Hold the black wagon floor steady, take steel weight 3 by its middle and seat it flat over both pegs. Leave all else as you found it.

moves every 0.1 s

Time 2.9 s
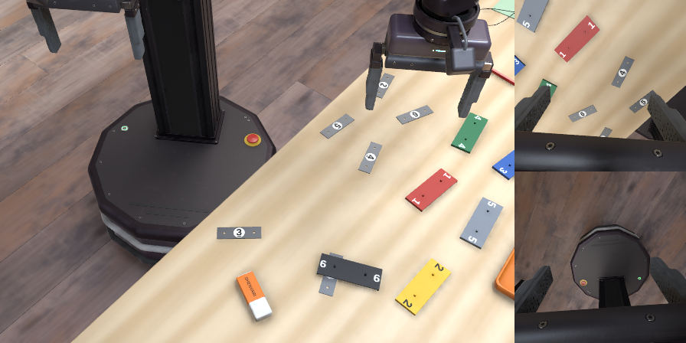C552 R443628401500600500401500513110e394600472 L552634378500600500401500513110e509599456

R499499501500500500495 L499499501
R499499500499499499500 L499498500499500500500
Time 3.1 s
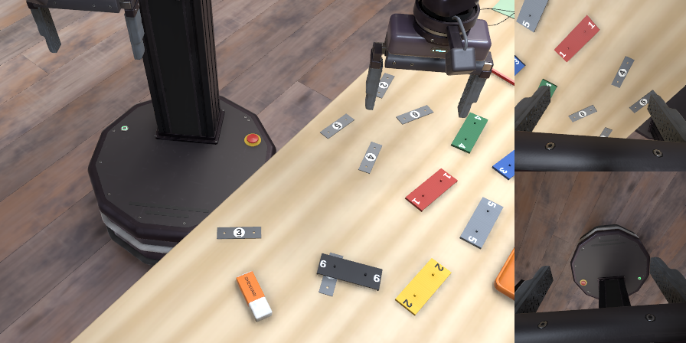C552 R443628400500600500401500513110e394600472 L552634378500600500401500513110e509599456

R500499498497498499491 L498496498498501501500
R501499496493496498500 L496493495497502501500
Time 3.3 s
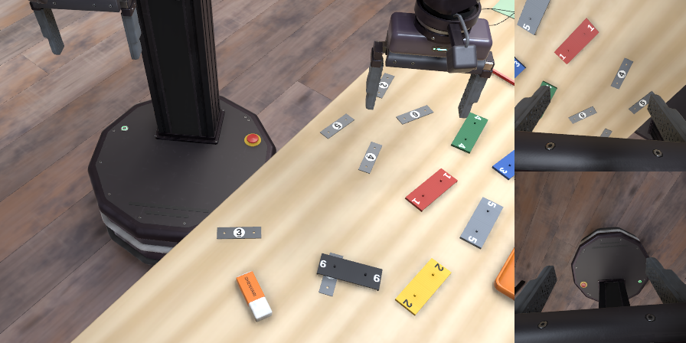C552 R443628400501600497401502510101e394600473 L551633377499600498401499514110e508599455

R502498493490493497496 L494490491495503502497
R502497491488491496500 L493488489493504503500
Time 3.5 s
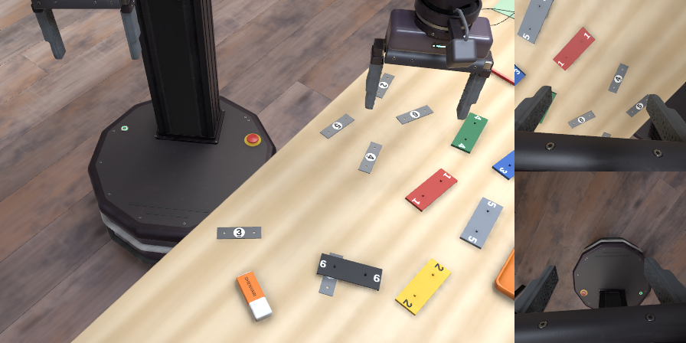C552 R444627398504599489400505504097e392600474 L550631375497600494401498516107e506599454

R502496488486490495494 L492486487493504503500
R503497488485490495500 L492486486493504503500
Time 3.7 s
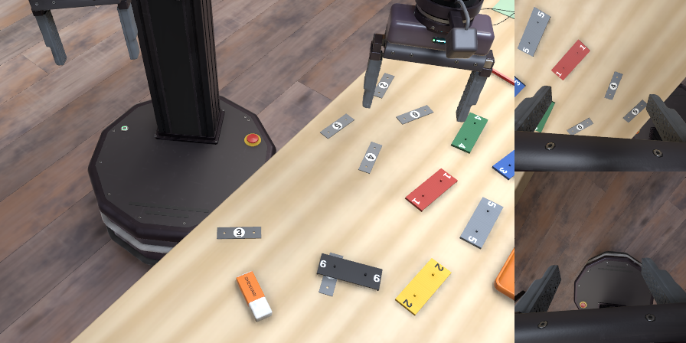C552 R445626395509597478400508496091e389600476 L548628371494599489402497520107e504598451

R504496488485490495494 L493485486492504503500
R505495488486489495500 L492485487492504503500
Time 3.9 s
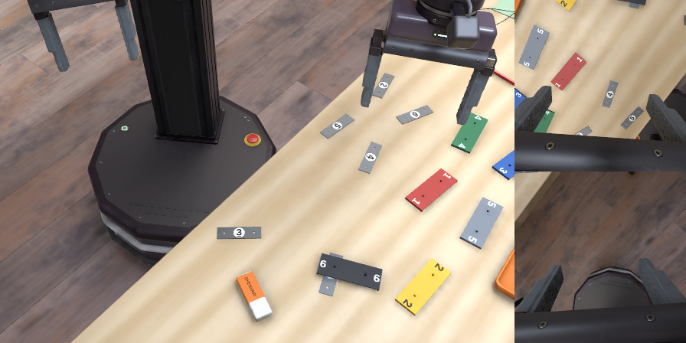C552 R446626392515594469401511487085e386601478 L547625368492598483403496523107e501598448

R505494487487488496493 L492485487493504503500
R507492486487488497500 L492486487493504503500
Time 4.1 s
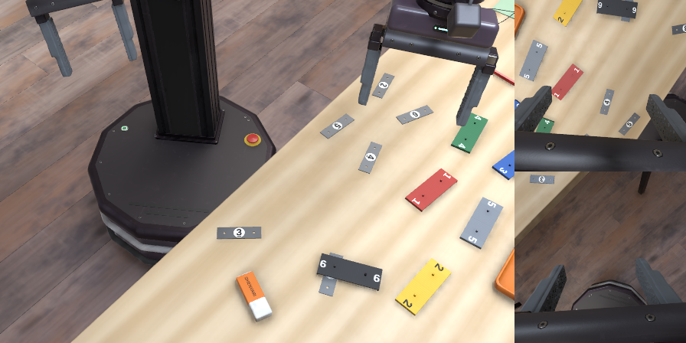C552 R447624389520590461404512476078e385601480 L545622365489597478404495526107e498597445

R509492485487487498492 L492486486492504503497
R510492485487486498500 L492486486492505503500
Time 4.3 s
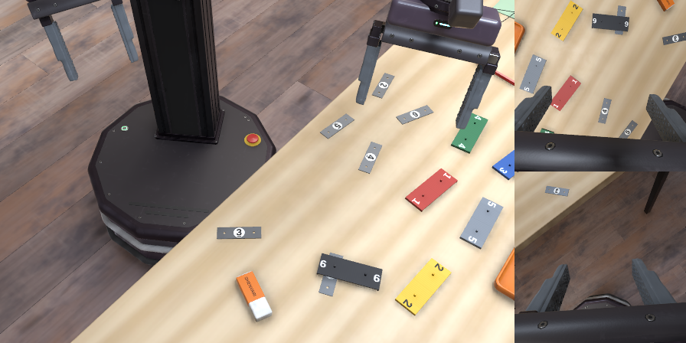C552 R449623386524587456406510468070e385601481 L544620363486596474404494529107e496595442

R510490485488486498492 L492485487493505503500
R512489485489486499500 L492485487493504503500
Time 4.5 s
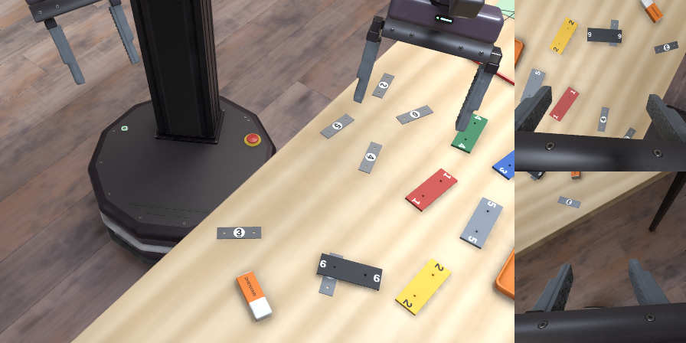C552 R452621381532581451411507455062e386601481 L542616359482593468406493534107e493594439

R513488484490485499491 L492485487492504503495
R515486483491484500500 L492485487492504503500
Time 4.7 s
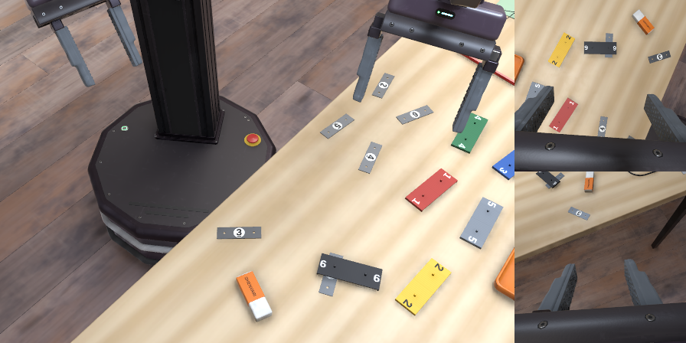C552 R455618377538577449417504444053e389601480 L540613355479591463407493537102e491592436

R516486483492484501500 L492485487493504503500
R512489487494488500500e516497485 L494489490495503503500
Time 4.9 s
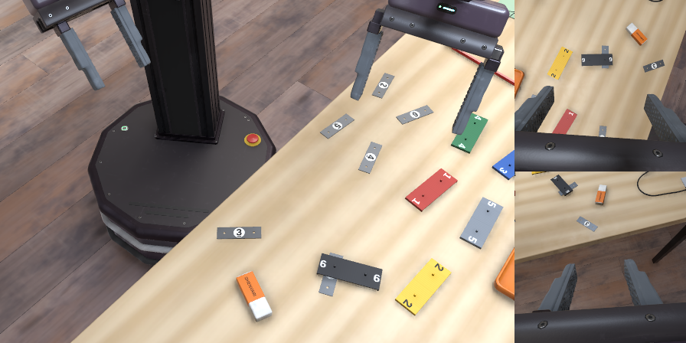C552 R459615373543575450424500435053e395600478 L539610352475588460409493540102e488590433

Re499498486 L497494496
R499498500500499500500e487499485
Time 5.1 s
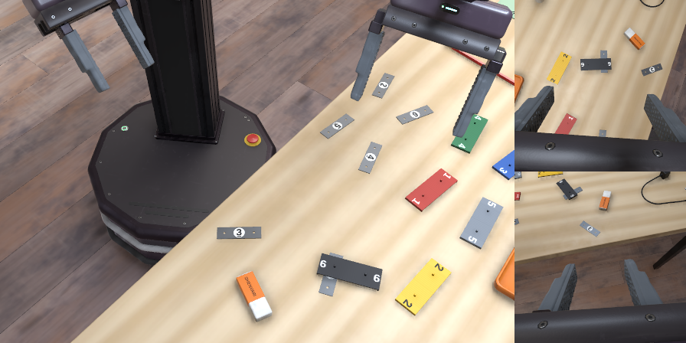C552 R460615373545574450426499433053e395600475 L539609352474588459409492541102e488589431

Re484499484
R502497498499497500491e492498482 L497496499498501500500
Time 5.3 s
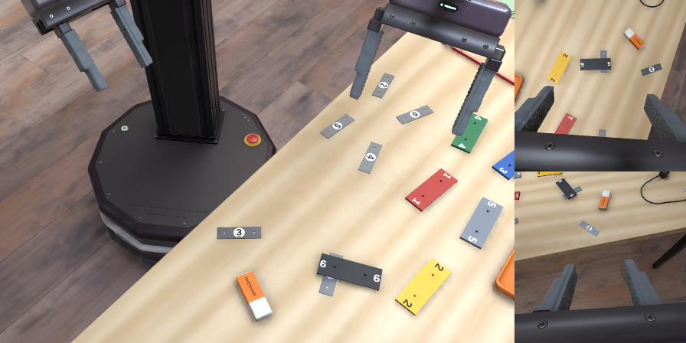C552 R460614373545574450426499432053e391600472 L539609352474587459409492541102e488589431

R511491490497489501500e506494475 L495491493495503502500
R514489487497487501500e511492472 L495489491494503502500
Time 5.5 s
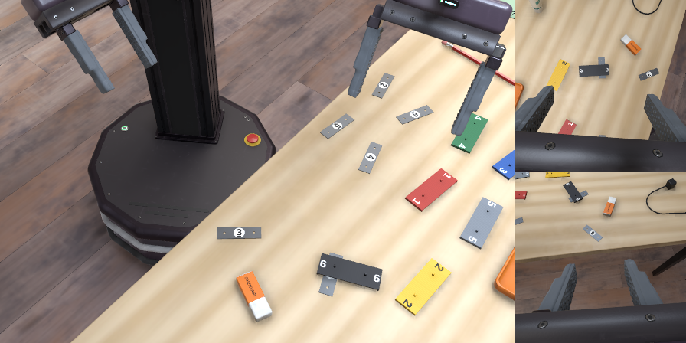C552 R463612370549573453433496426053e391599467 L537607350472585456410493543102e486587429

R509493493498493500500e501494479 L496494495
Re490497486 L498498500
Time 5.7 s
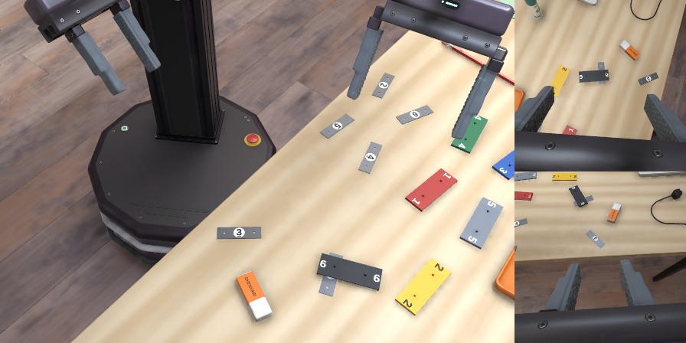C552 R464612368550573454436496423044e392597462 L537606348471584455410493544102e485586428

R502495498499496500490e494495483 L497495500498501501500
R510489490498489501500e510489472 L495489494495503502500
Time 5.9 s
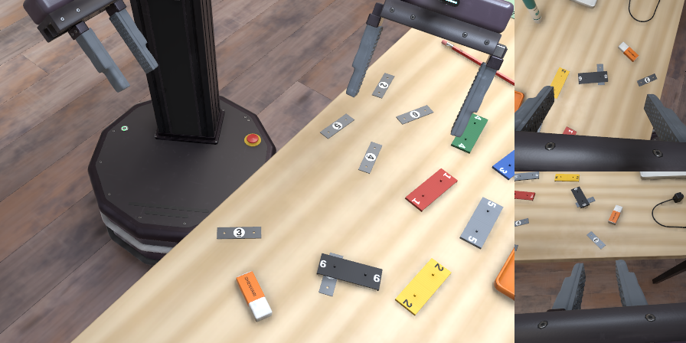C552 R465610367552573455439495421034e390597459 L536605348470583453411493545102e485586428

R519484483498484501500e521482463 L493486488494504503497
R523483480499482501500e522475457 L492486485493504503500
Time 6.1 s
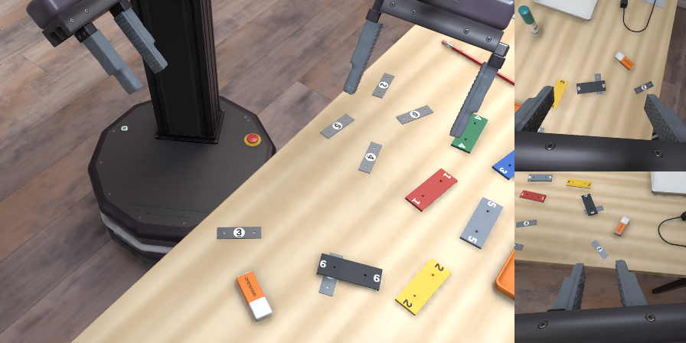C552 R470607363557573462450493413034e394593451 L535602345466580450413493548102e484583425

R523482481501482501500e517469453 L492486486492504503500
R523481483501482501500e510461449 L492484488492504503500
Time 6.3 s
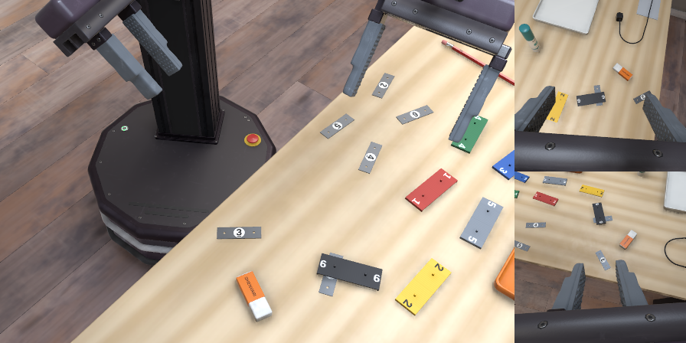C552 R474604359560573468460493409034e398587441 L534600342464577447414494551099e482580422

R518483488501485501500e498462455 L492486491494504503500
R507491496e485472469 L495492497
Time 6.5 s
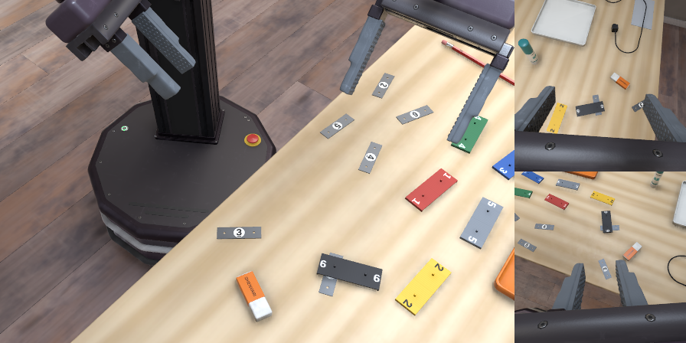C552 R480600356563574477473494404034e398578431 L532597339460573445416495554099e481578419

R499497500500498500500e476482481
Re475483484
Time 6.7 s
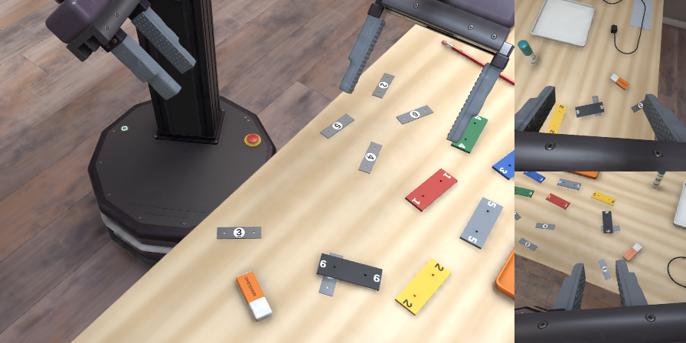C552 R479600356563574478473494404034e393574427 L532596339460573445416495554099e481577419

R498499502e476481485
Re478479485
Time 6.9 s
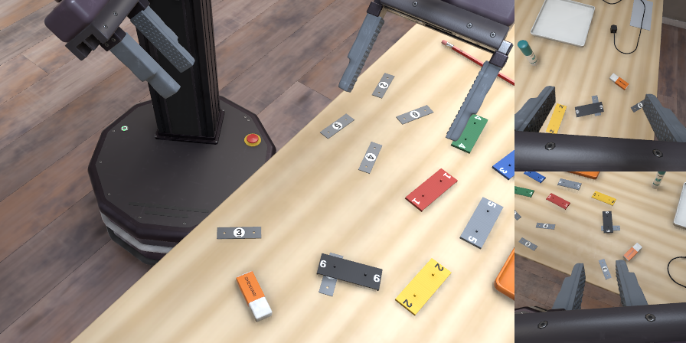C552 R479600356563574478473494404034e387571424 L532596340460573445416495554099e481577419

Re480478486
Re482476486
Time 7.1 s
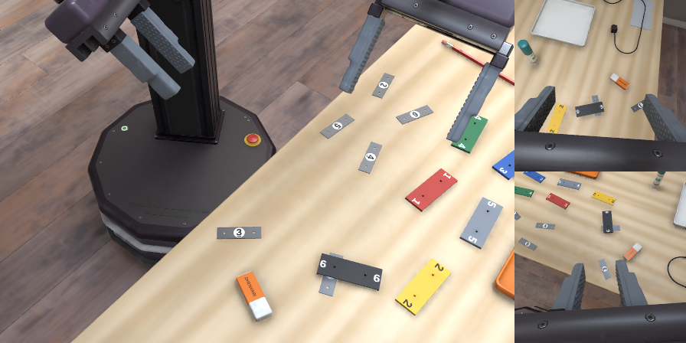C552 R479600356563574478473494404034e383566421 L532597339460573445416495554099e481577419

Re484474487
Re486473488
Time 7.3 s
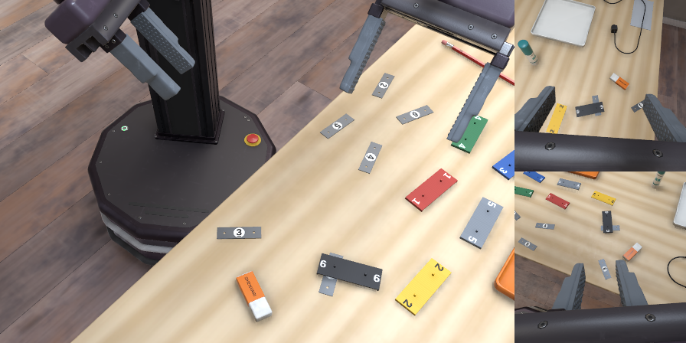C552 R479600356563574478473494404034e379561418 L532597339460573445416495554099e481577419

Re488472489
Re490471490
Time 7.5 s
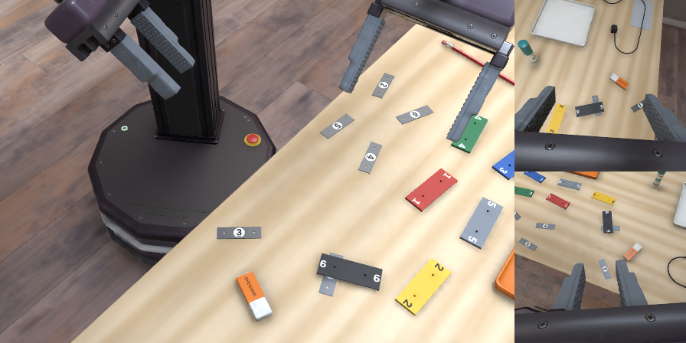C552 R479600356563574478473494404034e376555416 L532596339460573445416495554099e481577419

Re493471491 L499499501
R499499501e496469491
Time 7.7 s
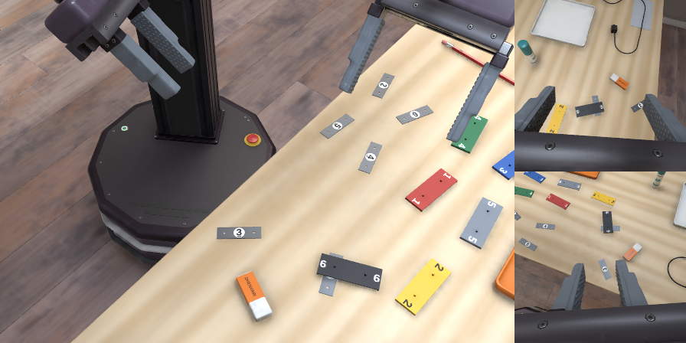C552 R479600356563574478473494404034e374548414 L532596339460573445416495554099e481577419

Re498468492
Re499469494
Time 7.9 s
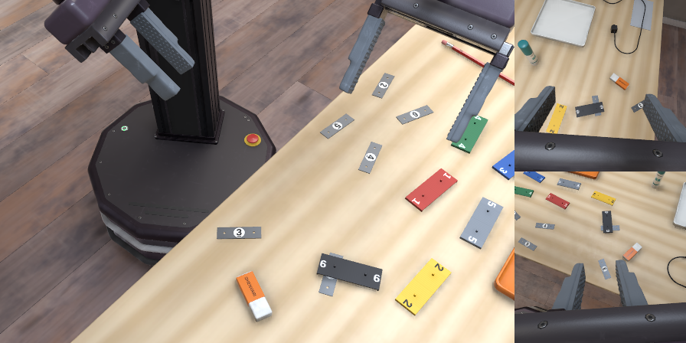C552 R479600356563574478473494404034e373541412 L532596339460573445416495554099e481577419

Re502470495
R503496498501497499500e510472495 L498496499498501500500
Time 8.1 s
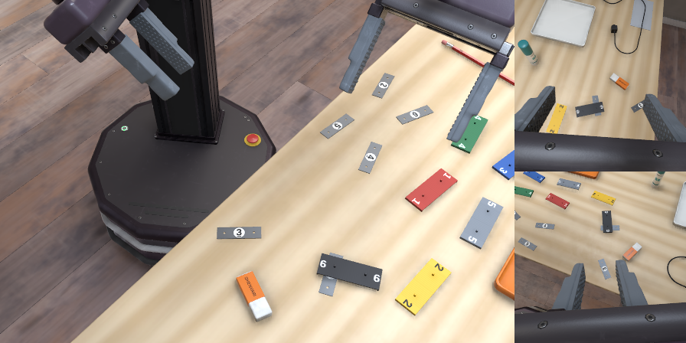C552 R479600356563574478474494404034e373534411 L532596339460573445416495554099e481577419

R513488490502490499500 L495490493495502502500
R519483485503485499500 L493486489494503503500
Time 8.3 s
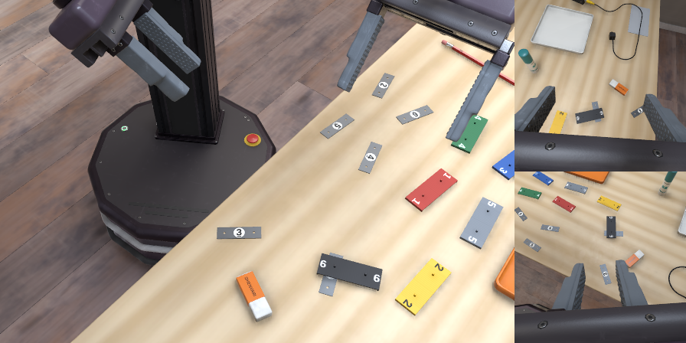C552 R483597352566574486483496402034e377529410 L531594337457569442417496556099e480575417

R521483485503484499500 L493487488494504503500
R517486488502486499500 L494489491494504502500
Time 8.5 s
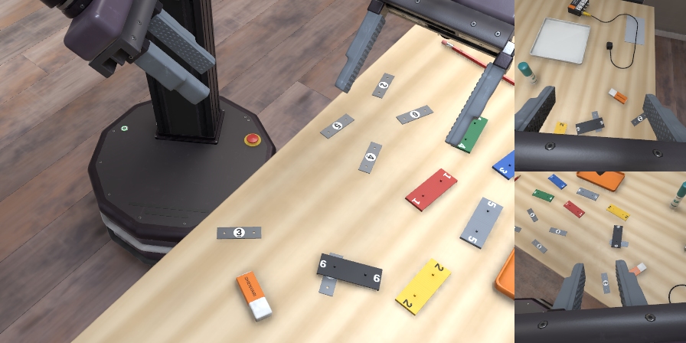C552 R488594349567574496495499400034e388527409 L530592334454566441419496559099e479572415

R512488493502491499500 L495490495496502502500
R505492498501495499500 L495493498498501501500
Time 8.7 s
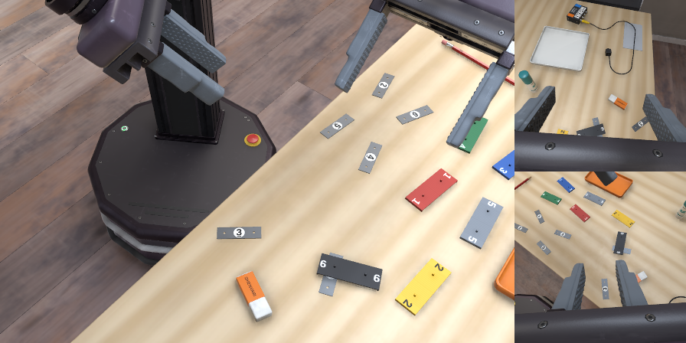C552 R490592347568573501501500400034e396526410 L529590333452564440420497560099e479570414

R501495501
hold
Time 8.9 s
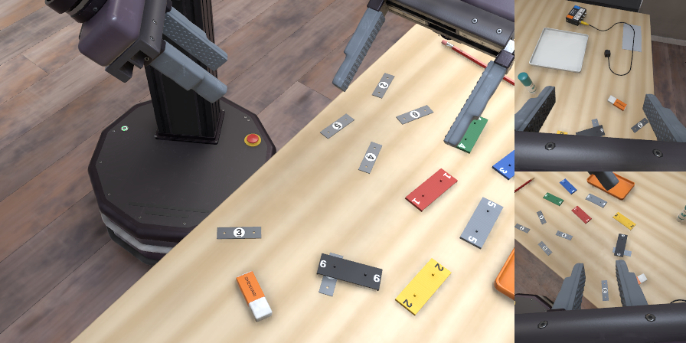C552 R490591347568573501502500400034e398525410 L529590333452564440420497560099e479570413

hold
L500499501
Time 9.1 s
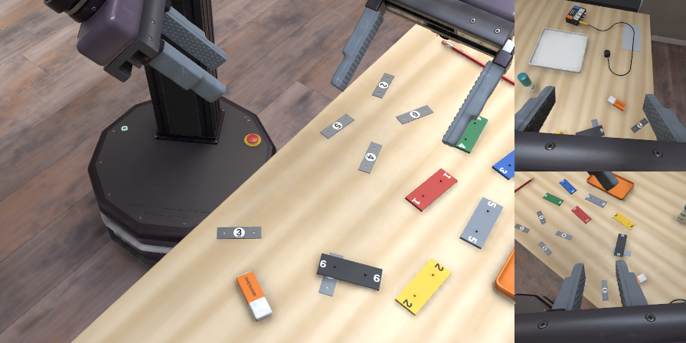C552 R490591347568573501502500400034e398525410 L528590333452564440420497560099e479570413

L500499502499500500500
hold
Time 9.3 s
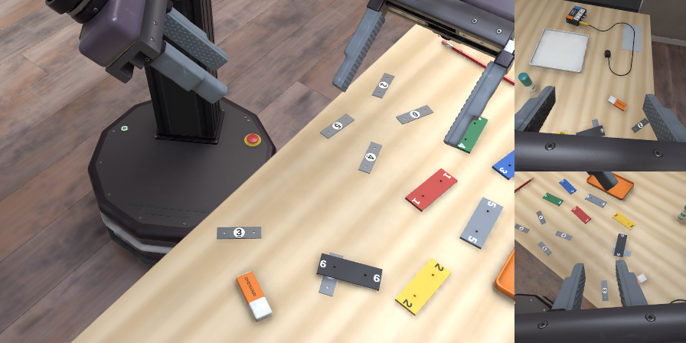C552 R491591347568573501502500400034e398525410 L529590333452563439420497560099e478570413

R497499504 L499498501
R497498505 L499498501
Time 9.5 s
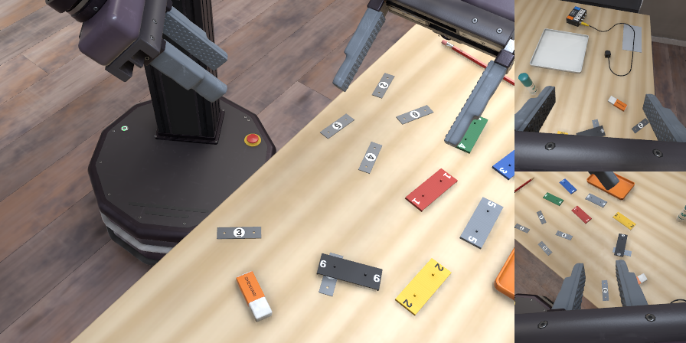C552 R490591347568573501502500400034e397525410 L529590333452563439420497560099e478570413

hold
hold
hold
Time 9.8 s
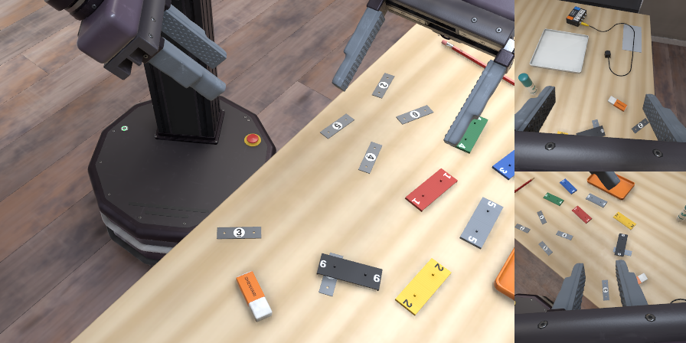C552 R490591347568573501502500400034e397525410 L529590333452563439420498560099e478570413

R499501502 L499500501
R498504502e505503501 L499504501e503506500
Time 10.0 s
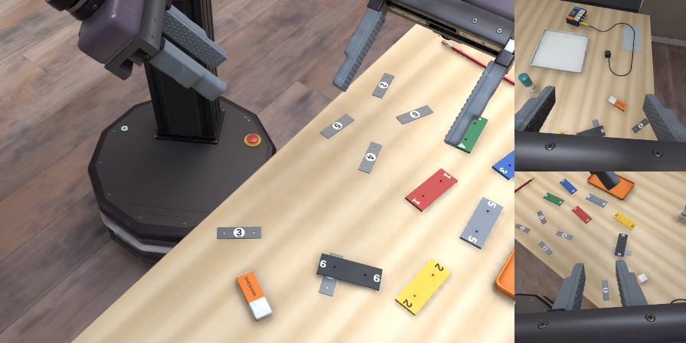C552 R490591347568573501502500400034e397525410 L529590333452563439420497560099e478570413

R498508502e504508501 L499508502e503512500
R498513502e504515501 L499512502e502516499
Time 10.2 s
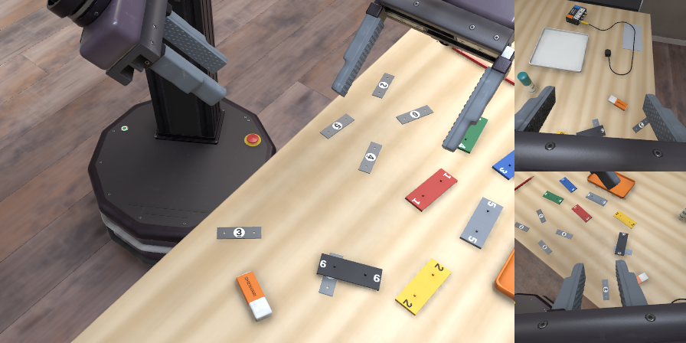C552 R490593347568573501502500400034e397527410 L529592333452563439420498560099e479572414

R499517502e505520501 L499517501e502518499
R499521502e506522501 L499521501e502519499
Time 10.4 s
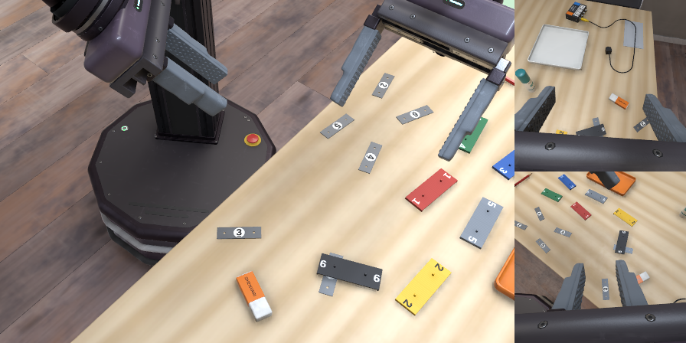C552 R490596347568573501502500400034e397531410 L529595333452563439420498560099e479576414

R499523502e506523501 L499523501e502520500
R499521502e505522501 L499520501e502520500
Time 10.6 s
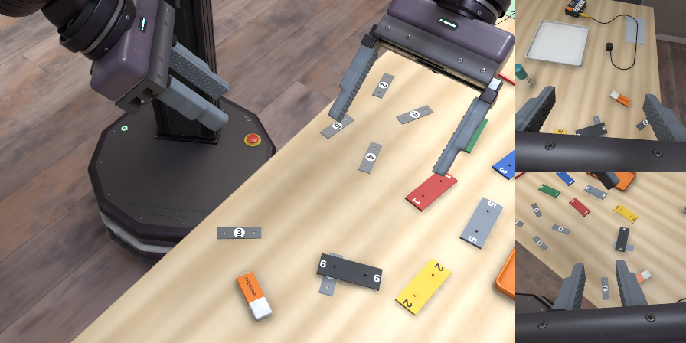C552 R490603347568573501502500400034e397535410 L529601333452563439420497560099e479580414

R498520502e505522501 L499519502e502520499
R498519503e505522501 L499518502e502520499
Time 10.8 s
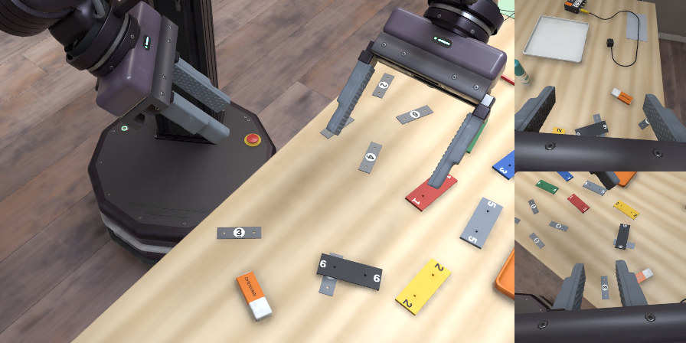C552 R490607347568573501502500400034e397540410 L529606333452563439420497560099e478585414

R499517503e505521501 L499517501e502520499
R499518502e505520501 L499518501e502520499
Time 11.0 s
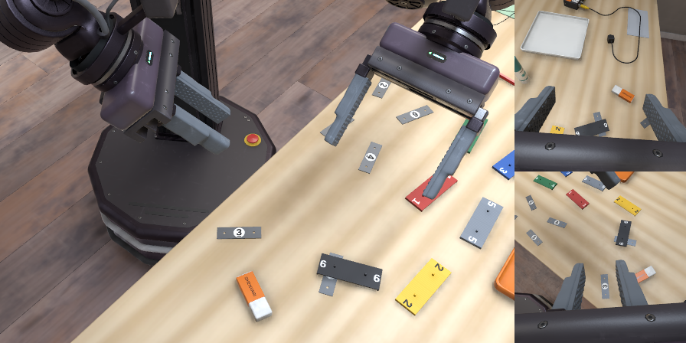C552 R490612348568573501502500400034e397544410 L529610333452563439420497560099e478589414

R499520502e505521501 L499520501e502521499
R499520502e505523501 L499521501e502521500
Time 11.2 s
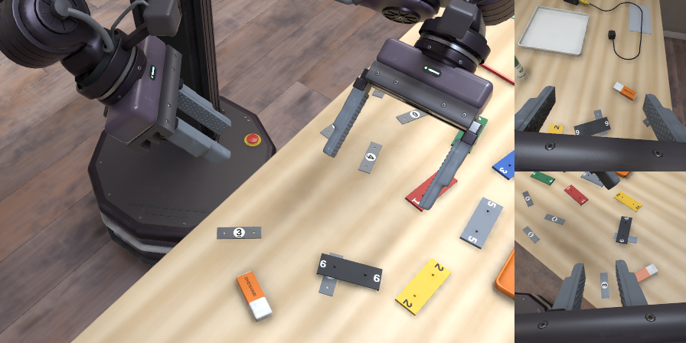C552 R490616347568573501502500400034e397549410 L529615333452563439420498560099e478594414

R499519502e505522501 L499519501e502520500
R498518502e505520501 L499517502e502519499
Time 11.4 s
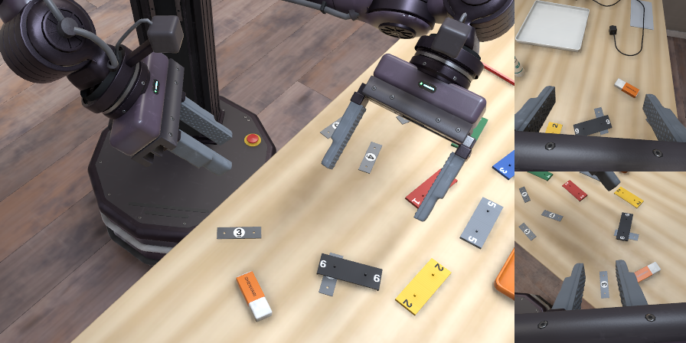C552 R490621347568573501502500400034e397553410 L529619333452563439420497560099e478598414

R498517502e505520501 L499517502e502519499
R498517502e505520501 L499517501e502520499
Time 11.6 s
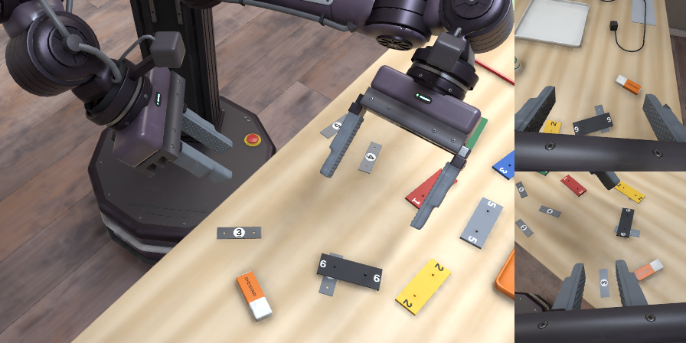C552 R490625347568573501502500400034e397557410 L529624333452563439420498560099e478602414

R499517502e504520501 L499517501e503520499
R499519502e505521501 L500518501e502520499
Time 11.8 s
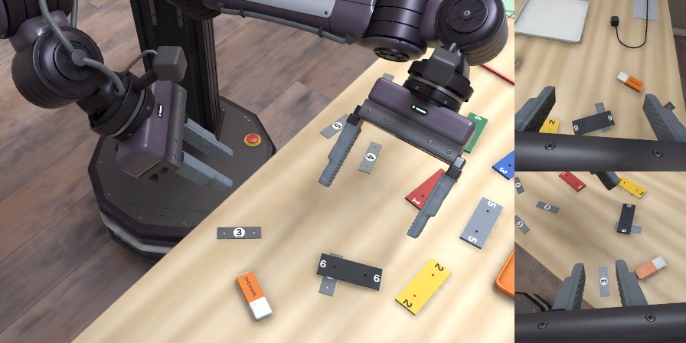C552 R490629347568573501502500400034e397562410 L529628333452563439420497560099e478607414

R499519502e505521501 L500518501e502520499
R499519502e505521501 L499518501e502520499
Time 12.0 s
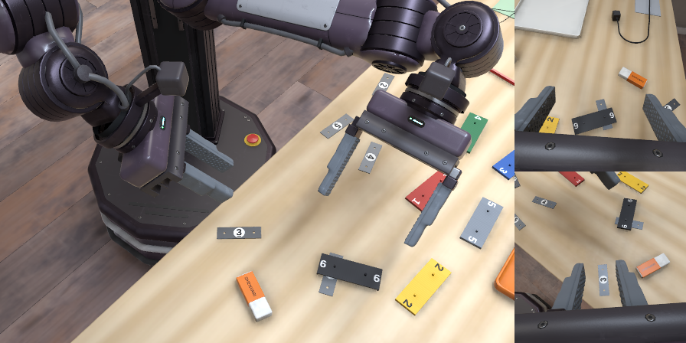C552 R490634347568573501502500400034e397566410 L529632333452563439420498560099e479611414

R499518502e504521501 L499518502e502520500
R499518502e504521501 L499518502e502520500
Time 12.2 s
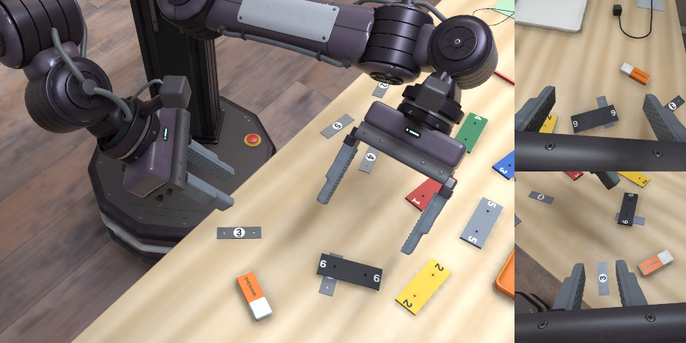C552 R490638347568573501502500400034e397570410 L529636333452563439420497560099e479615414

R498518502e504521501 L499518501e502520499
R498519502e505522501 L499519501e502520499
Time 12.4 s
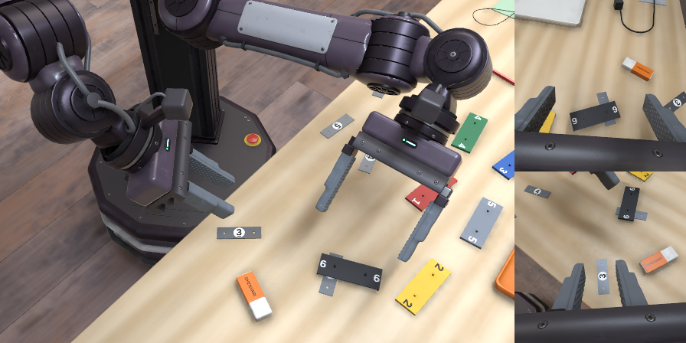C552 R490642347568573501502500400034e397575410 L529641333452563439420497560099e479620414

R499519502e505521501 L499518501e502520500
R499518502e505520501 L499518501e502519500
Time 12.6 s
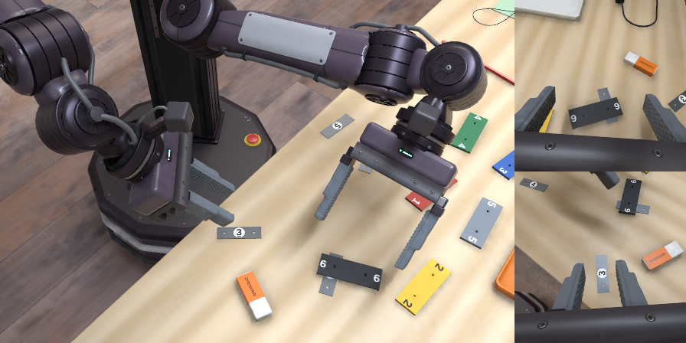C552 R490647347568573501502500400034e397579410 L529645333452563439420497560099e479624414

R499516502e504519501 L499516501e502518499
R499515502e504518501 L499515501e502519499
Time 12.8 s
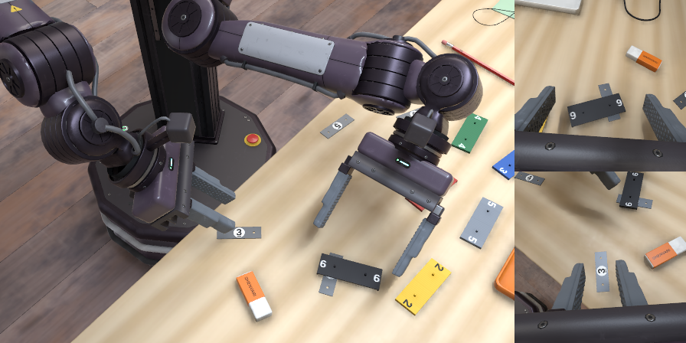C552 R490651348568573501502500400034e397583410 L529649333452563439420497560099e479628414

R499512502e503517500 L499512501e502519498
R499508502e503513500 L500508502e502515498
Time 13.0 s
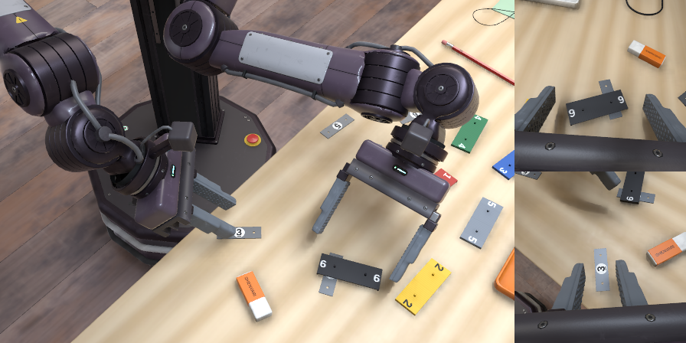C552 R490654348568573501502500400034e397587410 L529652333452563439420497560099e479632413

R499504502 L500503501
L499500501
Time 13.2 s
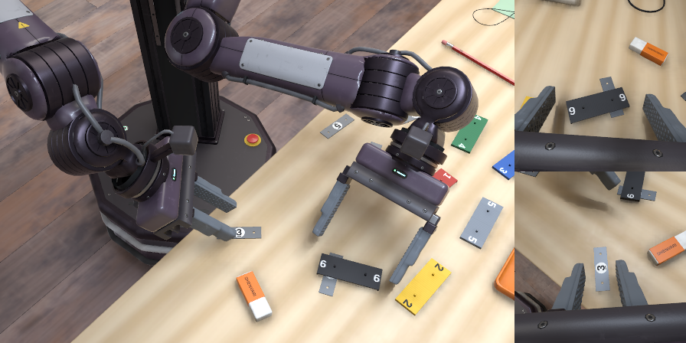C552 R490655348568573501502500400034e397588410 L529653333452563439420498560099e479634413

hold
R498500501
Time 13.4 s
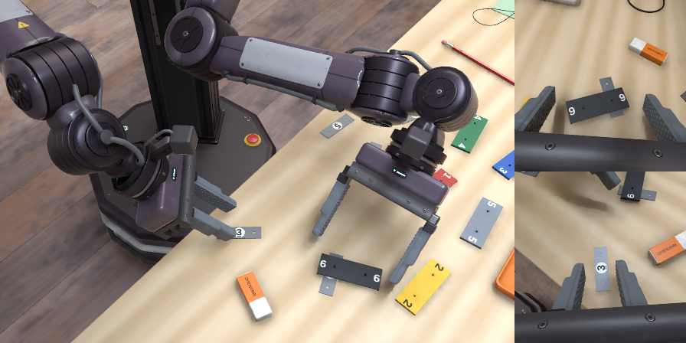C552 R490655348568573501502500400034e397588410 L529653333452563439420498560099e479634413

hold
hold
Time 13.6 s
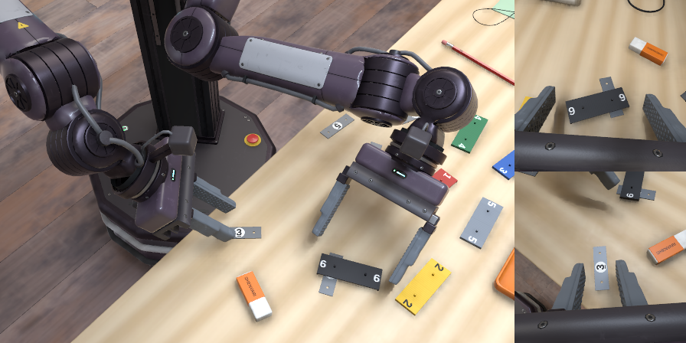C552 R490655347568573501502500400034e397588410 L529653333452563439420498560099e479634413

R500501502 L499500501
R502502502 L499501500
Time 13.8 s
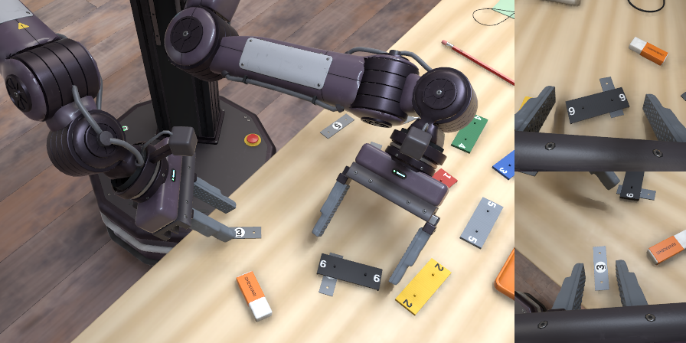C552 R490655347568573501502500400034e397588410 L529653333452563439420497560099e479634413

R504505502 L498504499
R505508503 L498507499
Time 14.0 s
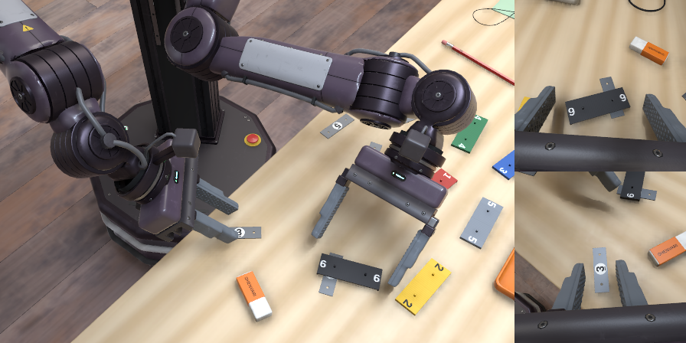C552 R491656347568573501502500400034e399589410 L528654332452563439420497560099e479634413

R505509502 L497509498499500501500
R504508501 L497508498
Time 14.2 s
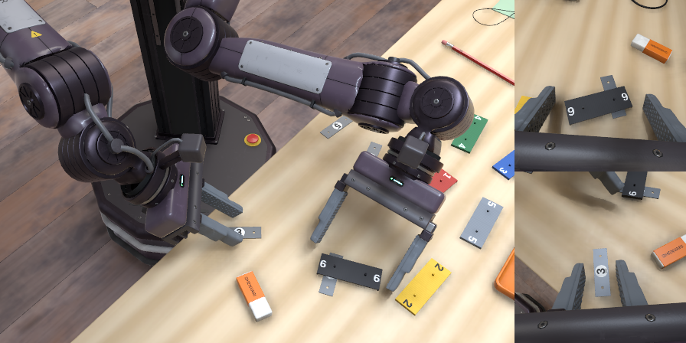C552 R493658348568573501502500400034e400590410 L528657332452563439420497560099e478634413

R503506502 L497507499499500500500
R501503502 L498505499
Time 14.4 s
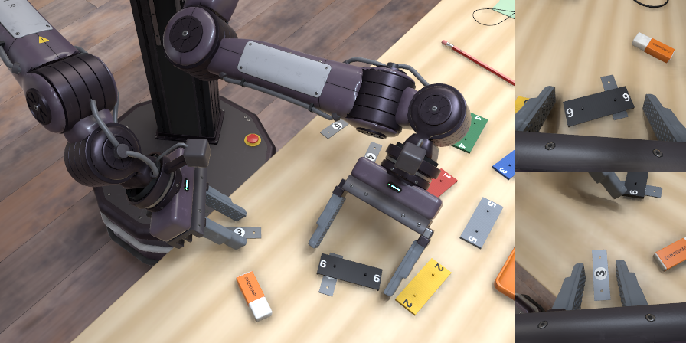C552 R494660348568573501502500400034e402591410 L528658331451562438420497560099e478634414

R500501502 L499503500
L499502500
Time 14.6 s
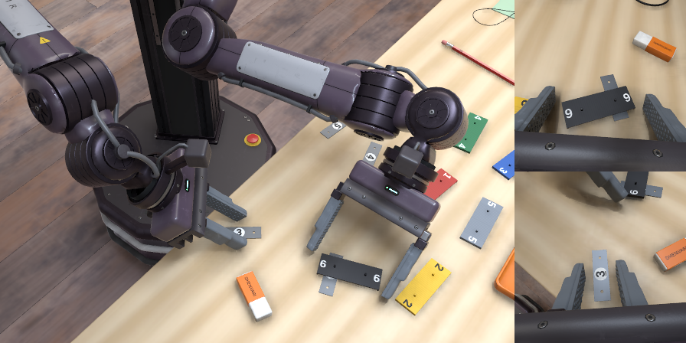C552 R494660348568573501502500400034e402592410 L527659331452562438420498560099e478634414

hold
hold
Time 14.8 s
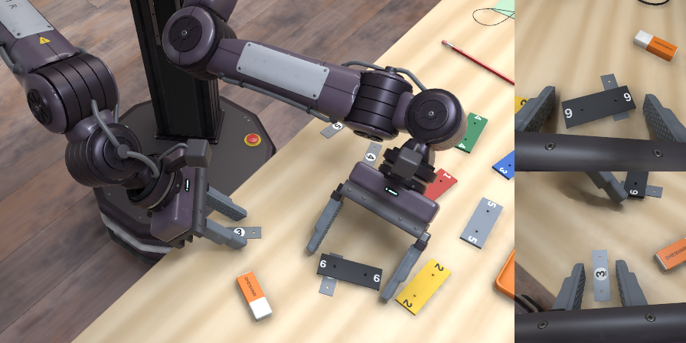C552 R494660348568573501502500400034e402592410 L527660331452562438420498560099e478634414

R500501502500500500466 L500500501500500500473
hold
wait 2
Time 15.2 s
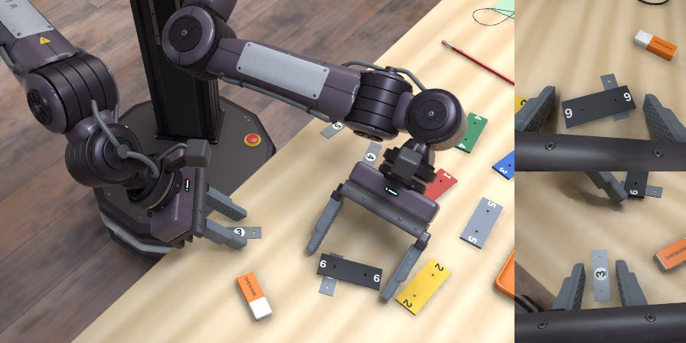C552 R494660348568573501502500400029e402592411 L527660331452562438420498560097e478634414

hold
hold
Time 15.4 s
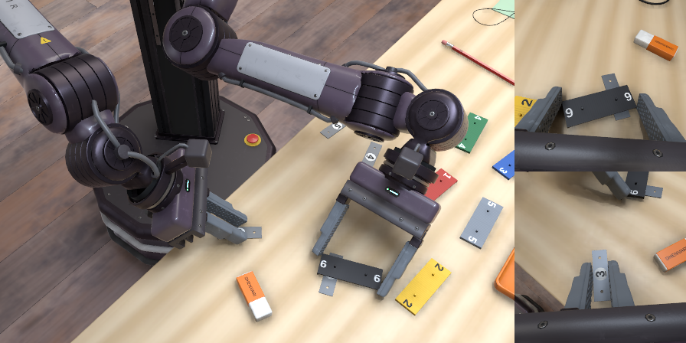C552 R494660348568573501502500400017e402592411 L527660331452562438420498560084e478634414

hold
hold
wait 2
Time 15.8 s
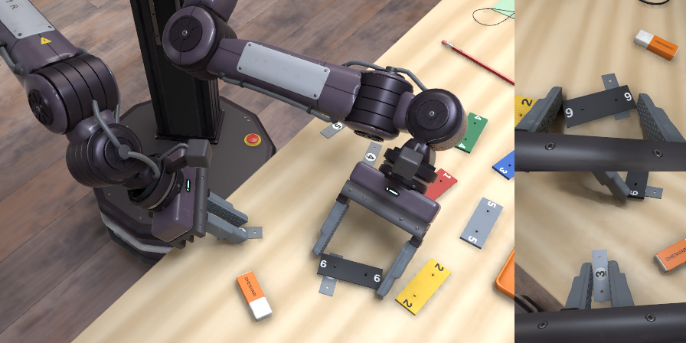C552 R494660348569573501502500400017e402592411 L527660331452562438420498560084e478634414

Le505506503
hold
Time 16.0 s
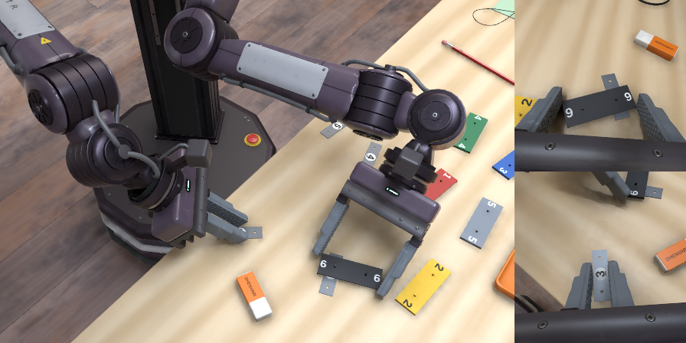C552 R494660348569573501502500400017e402592411 L527660331452562438420498560084e478635414

Le508507502
hold
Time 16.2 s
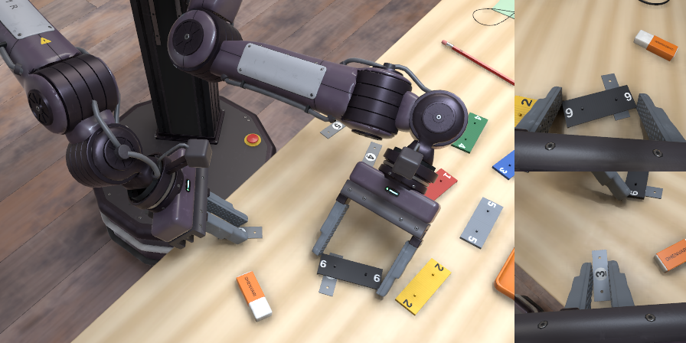C552 R494660348569573501502500400017e402592411 L527660331452562438420498560084e479636415

Le511505501
Le513505500
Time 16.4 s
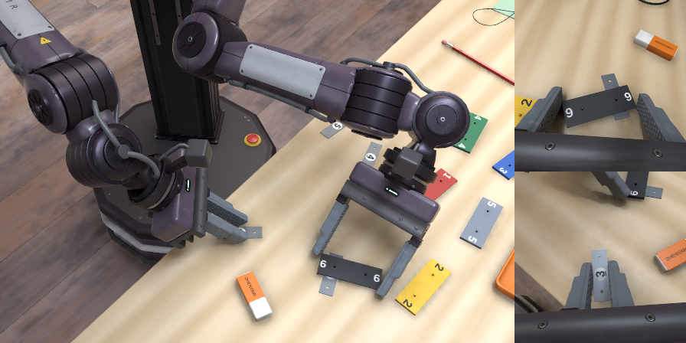C552 R494660348569573501502500400017e402592411 L527660331452562438420498560084e481637415

Le513504499
Le513502498
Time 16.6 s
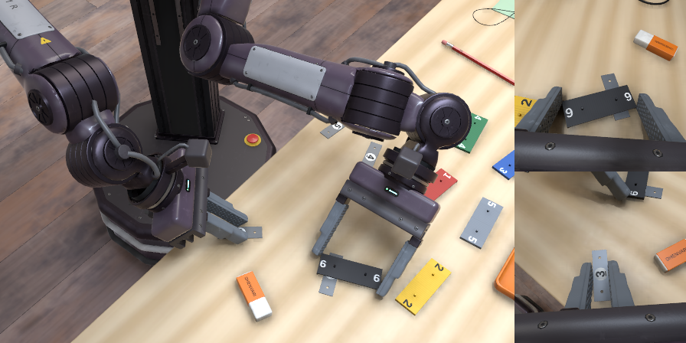C552 R494660348569573501502500400017e402592411 L527660331452562438420498560084e484638415

Le513502498
Le514501497
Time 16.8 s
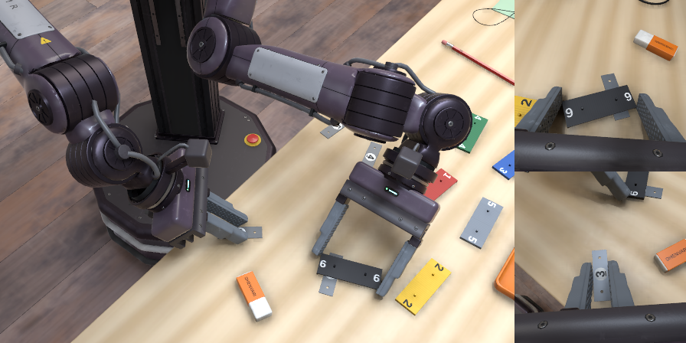C552 R494660348569573501502500400017e402592411 L527660331452562438420498560084e486639415

Le516501497
Le517501497
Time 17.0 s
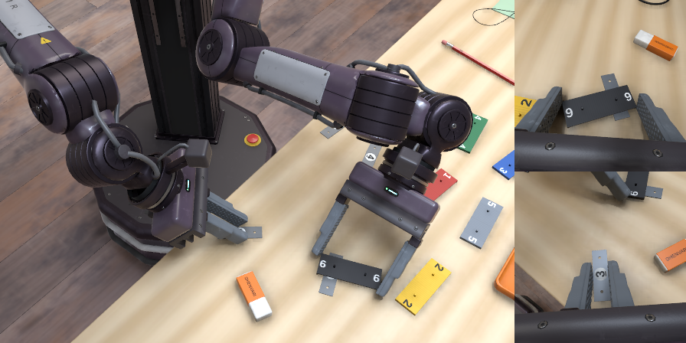C552 R494660348569573501502500400017e402592411 L527660331452562438420498560084e489640415

Le517501498
R499500502 L499499501
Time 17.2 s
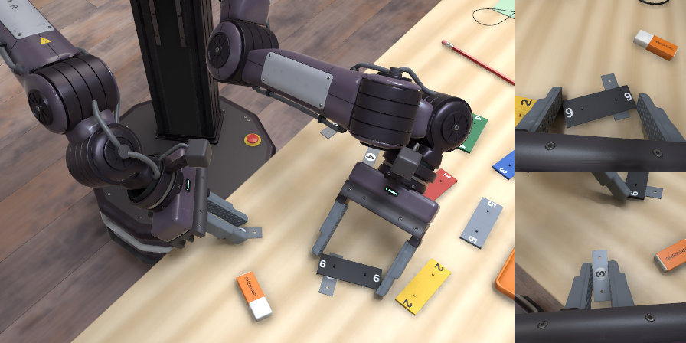C552 R494660348569573501502500400017e402592411 L527660331452562438420498560084e493640415

R499498501 L498498502
R500495501500502500500 L495496505
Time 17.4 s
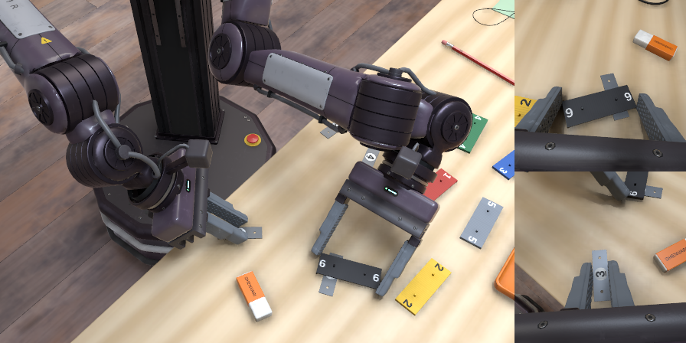C552 R494660347568573501501500400017e402592411 L527660331452562438420498560084e494641416

R502492500500504500500 L489495511500501500500
R504490499500507500500 L483495519499503500500e487512515
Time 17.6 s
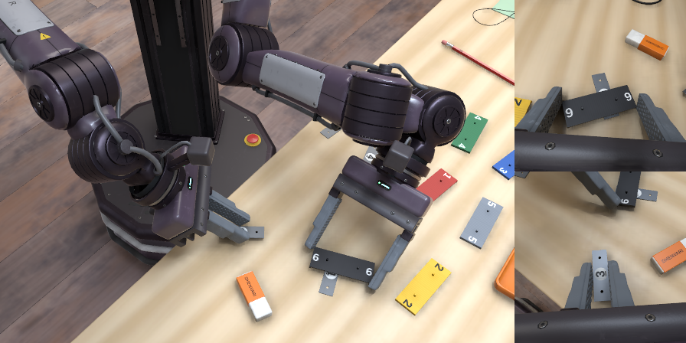C552 R495658347568573498497500400017e402591410 L524659334451562439421498561084e493643418

R506489498500510500500 L477496525499503499500e480515521
R508490497499512500500 L473497527500503499500e482516524
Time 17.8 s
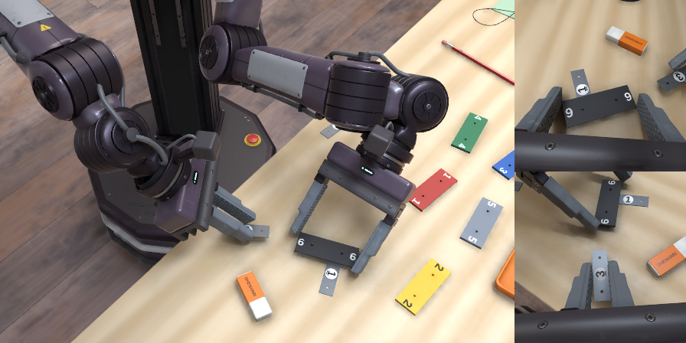C552 R497656346568573493489500401017e401590410 L519658340451562440422499563084e489647423

R509492497499513500500 L471498525500504499500e485514523
R510494498500513500500 L471500518500504500500e486509519
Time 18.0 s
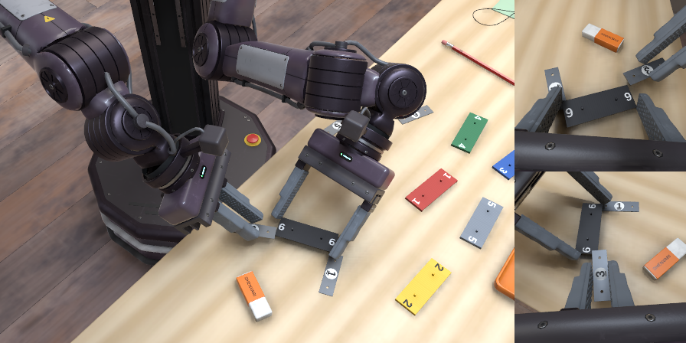C552 R499654345567573486479500402017e400590410 L513658345449563441424500565084e486651429

R509496499500512500500 L472502510499503500500e489505512
R509499502500510500500 L476503504499503499500e493502507
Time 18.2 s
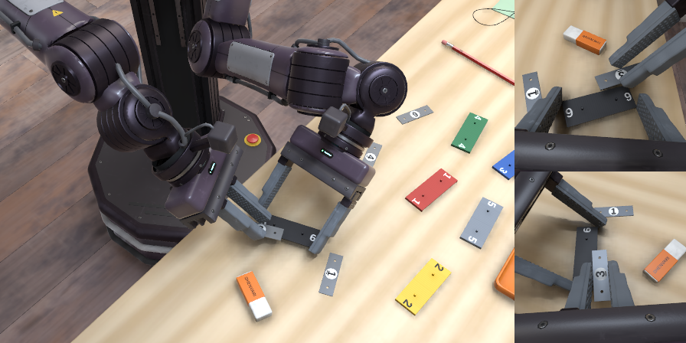C552 R501654345565573481472500404017e401590410 L508659346448562441425500566084e483652432

R508502504500508499500 L482503501e495500503
R506504506500506499500 L488502499500501500500e497499499
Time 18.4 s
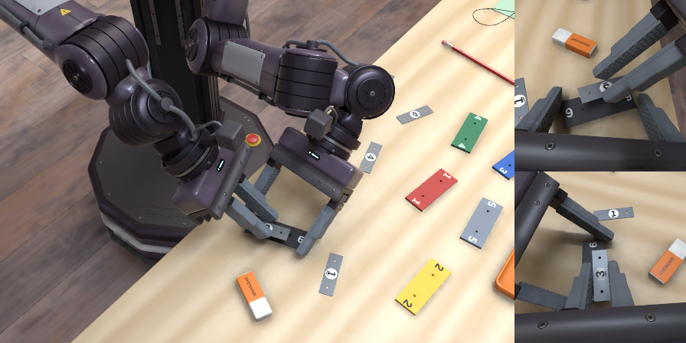C552 R503655346564573477465500406017e401591410 L503660346448563442426501568084e482653434

R503505504499504500500 L493502499e498499498
R501504504499502500500 Le498498498
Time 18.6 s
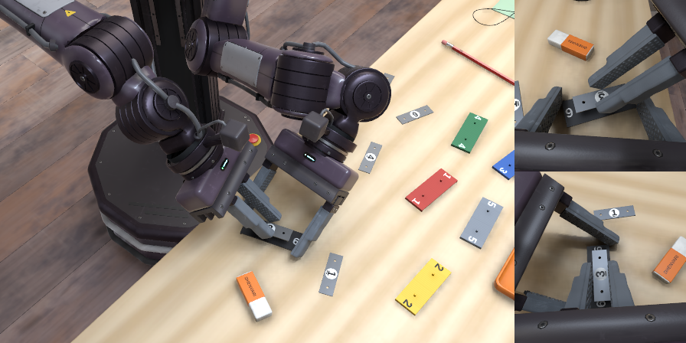C552 R504656346563573475463500407017e401592410 L502660345447562442426500568084e482653434

R501503503500501500500 L499500501
hold
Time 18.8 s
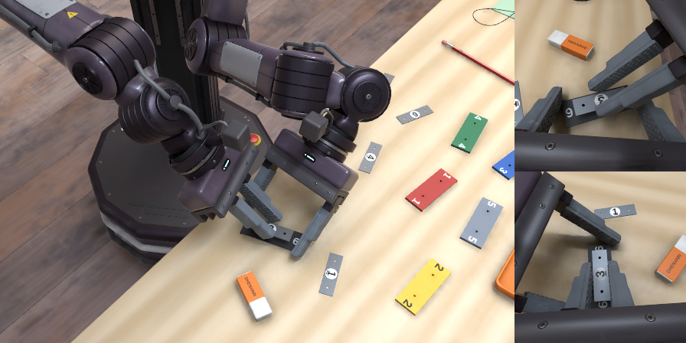C552 R504657347563573474462500407017e401593410 L502660345447563442426500568084e482652434

hold
L499500501
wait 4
R498499500
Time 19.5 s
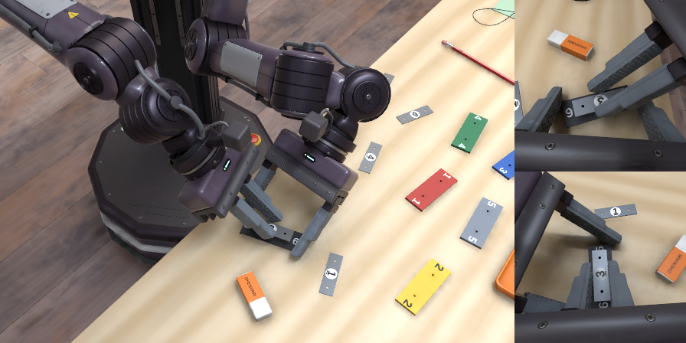C552 R504657347563573474462500407017e401593410 L502660345447562442426500568084e482653434

hold
hold
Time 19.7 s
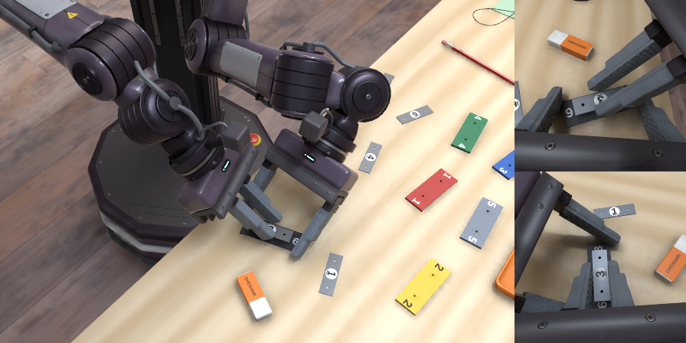C552 R504657346563573474462500407017e401593410 L502660345447562442426500568084e482653434

hold
R500499501
R500500501
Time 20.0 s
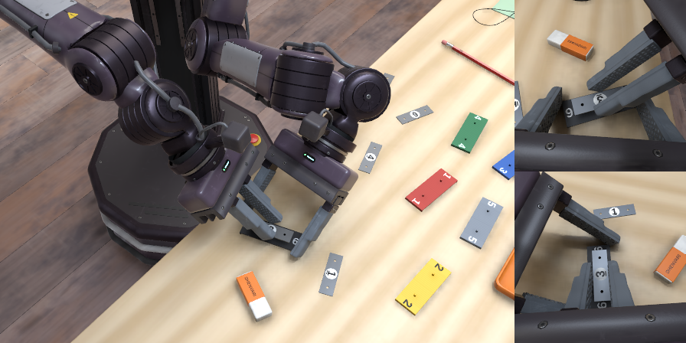C552 R504657346563573474462500407017e401593410 L502660345447562442426500568084e482653434

R500501502
R500502502
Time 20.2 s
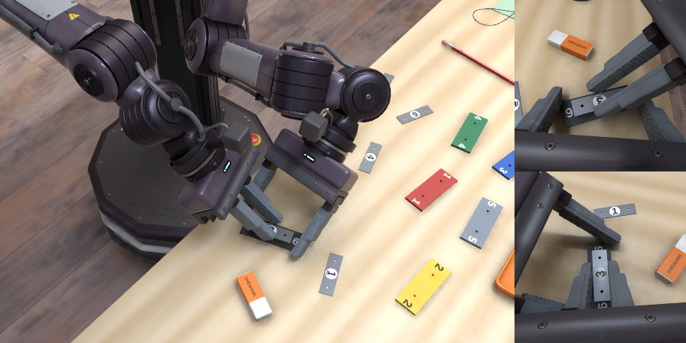C552 R504657346563573474462500407017e402593410 L502660345447562442426500568084e481653434

R499502501
R499501501
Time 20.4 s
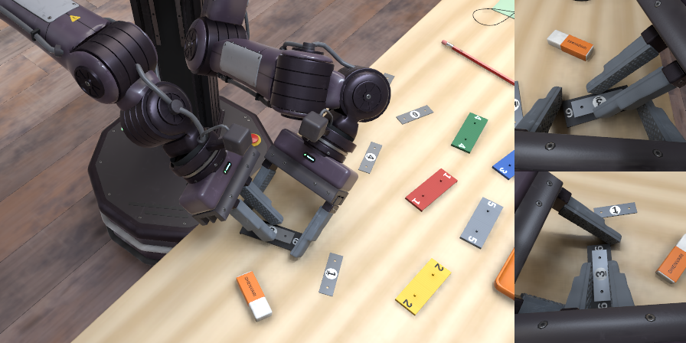C552 R504658346563573474463500407017e402593411 L502660345447562442426500568084e481653434

hold
hold
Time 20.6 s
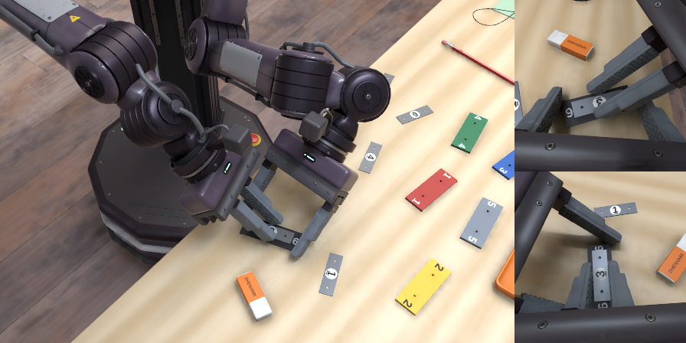C552 R504658346563573474462500407017e402594411 L502660345447562442426500568084e481653434

R499500501
hold
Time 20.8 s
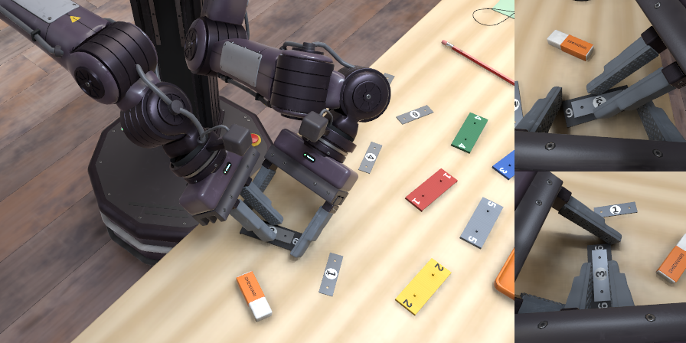C552 R504658346563573474462500407017e402594411 L502660345447562442426500568084e481653434

R499500502
hold
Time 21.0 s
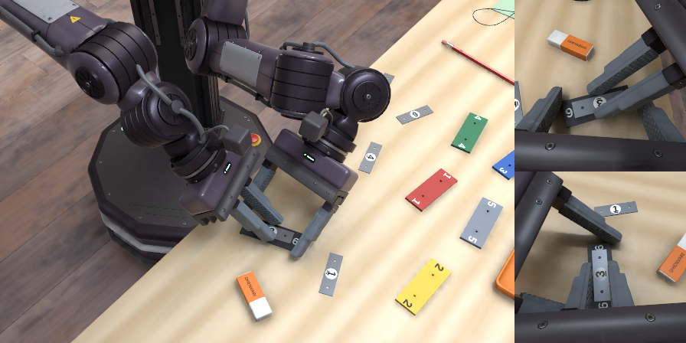C552 R504658346563573474462500407017e402594411 L502660345447562442426500568084e481653434

R499500501
R499501501
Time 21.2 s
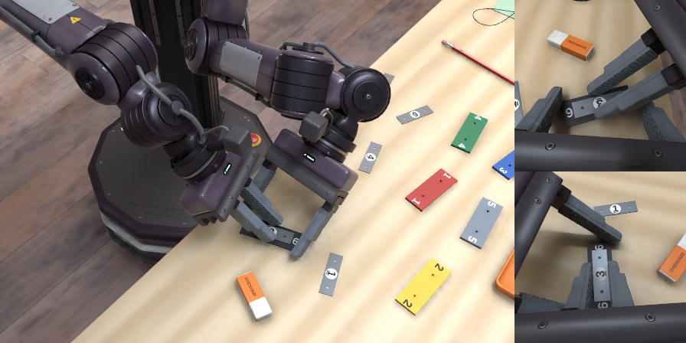C552 R504659346563573474462500407017e402594411 L502660345447562442426500568084e481653434

R499501501
hold
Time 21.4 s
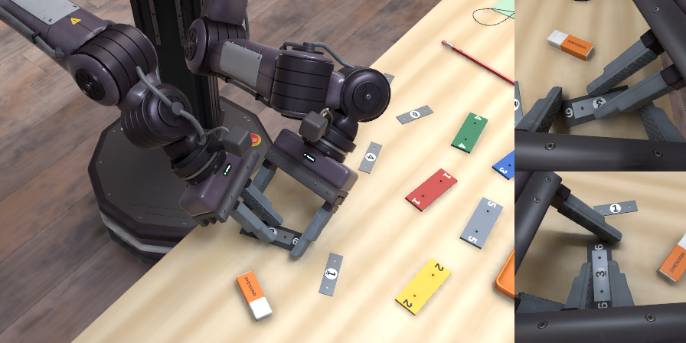C552 R504659346563573474462500407017e402594411 L502660345447562442426500568084e481653434

R499500501
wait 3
R499499501500500500510
R499499501500500500507
hold
hold
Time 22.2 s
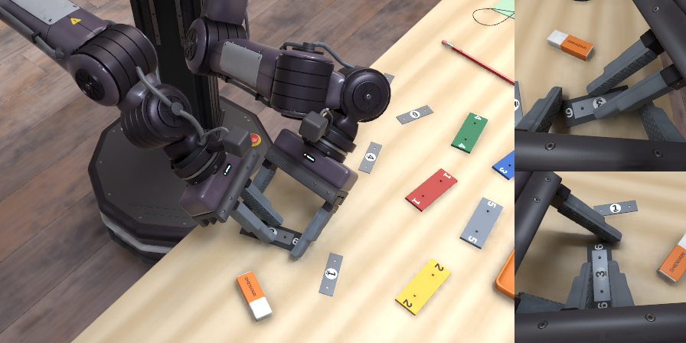C552 R504659346563573475463500407017e402594411 L502660345447562442426500568084e481653434

hold
hold
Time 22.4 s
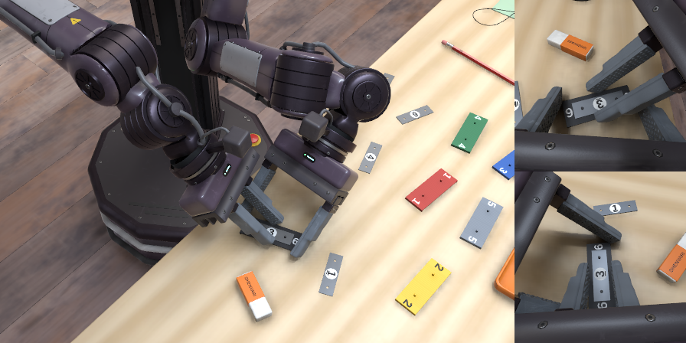C552 R504659346563573475462500407024e402594411 L502660345447562442426500568084e481653434

hold
R499498501
R498496501
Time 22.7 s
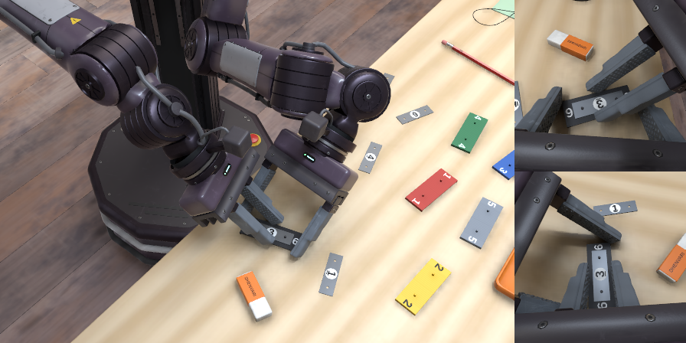C552 R504659346563573475463500407024e402594411 L502660345447562442426500568084e481653434

R494492500
R490487500
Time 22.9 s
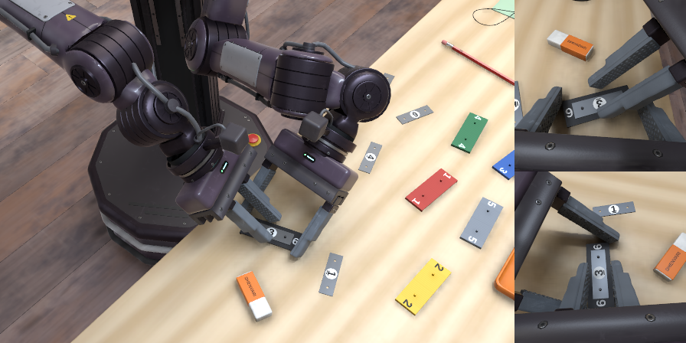C552 R503657346563573474462500407024e401593410 L502660345447562442426500568084e481653434

R485482500
R481478501
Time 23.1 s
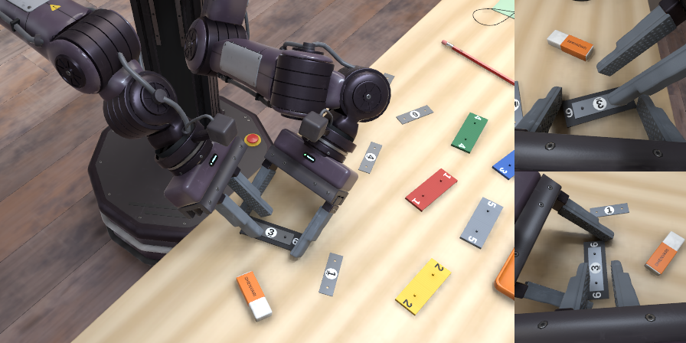C552 R499652346563573474462500407024e397591410 L502660345447562442426500568084e481653434

R477476501
R478477501
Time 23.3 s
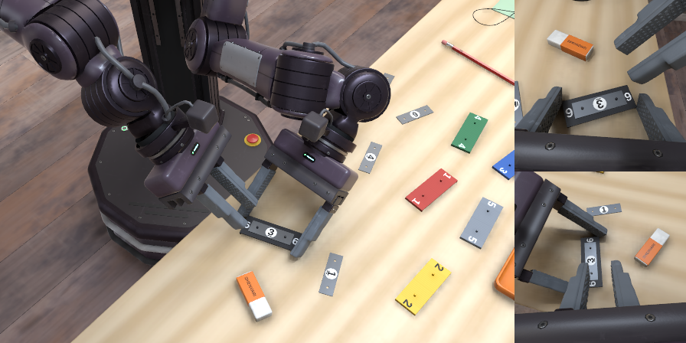C552 R494647346563573474462500407024e392589409 L502660345447562442426500568084e481653434

R484483501
R490489501
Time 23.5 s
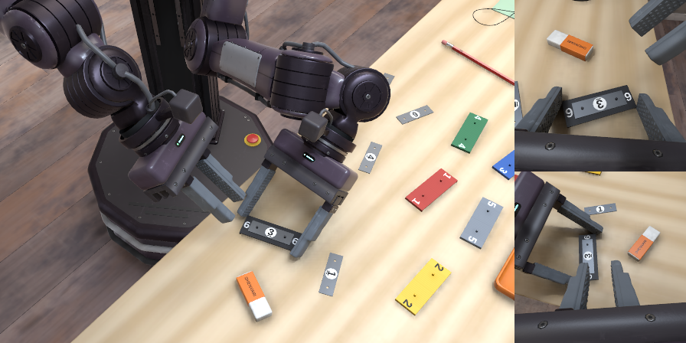C552 R491644346563573474462500407024e388587409 L502660346447563442426500568084e481653434

R495494502
hold
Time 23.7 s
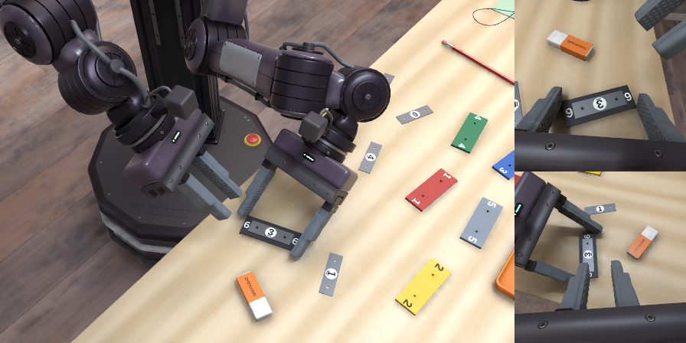C552 R491643346563573474462500407024e387586409 L502660346447562442426500568084e481653434

hold
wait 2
L501499500
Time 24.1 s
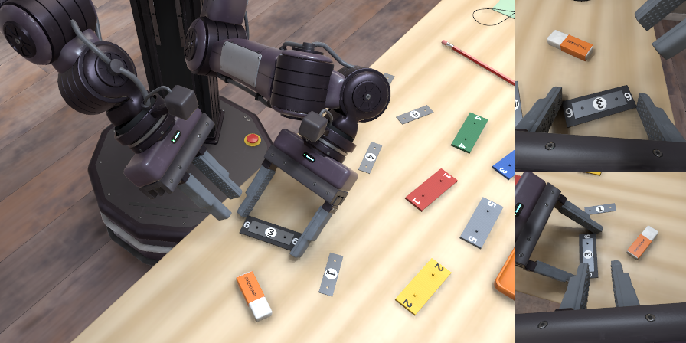C552 R491643346563573474462500407024e387586409 L502660345447562442427500568084e481653434

L503497499
L509496496500499500500e500495491
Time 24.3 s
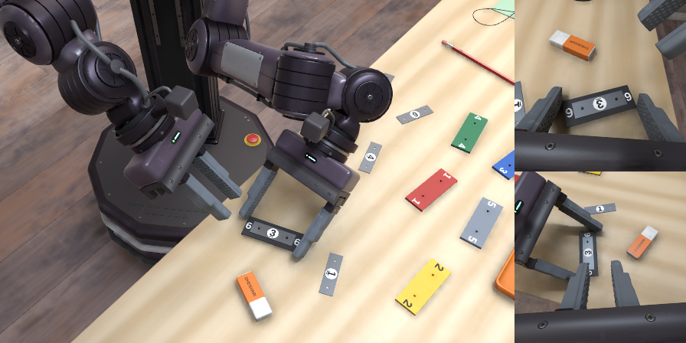C552 R491643346563573475462500407024e387586409 L503660345447563443426500568084e482652433

L515495492500498500500e499491486
L521495488500497500500
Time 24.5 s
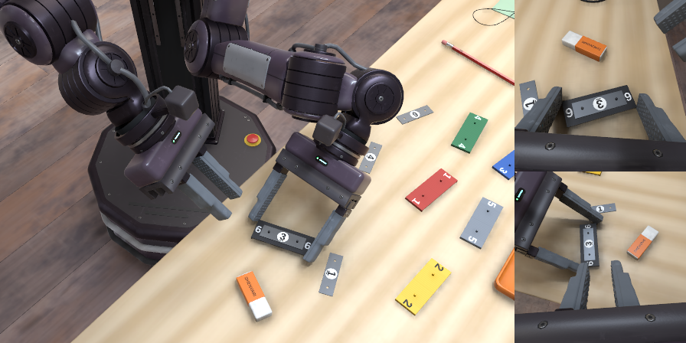C552 R491643346563573475463500407024e387586409 L507659342448563442425500567084e482651431

L527497485500497500500
L530498483500496501500
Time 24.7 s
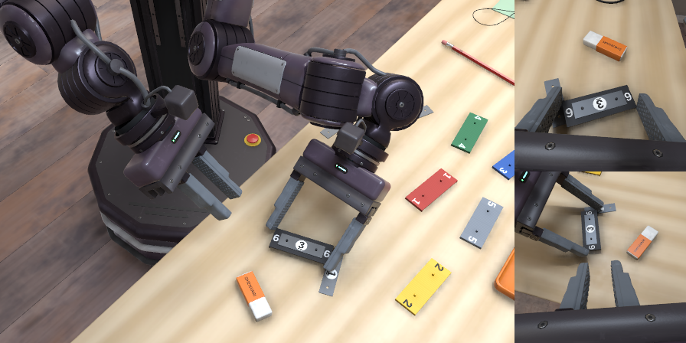C552 R491643346563573474462500407024e387586409 L512659340449563441424500565084e484648426

L531498483500496501500
L528499485500497500500
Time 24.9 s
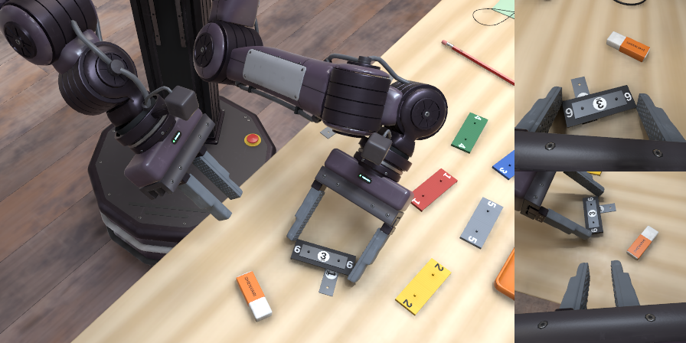C552 R491643346563573474462500407024e387586409 L521658335450562440422499563084e487645421

L523500488500497500500
L515501492500497500500
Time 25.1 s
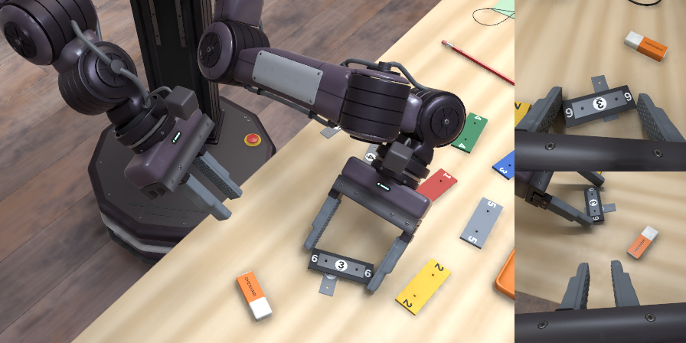C552 R491643346563573474462500407024e387586409 L526659332451562439421498561084e490642417

L508502496
L504501499
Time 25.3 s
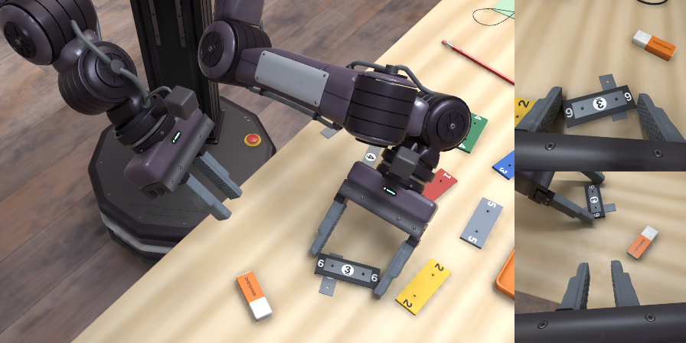C552 R491643346563573474462500407024e386586409 L527660331452562438420498560084e490640416

L502500500
hold
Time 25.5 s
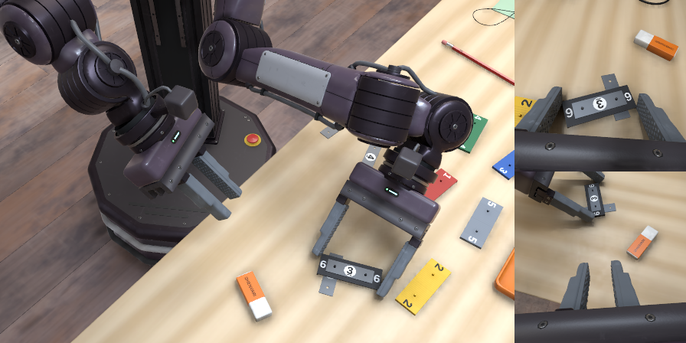C552 R491643346563573474462500407024e386586409 L527660331452562438420498560084e490640415

hold
L500500501500500500512
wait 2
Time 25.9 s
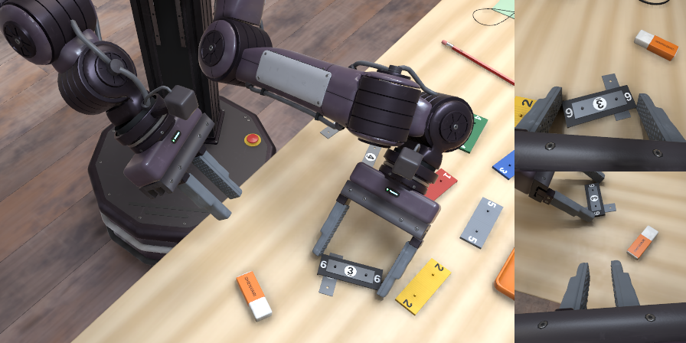C552 R491643346563573474463500407024e387586409 L527660331452562438420498560084e490640415

hold
hold
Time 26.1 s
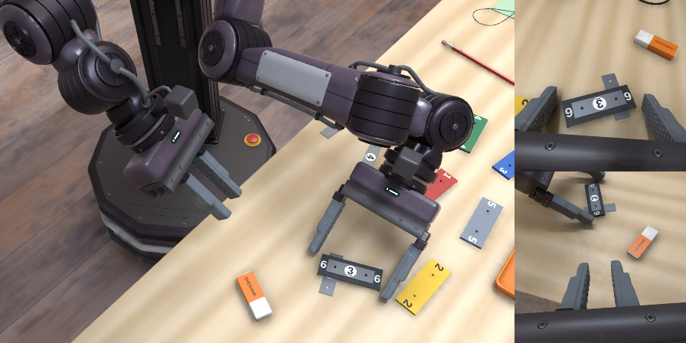C552 R491643346563573474463500407024e387586409 L527660331452562438420499560096e490640415

hold
L499499501
L500497502
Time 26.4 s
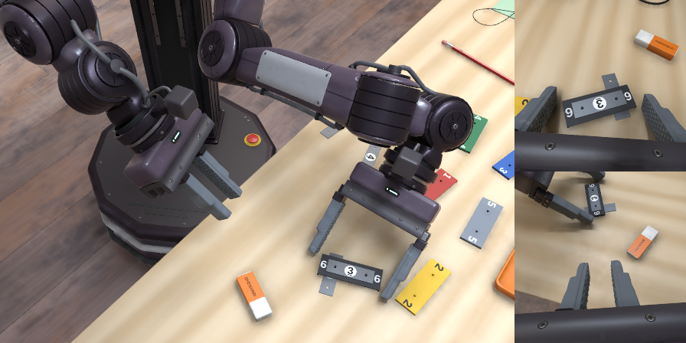C552 R491643346563573475463500407024e387586409 L528660331452562438420499560096e490640415

L501494503
L503486505
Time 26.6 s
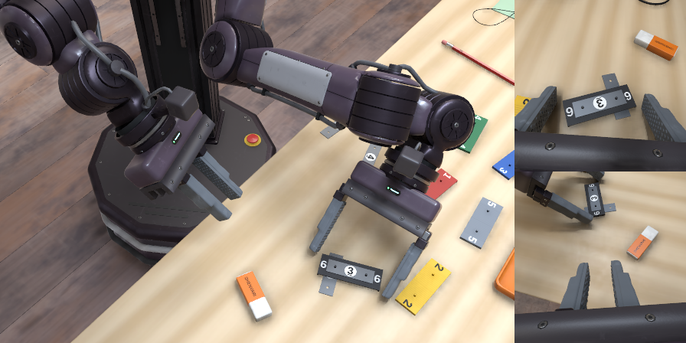C552 R491643346563573475463500407024e387586409 L528659331452562438420498560096e491640416

L504478508
L505471510
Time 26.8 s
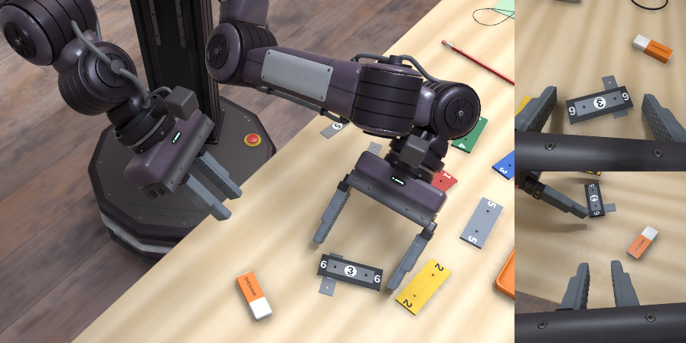C552 R491643346563573475462500407024e386586409 L529654332452562438420498560096e493642417

L507469511e511503501
Re504497500 L506474509e505499499
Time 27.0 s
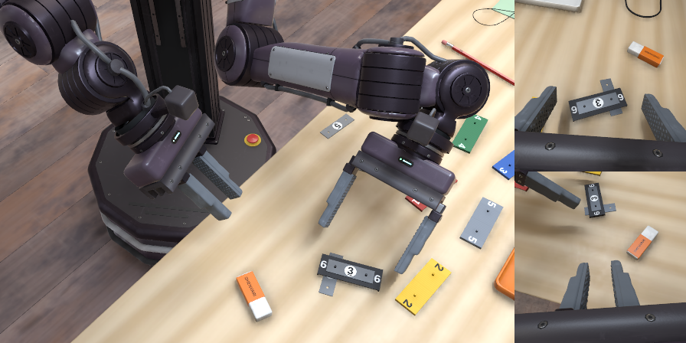C552 R491643346563573474462500407024e386586409 L530649334452562438420498560096e496643417

L503482507e500497497
L501490504e497497497
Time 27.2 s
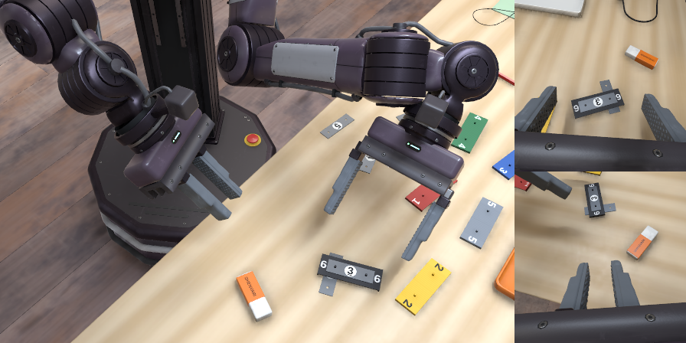C552 R491643346563573475463500407024e387585409 L532644336452562438420498560096e496643417

R499500501500500500500
hold
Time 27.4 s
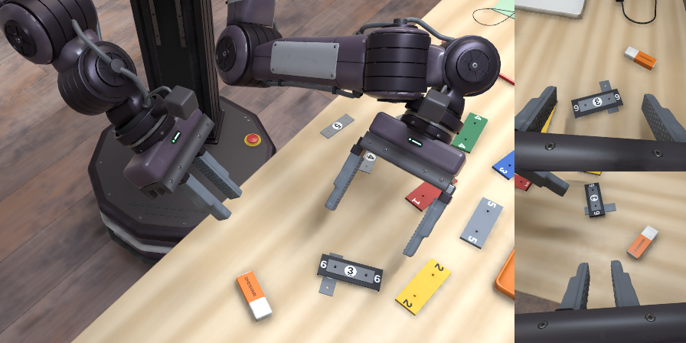C552 R491643346563573475463500407024e387585409 L532643336452562438420498560096e496643417

hold
hold
hold
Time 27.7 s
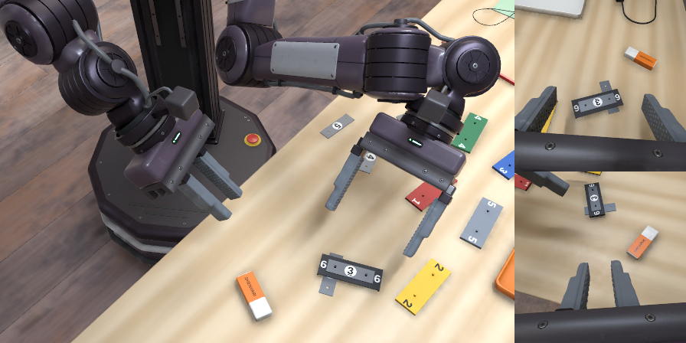C552 R491643346563573475463500407024e387585409 L532643336452562438420498560096e496643417

L498498502
L498497502
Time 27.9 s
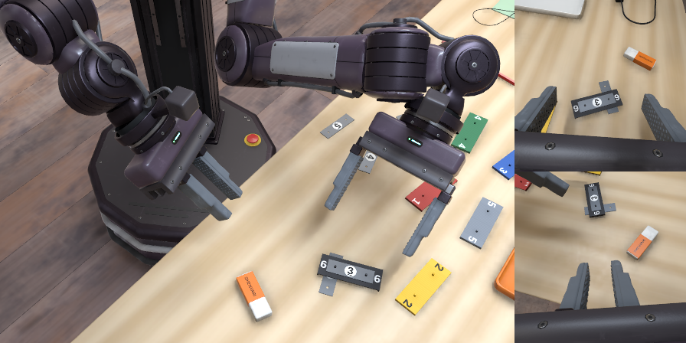C552 R491643346563573475463500407024e387585409 L531643336452562438420498560096e496643417

hold
hold
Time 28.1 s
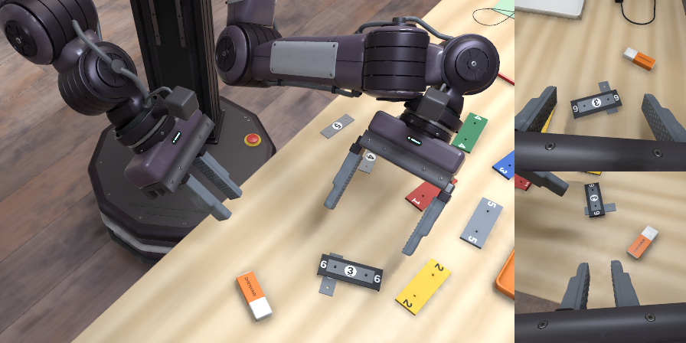C552 R491643346563573475463500407024e387585409 L531643336452562438420498560096e496643417

hold
hold
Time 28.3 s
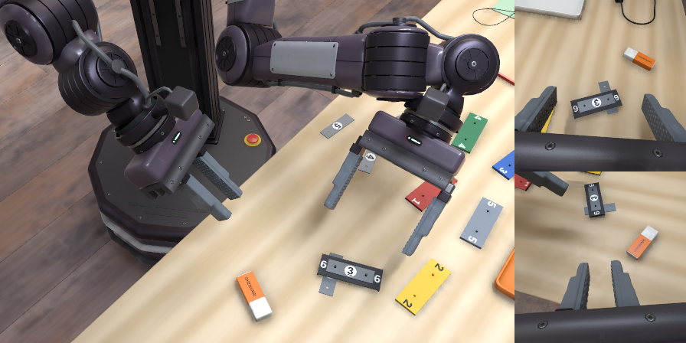C552 R491643346563573475463500407024e387585409 L531643336452562438420498560096e496643417

hold
hold
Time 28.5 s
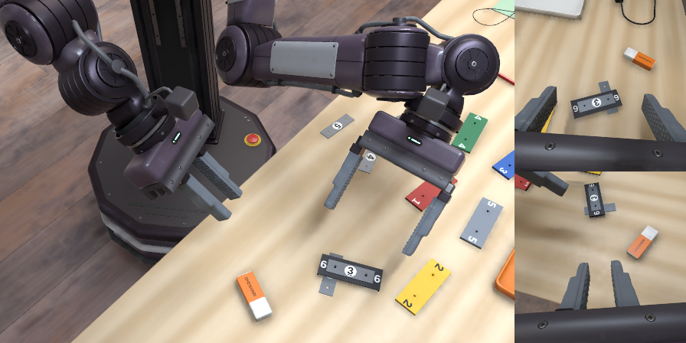C552 R491643346563573475463500407024e387585409 L531643336452562438420498560096e496643417

hold
hold
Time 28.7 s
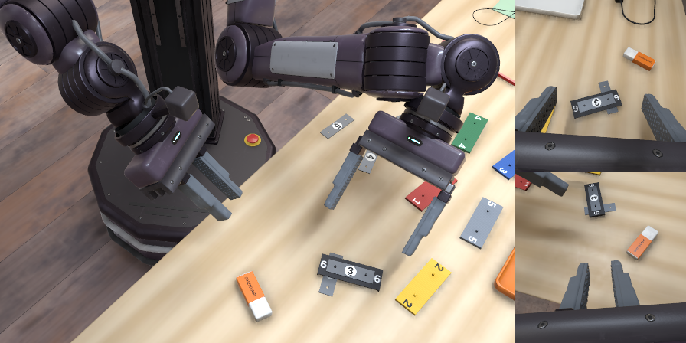C552 R491643346563573475463500407024e387585409 L531643336452562438420498560096e496643417

done
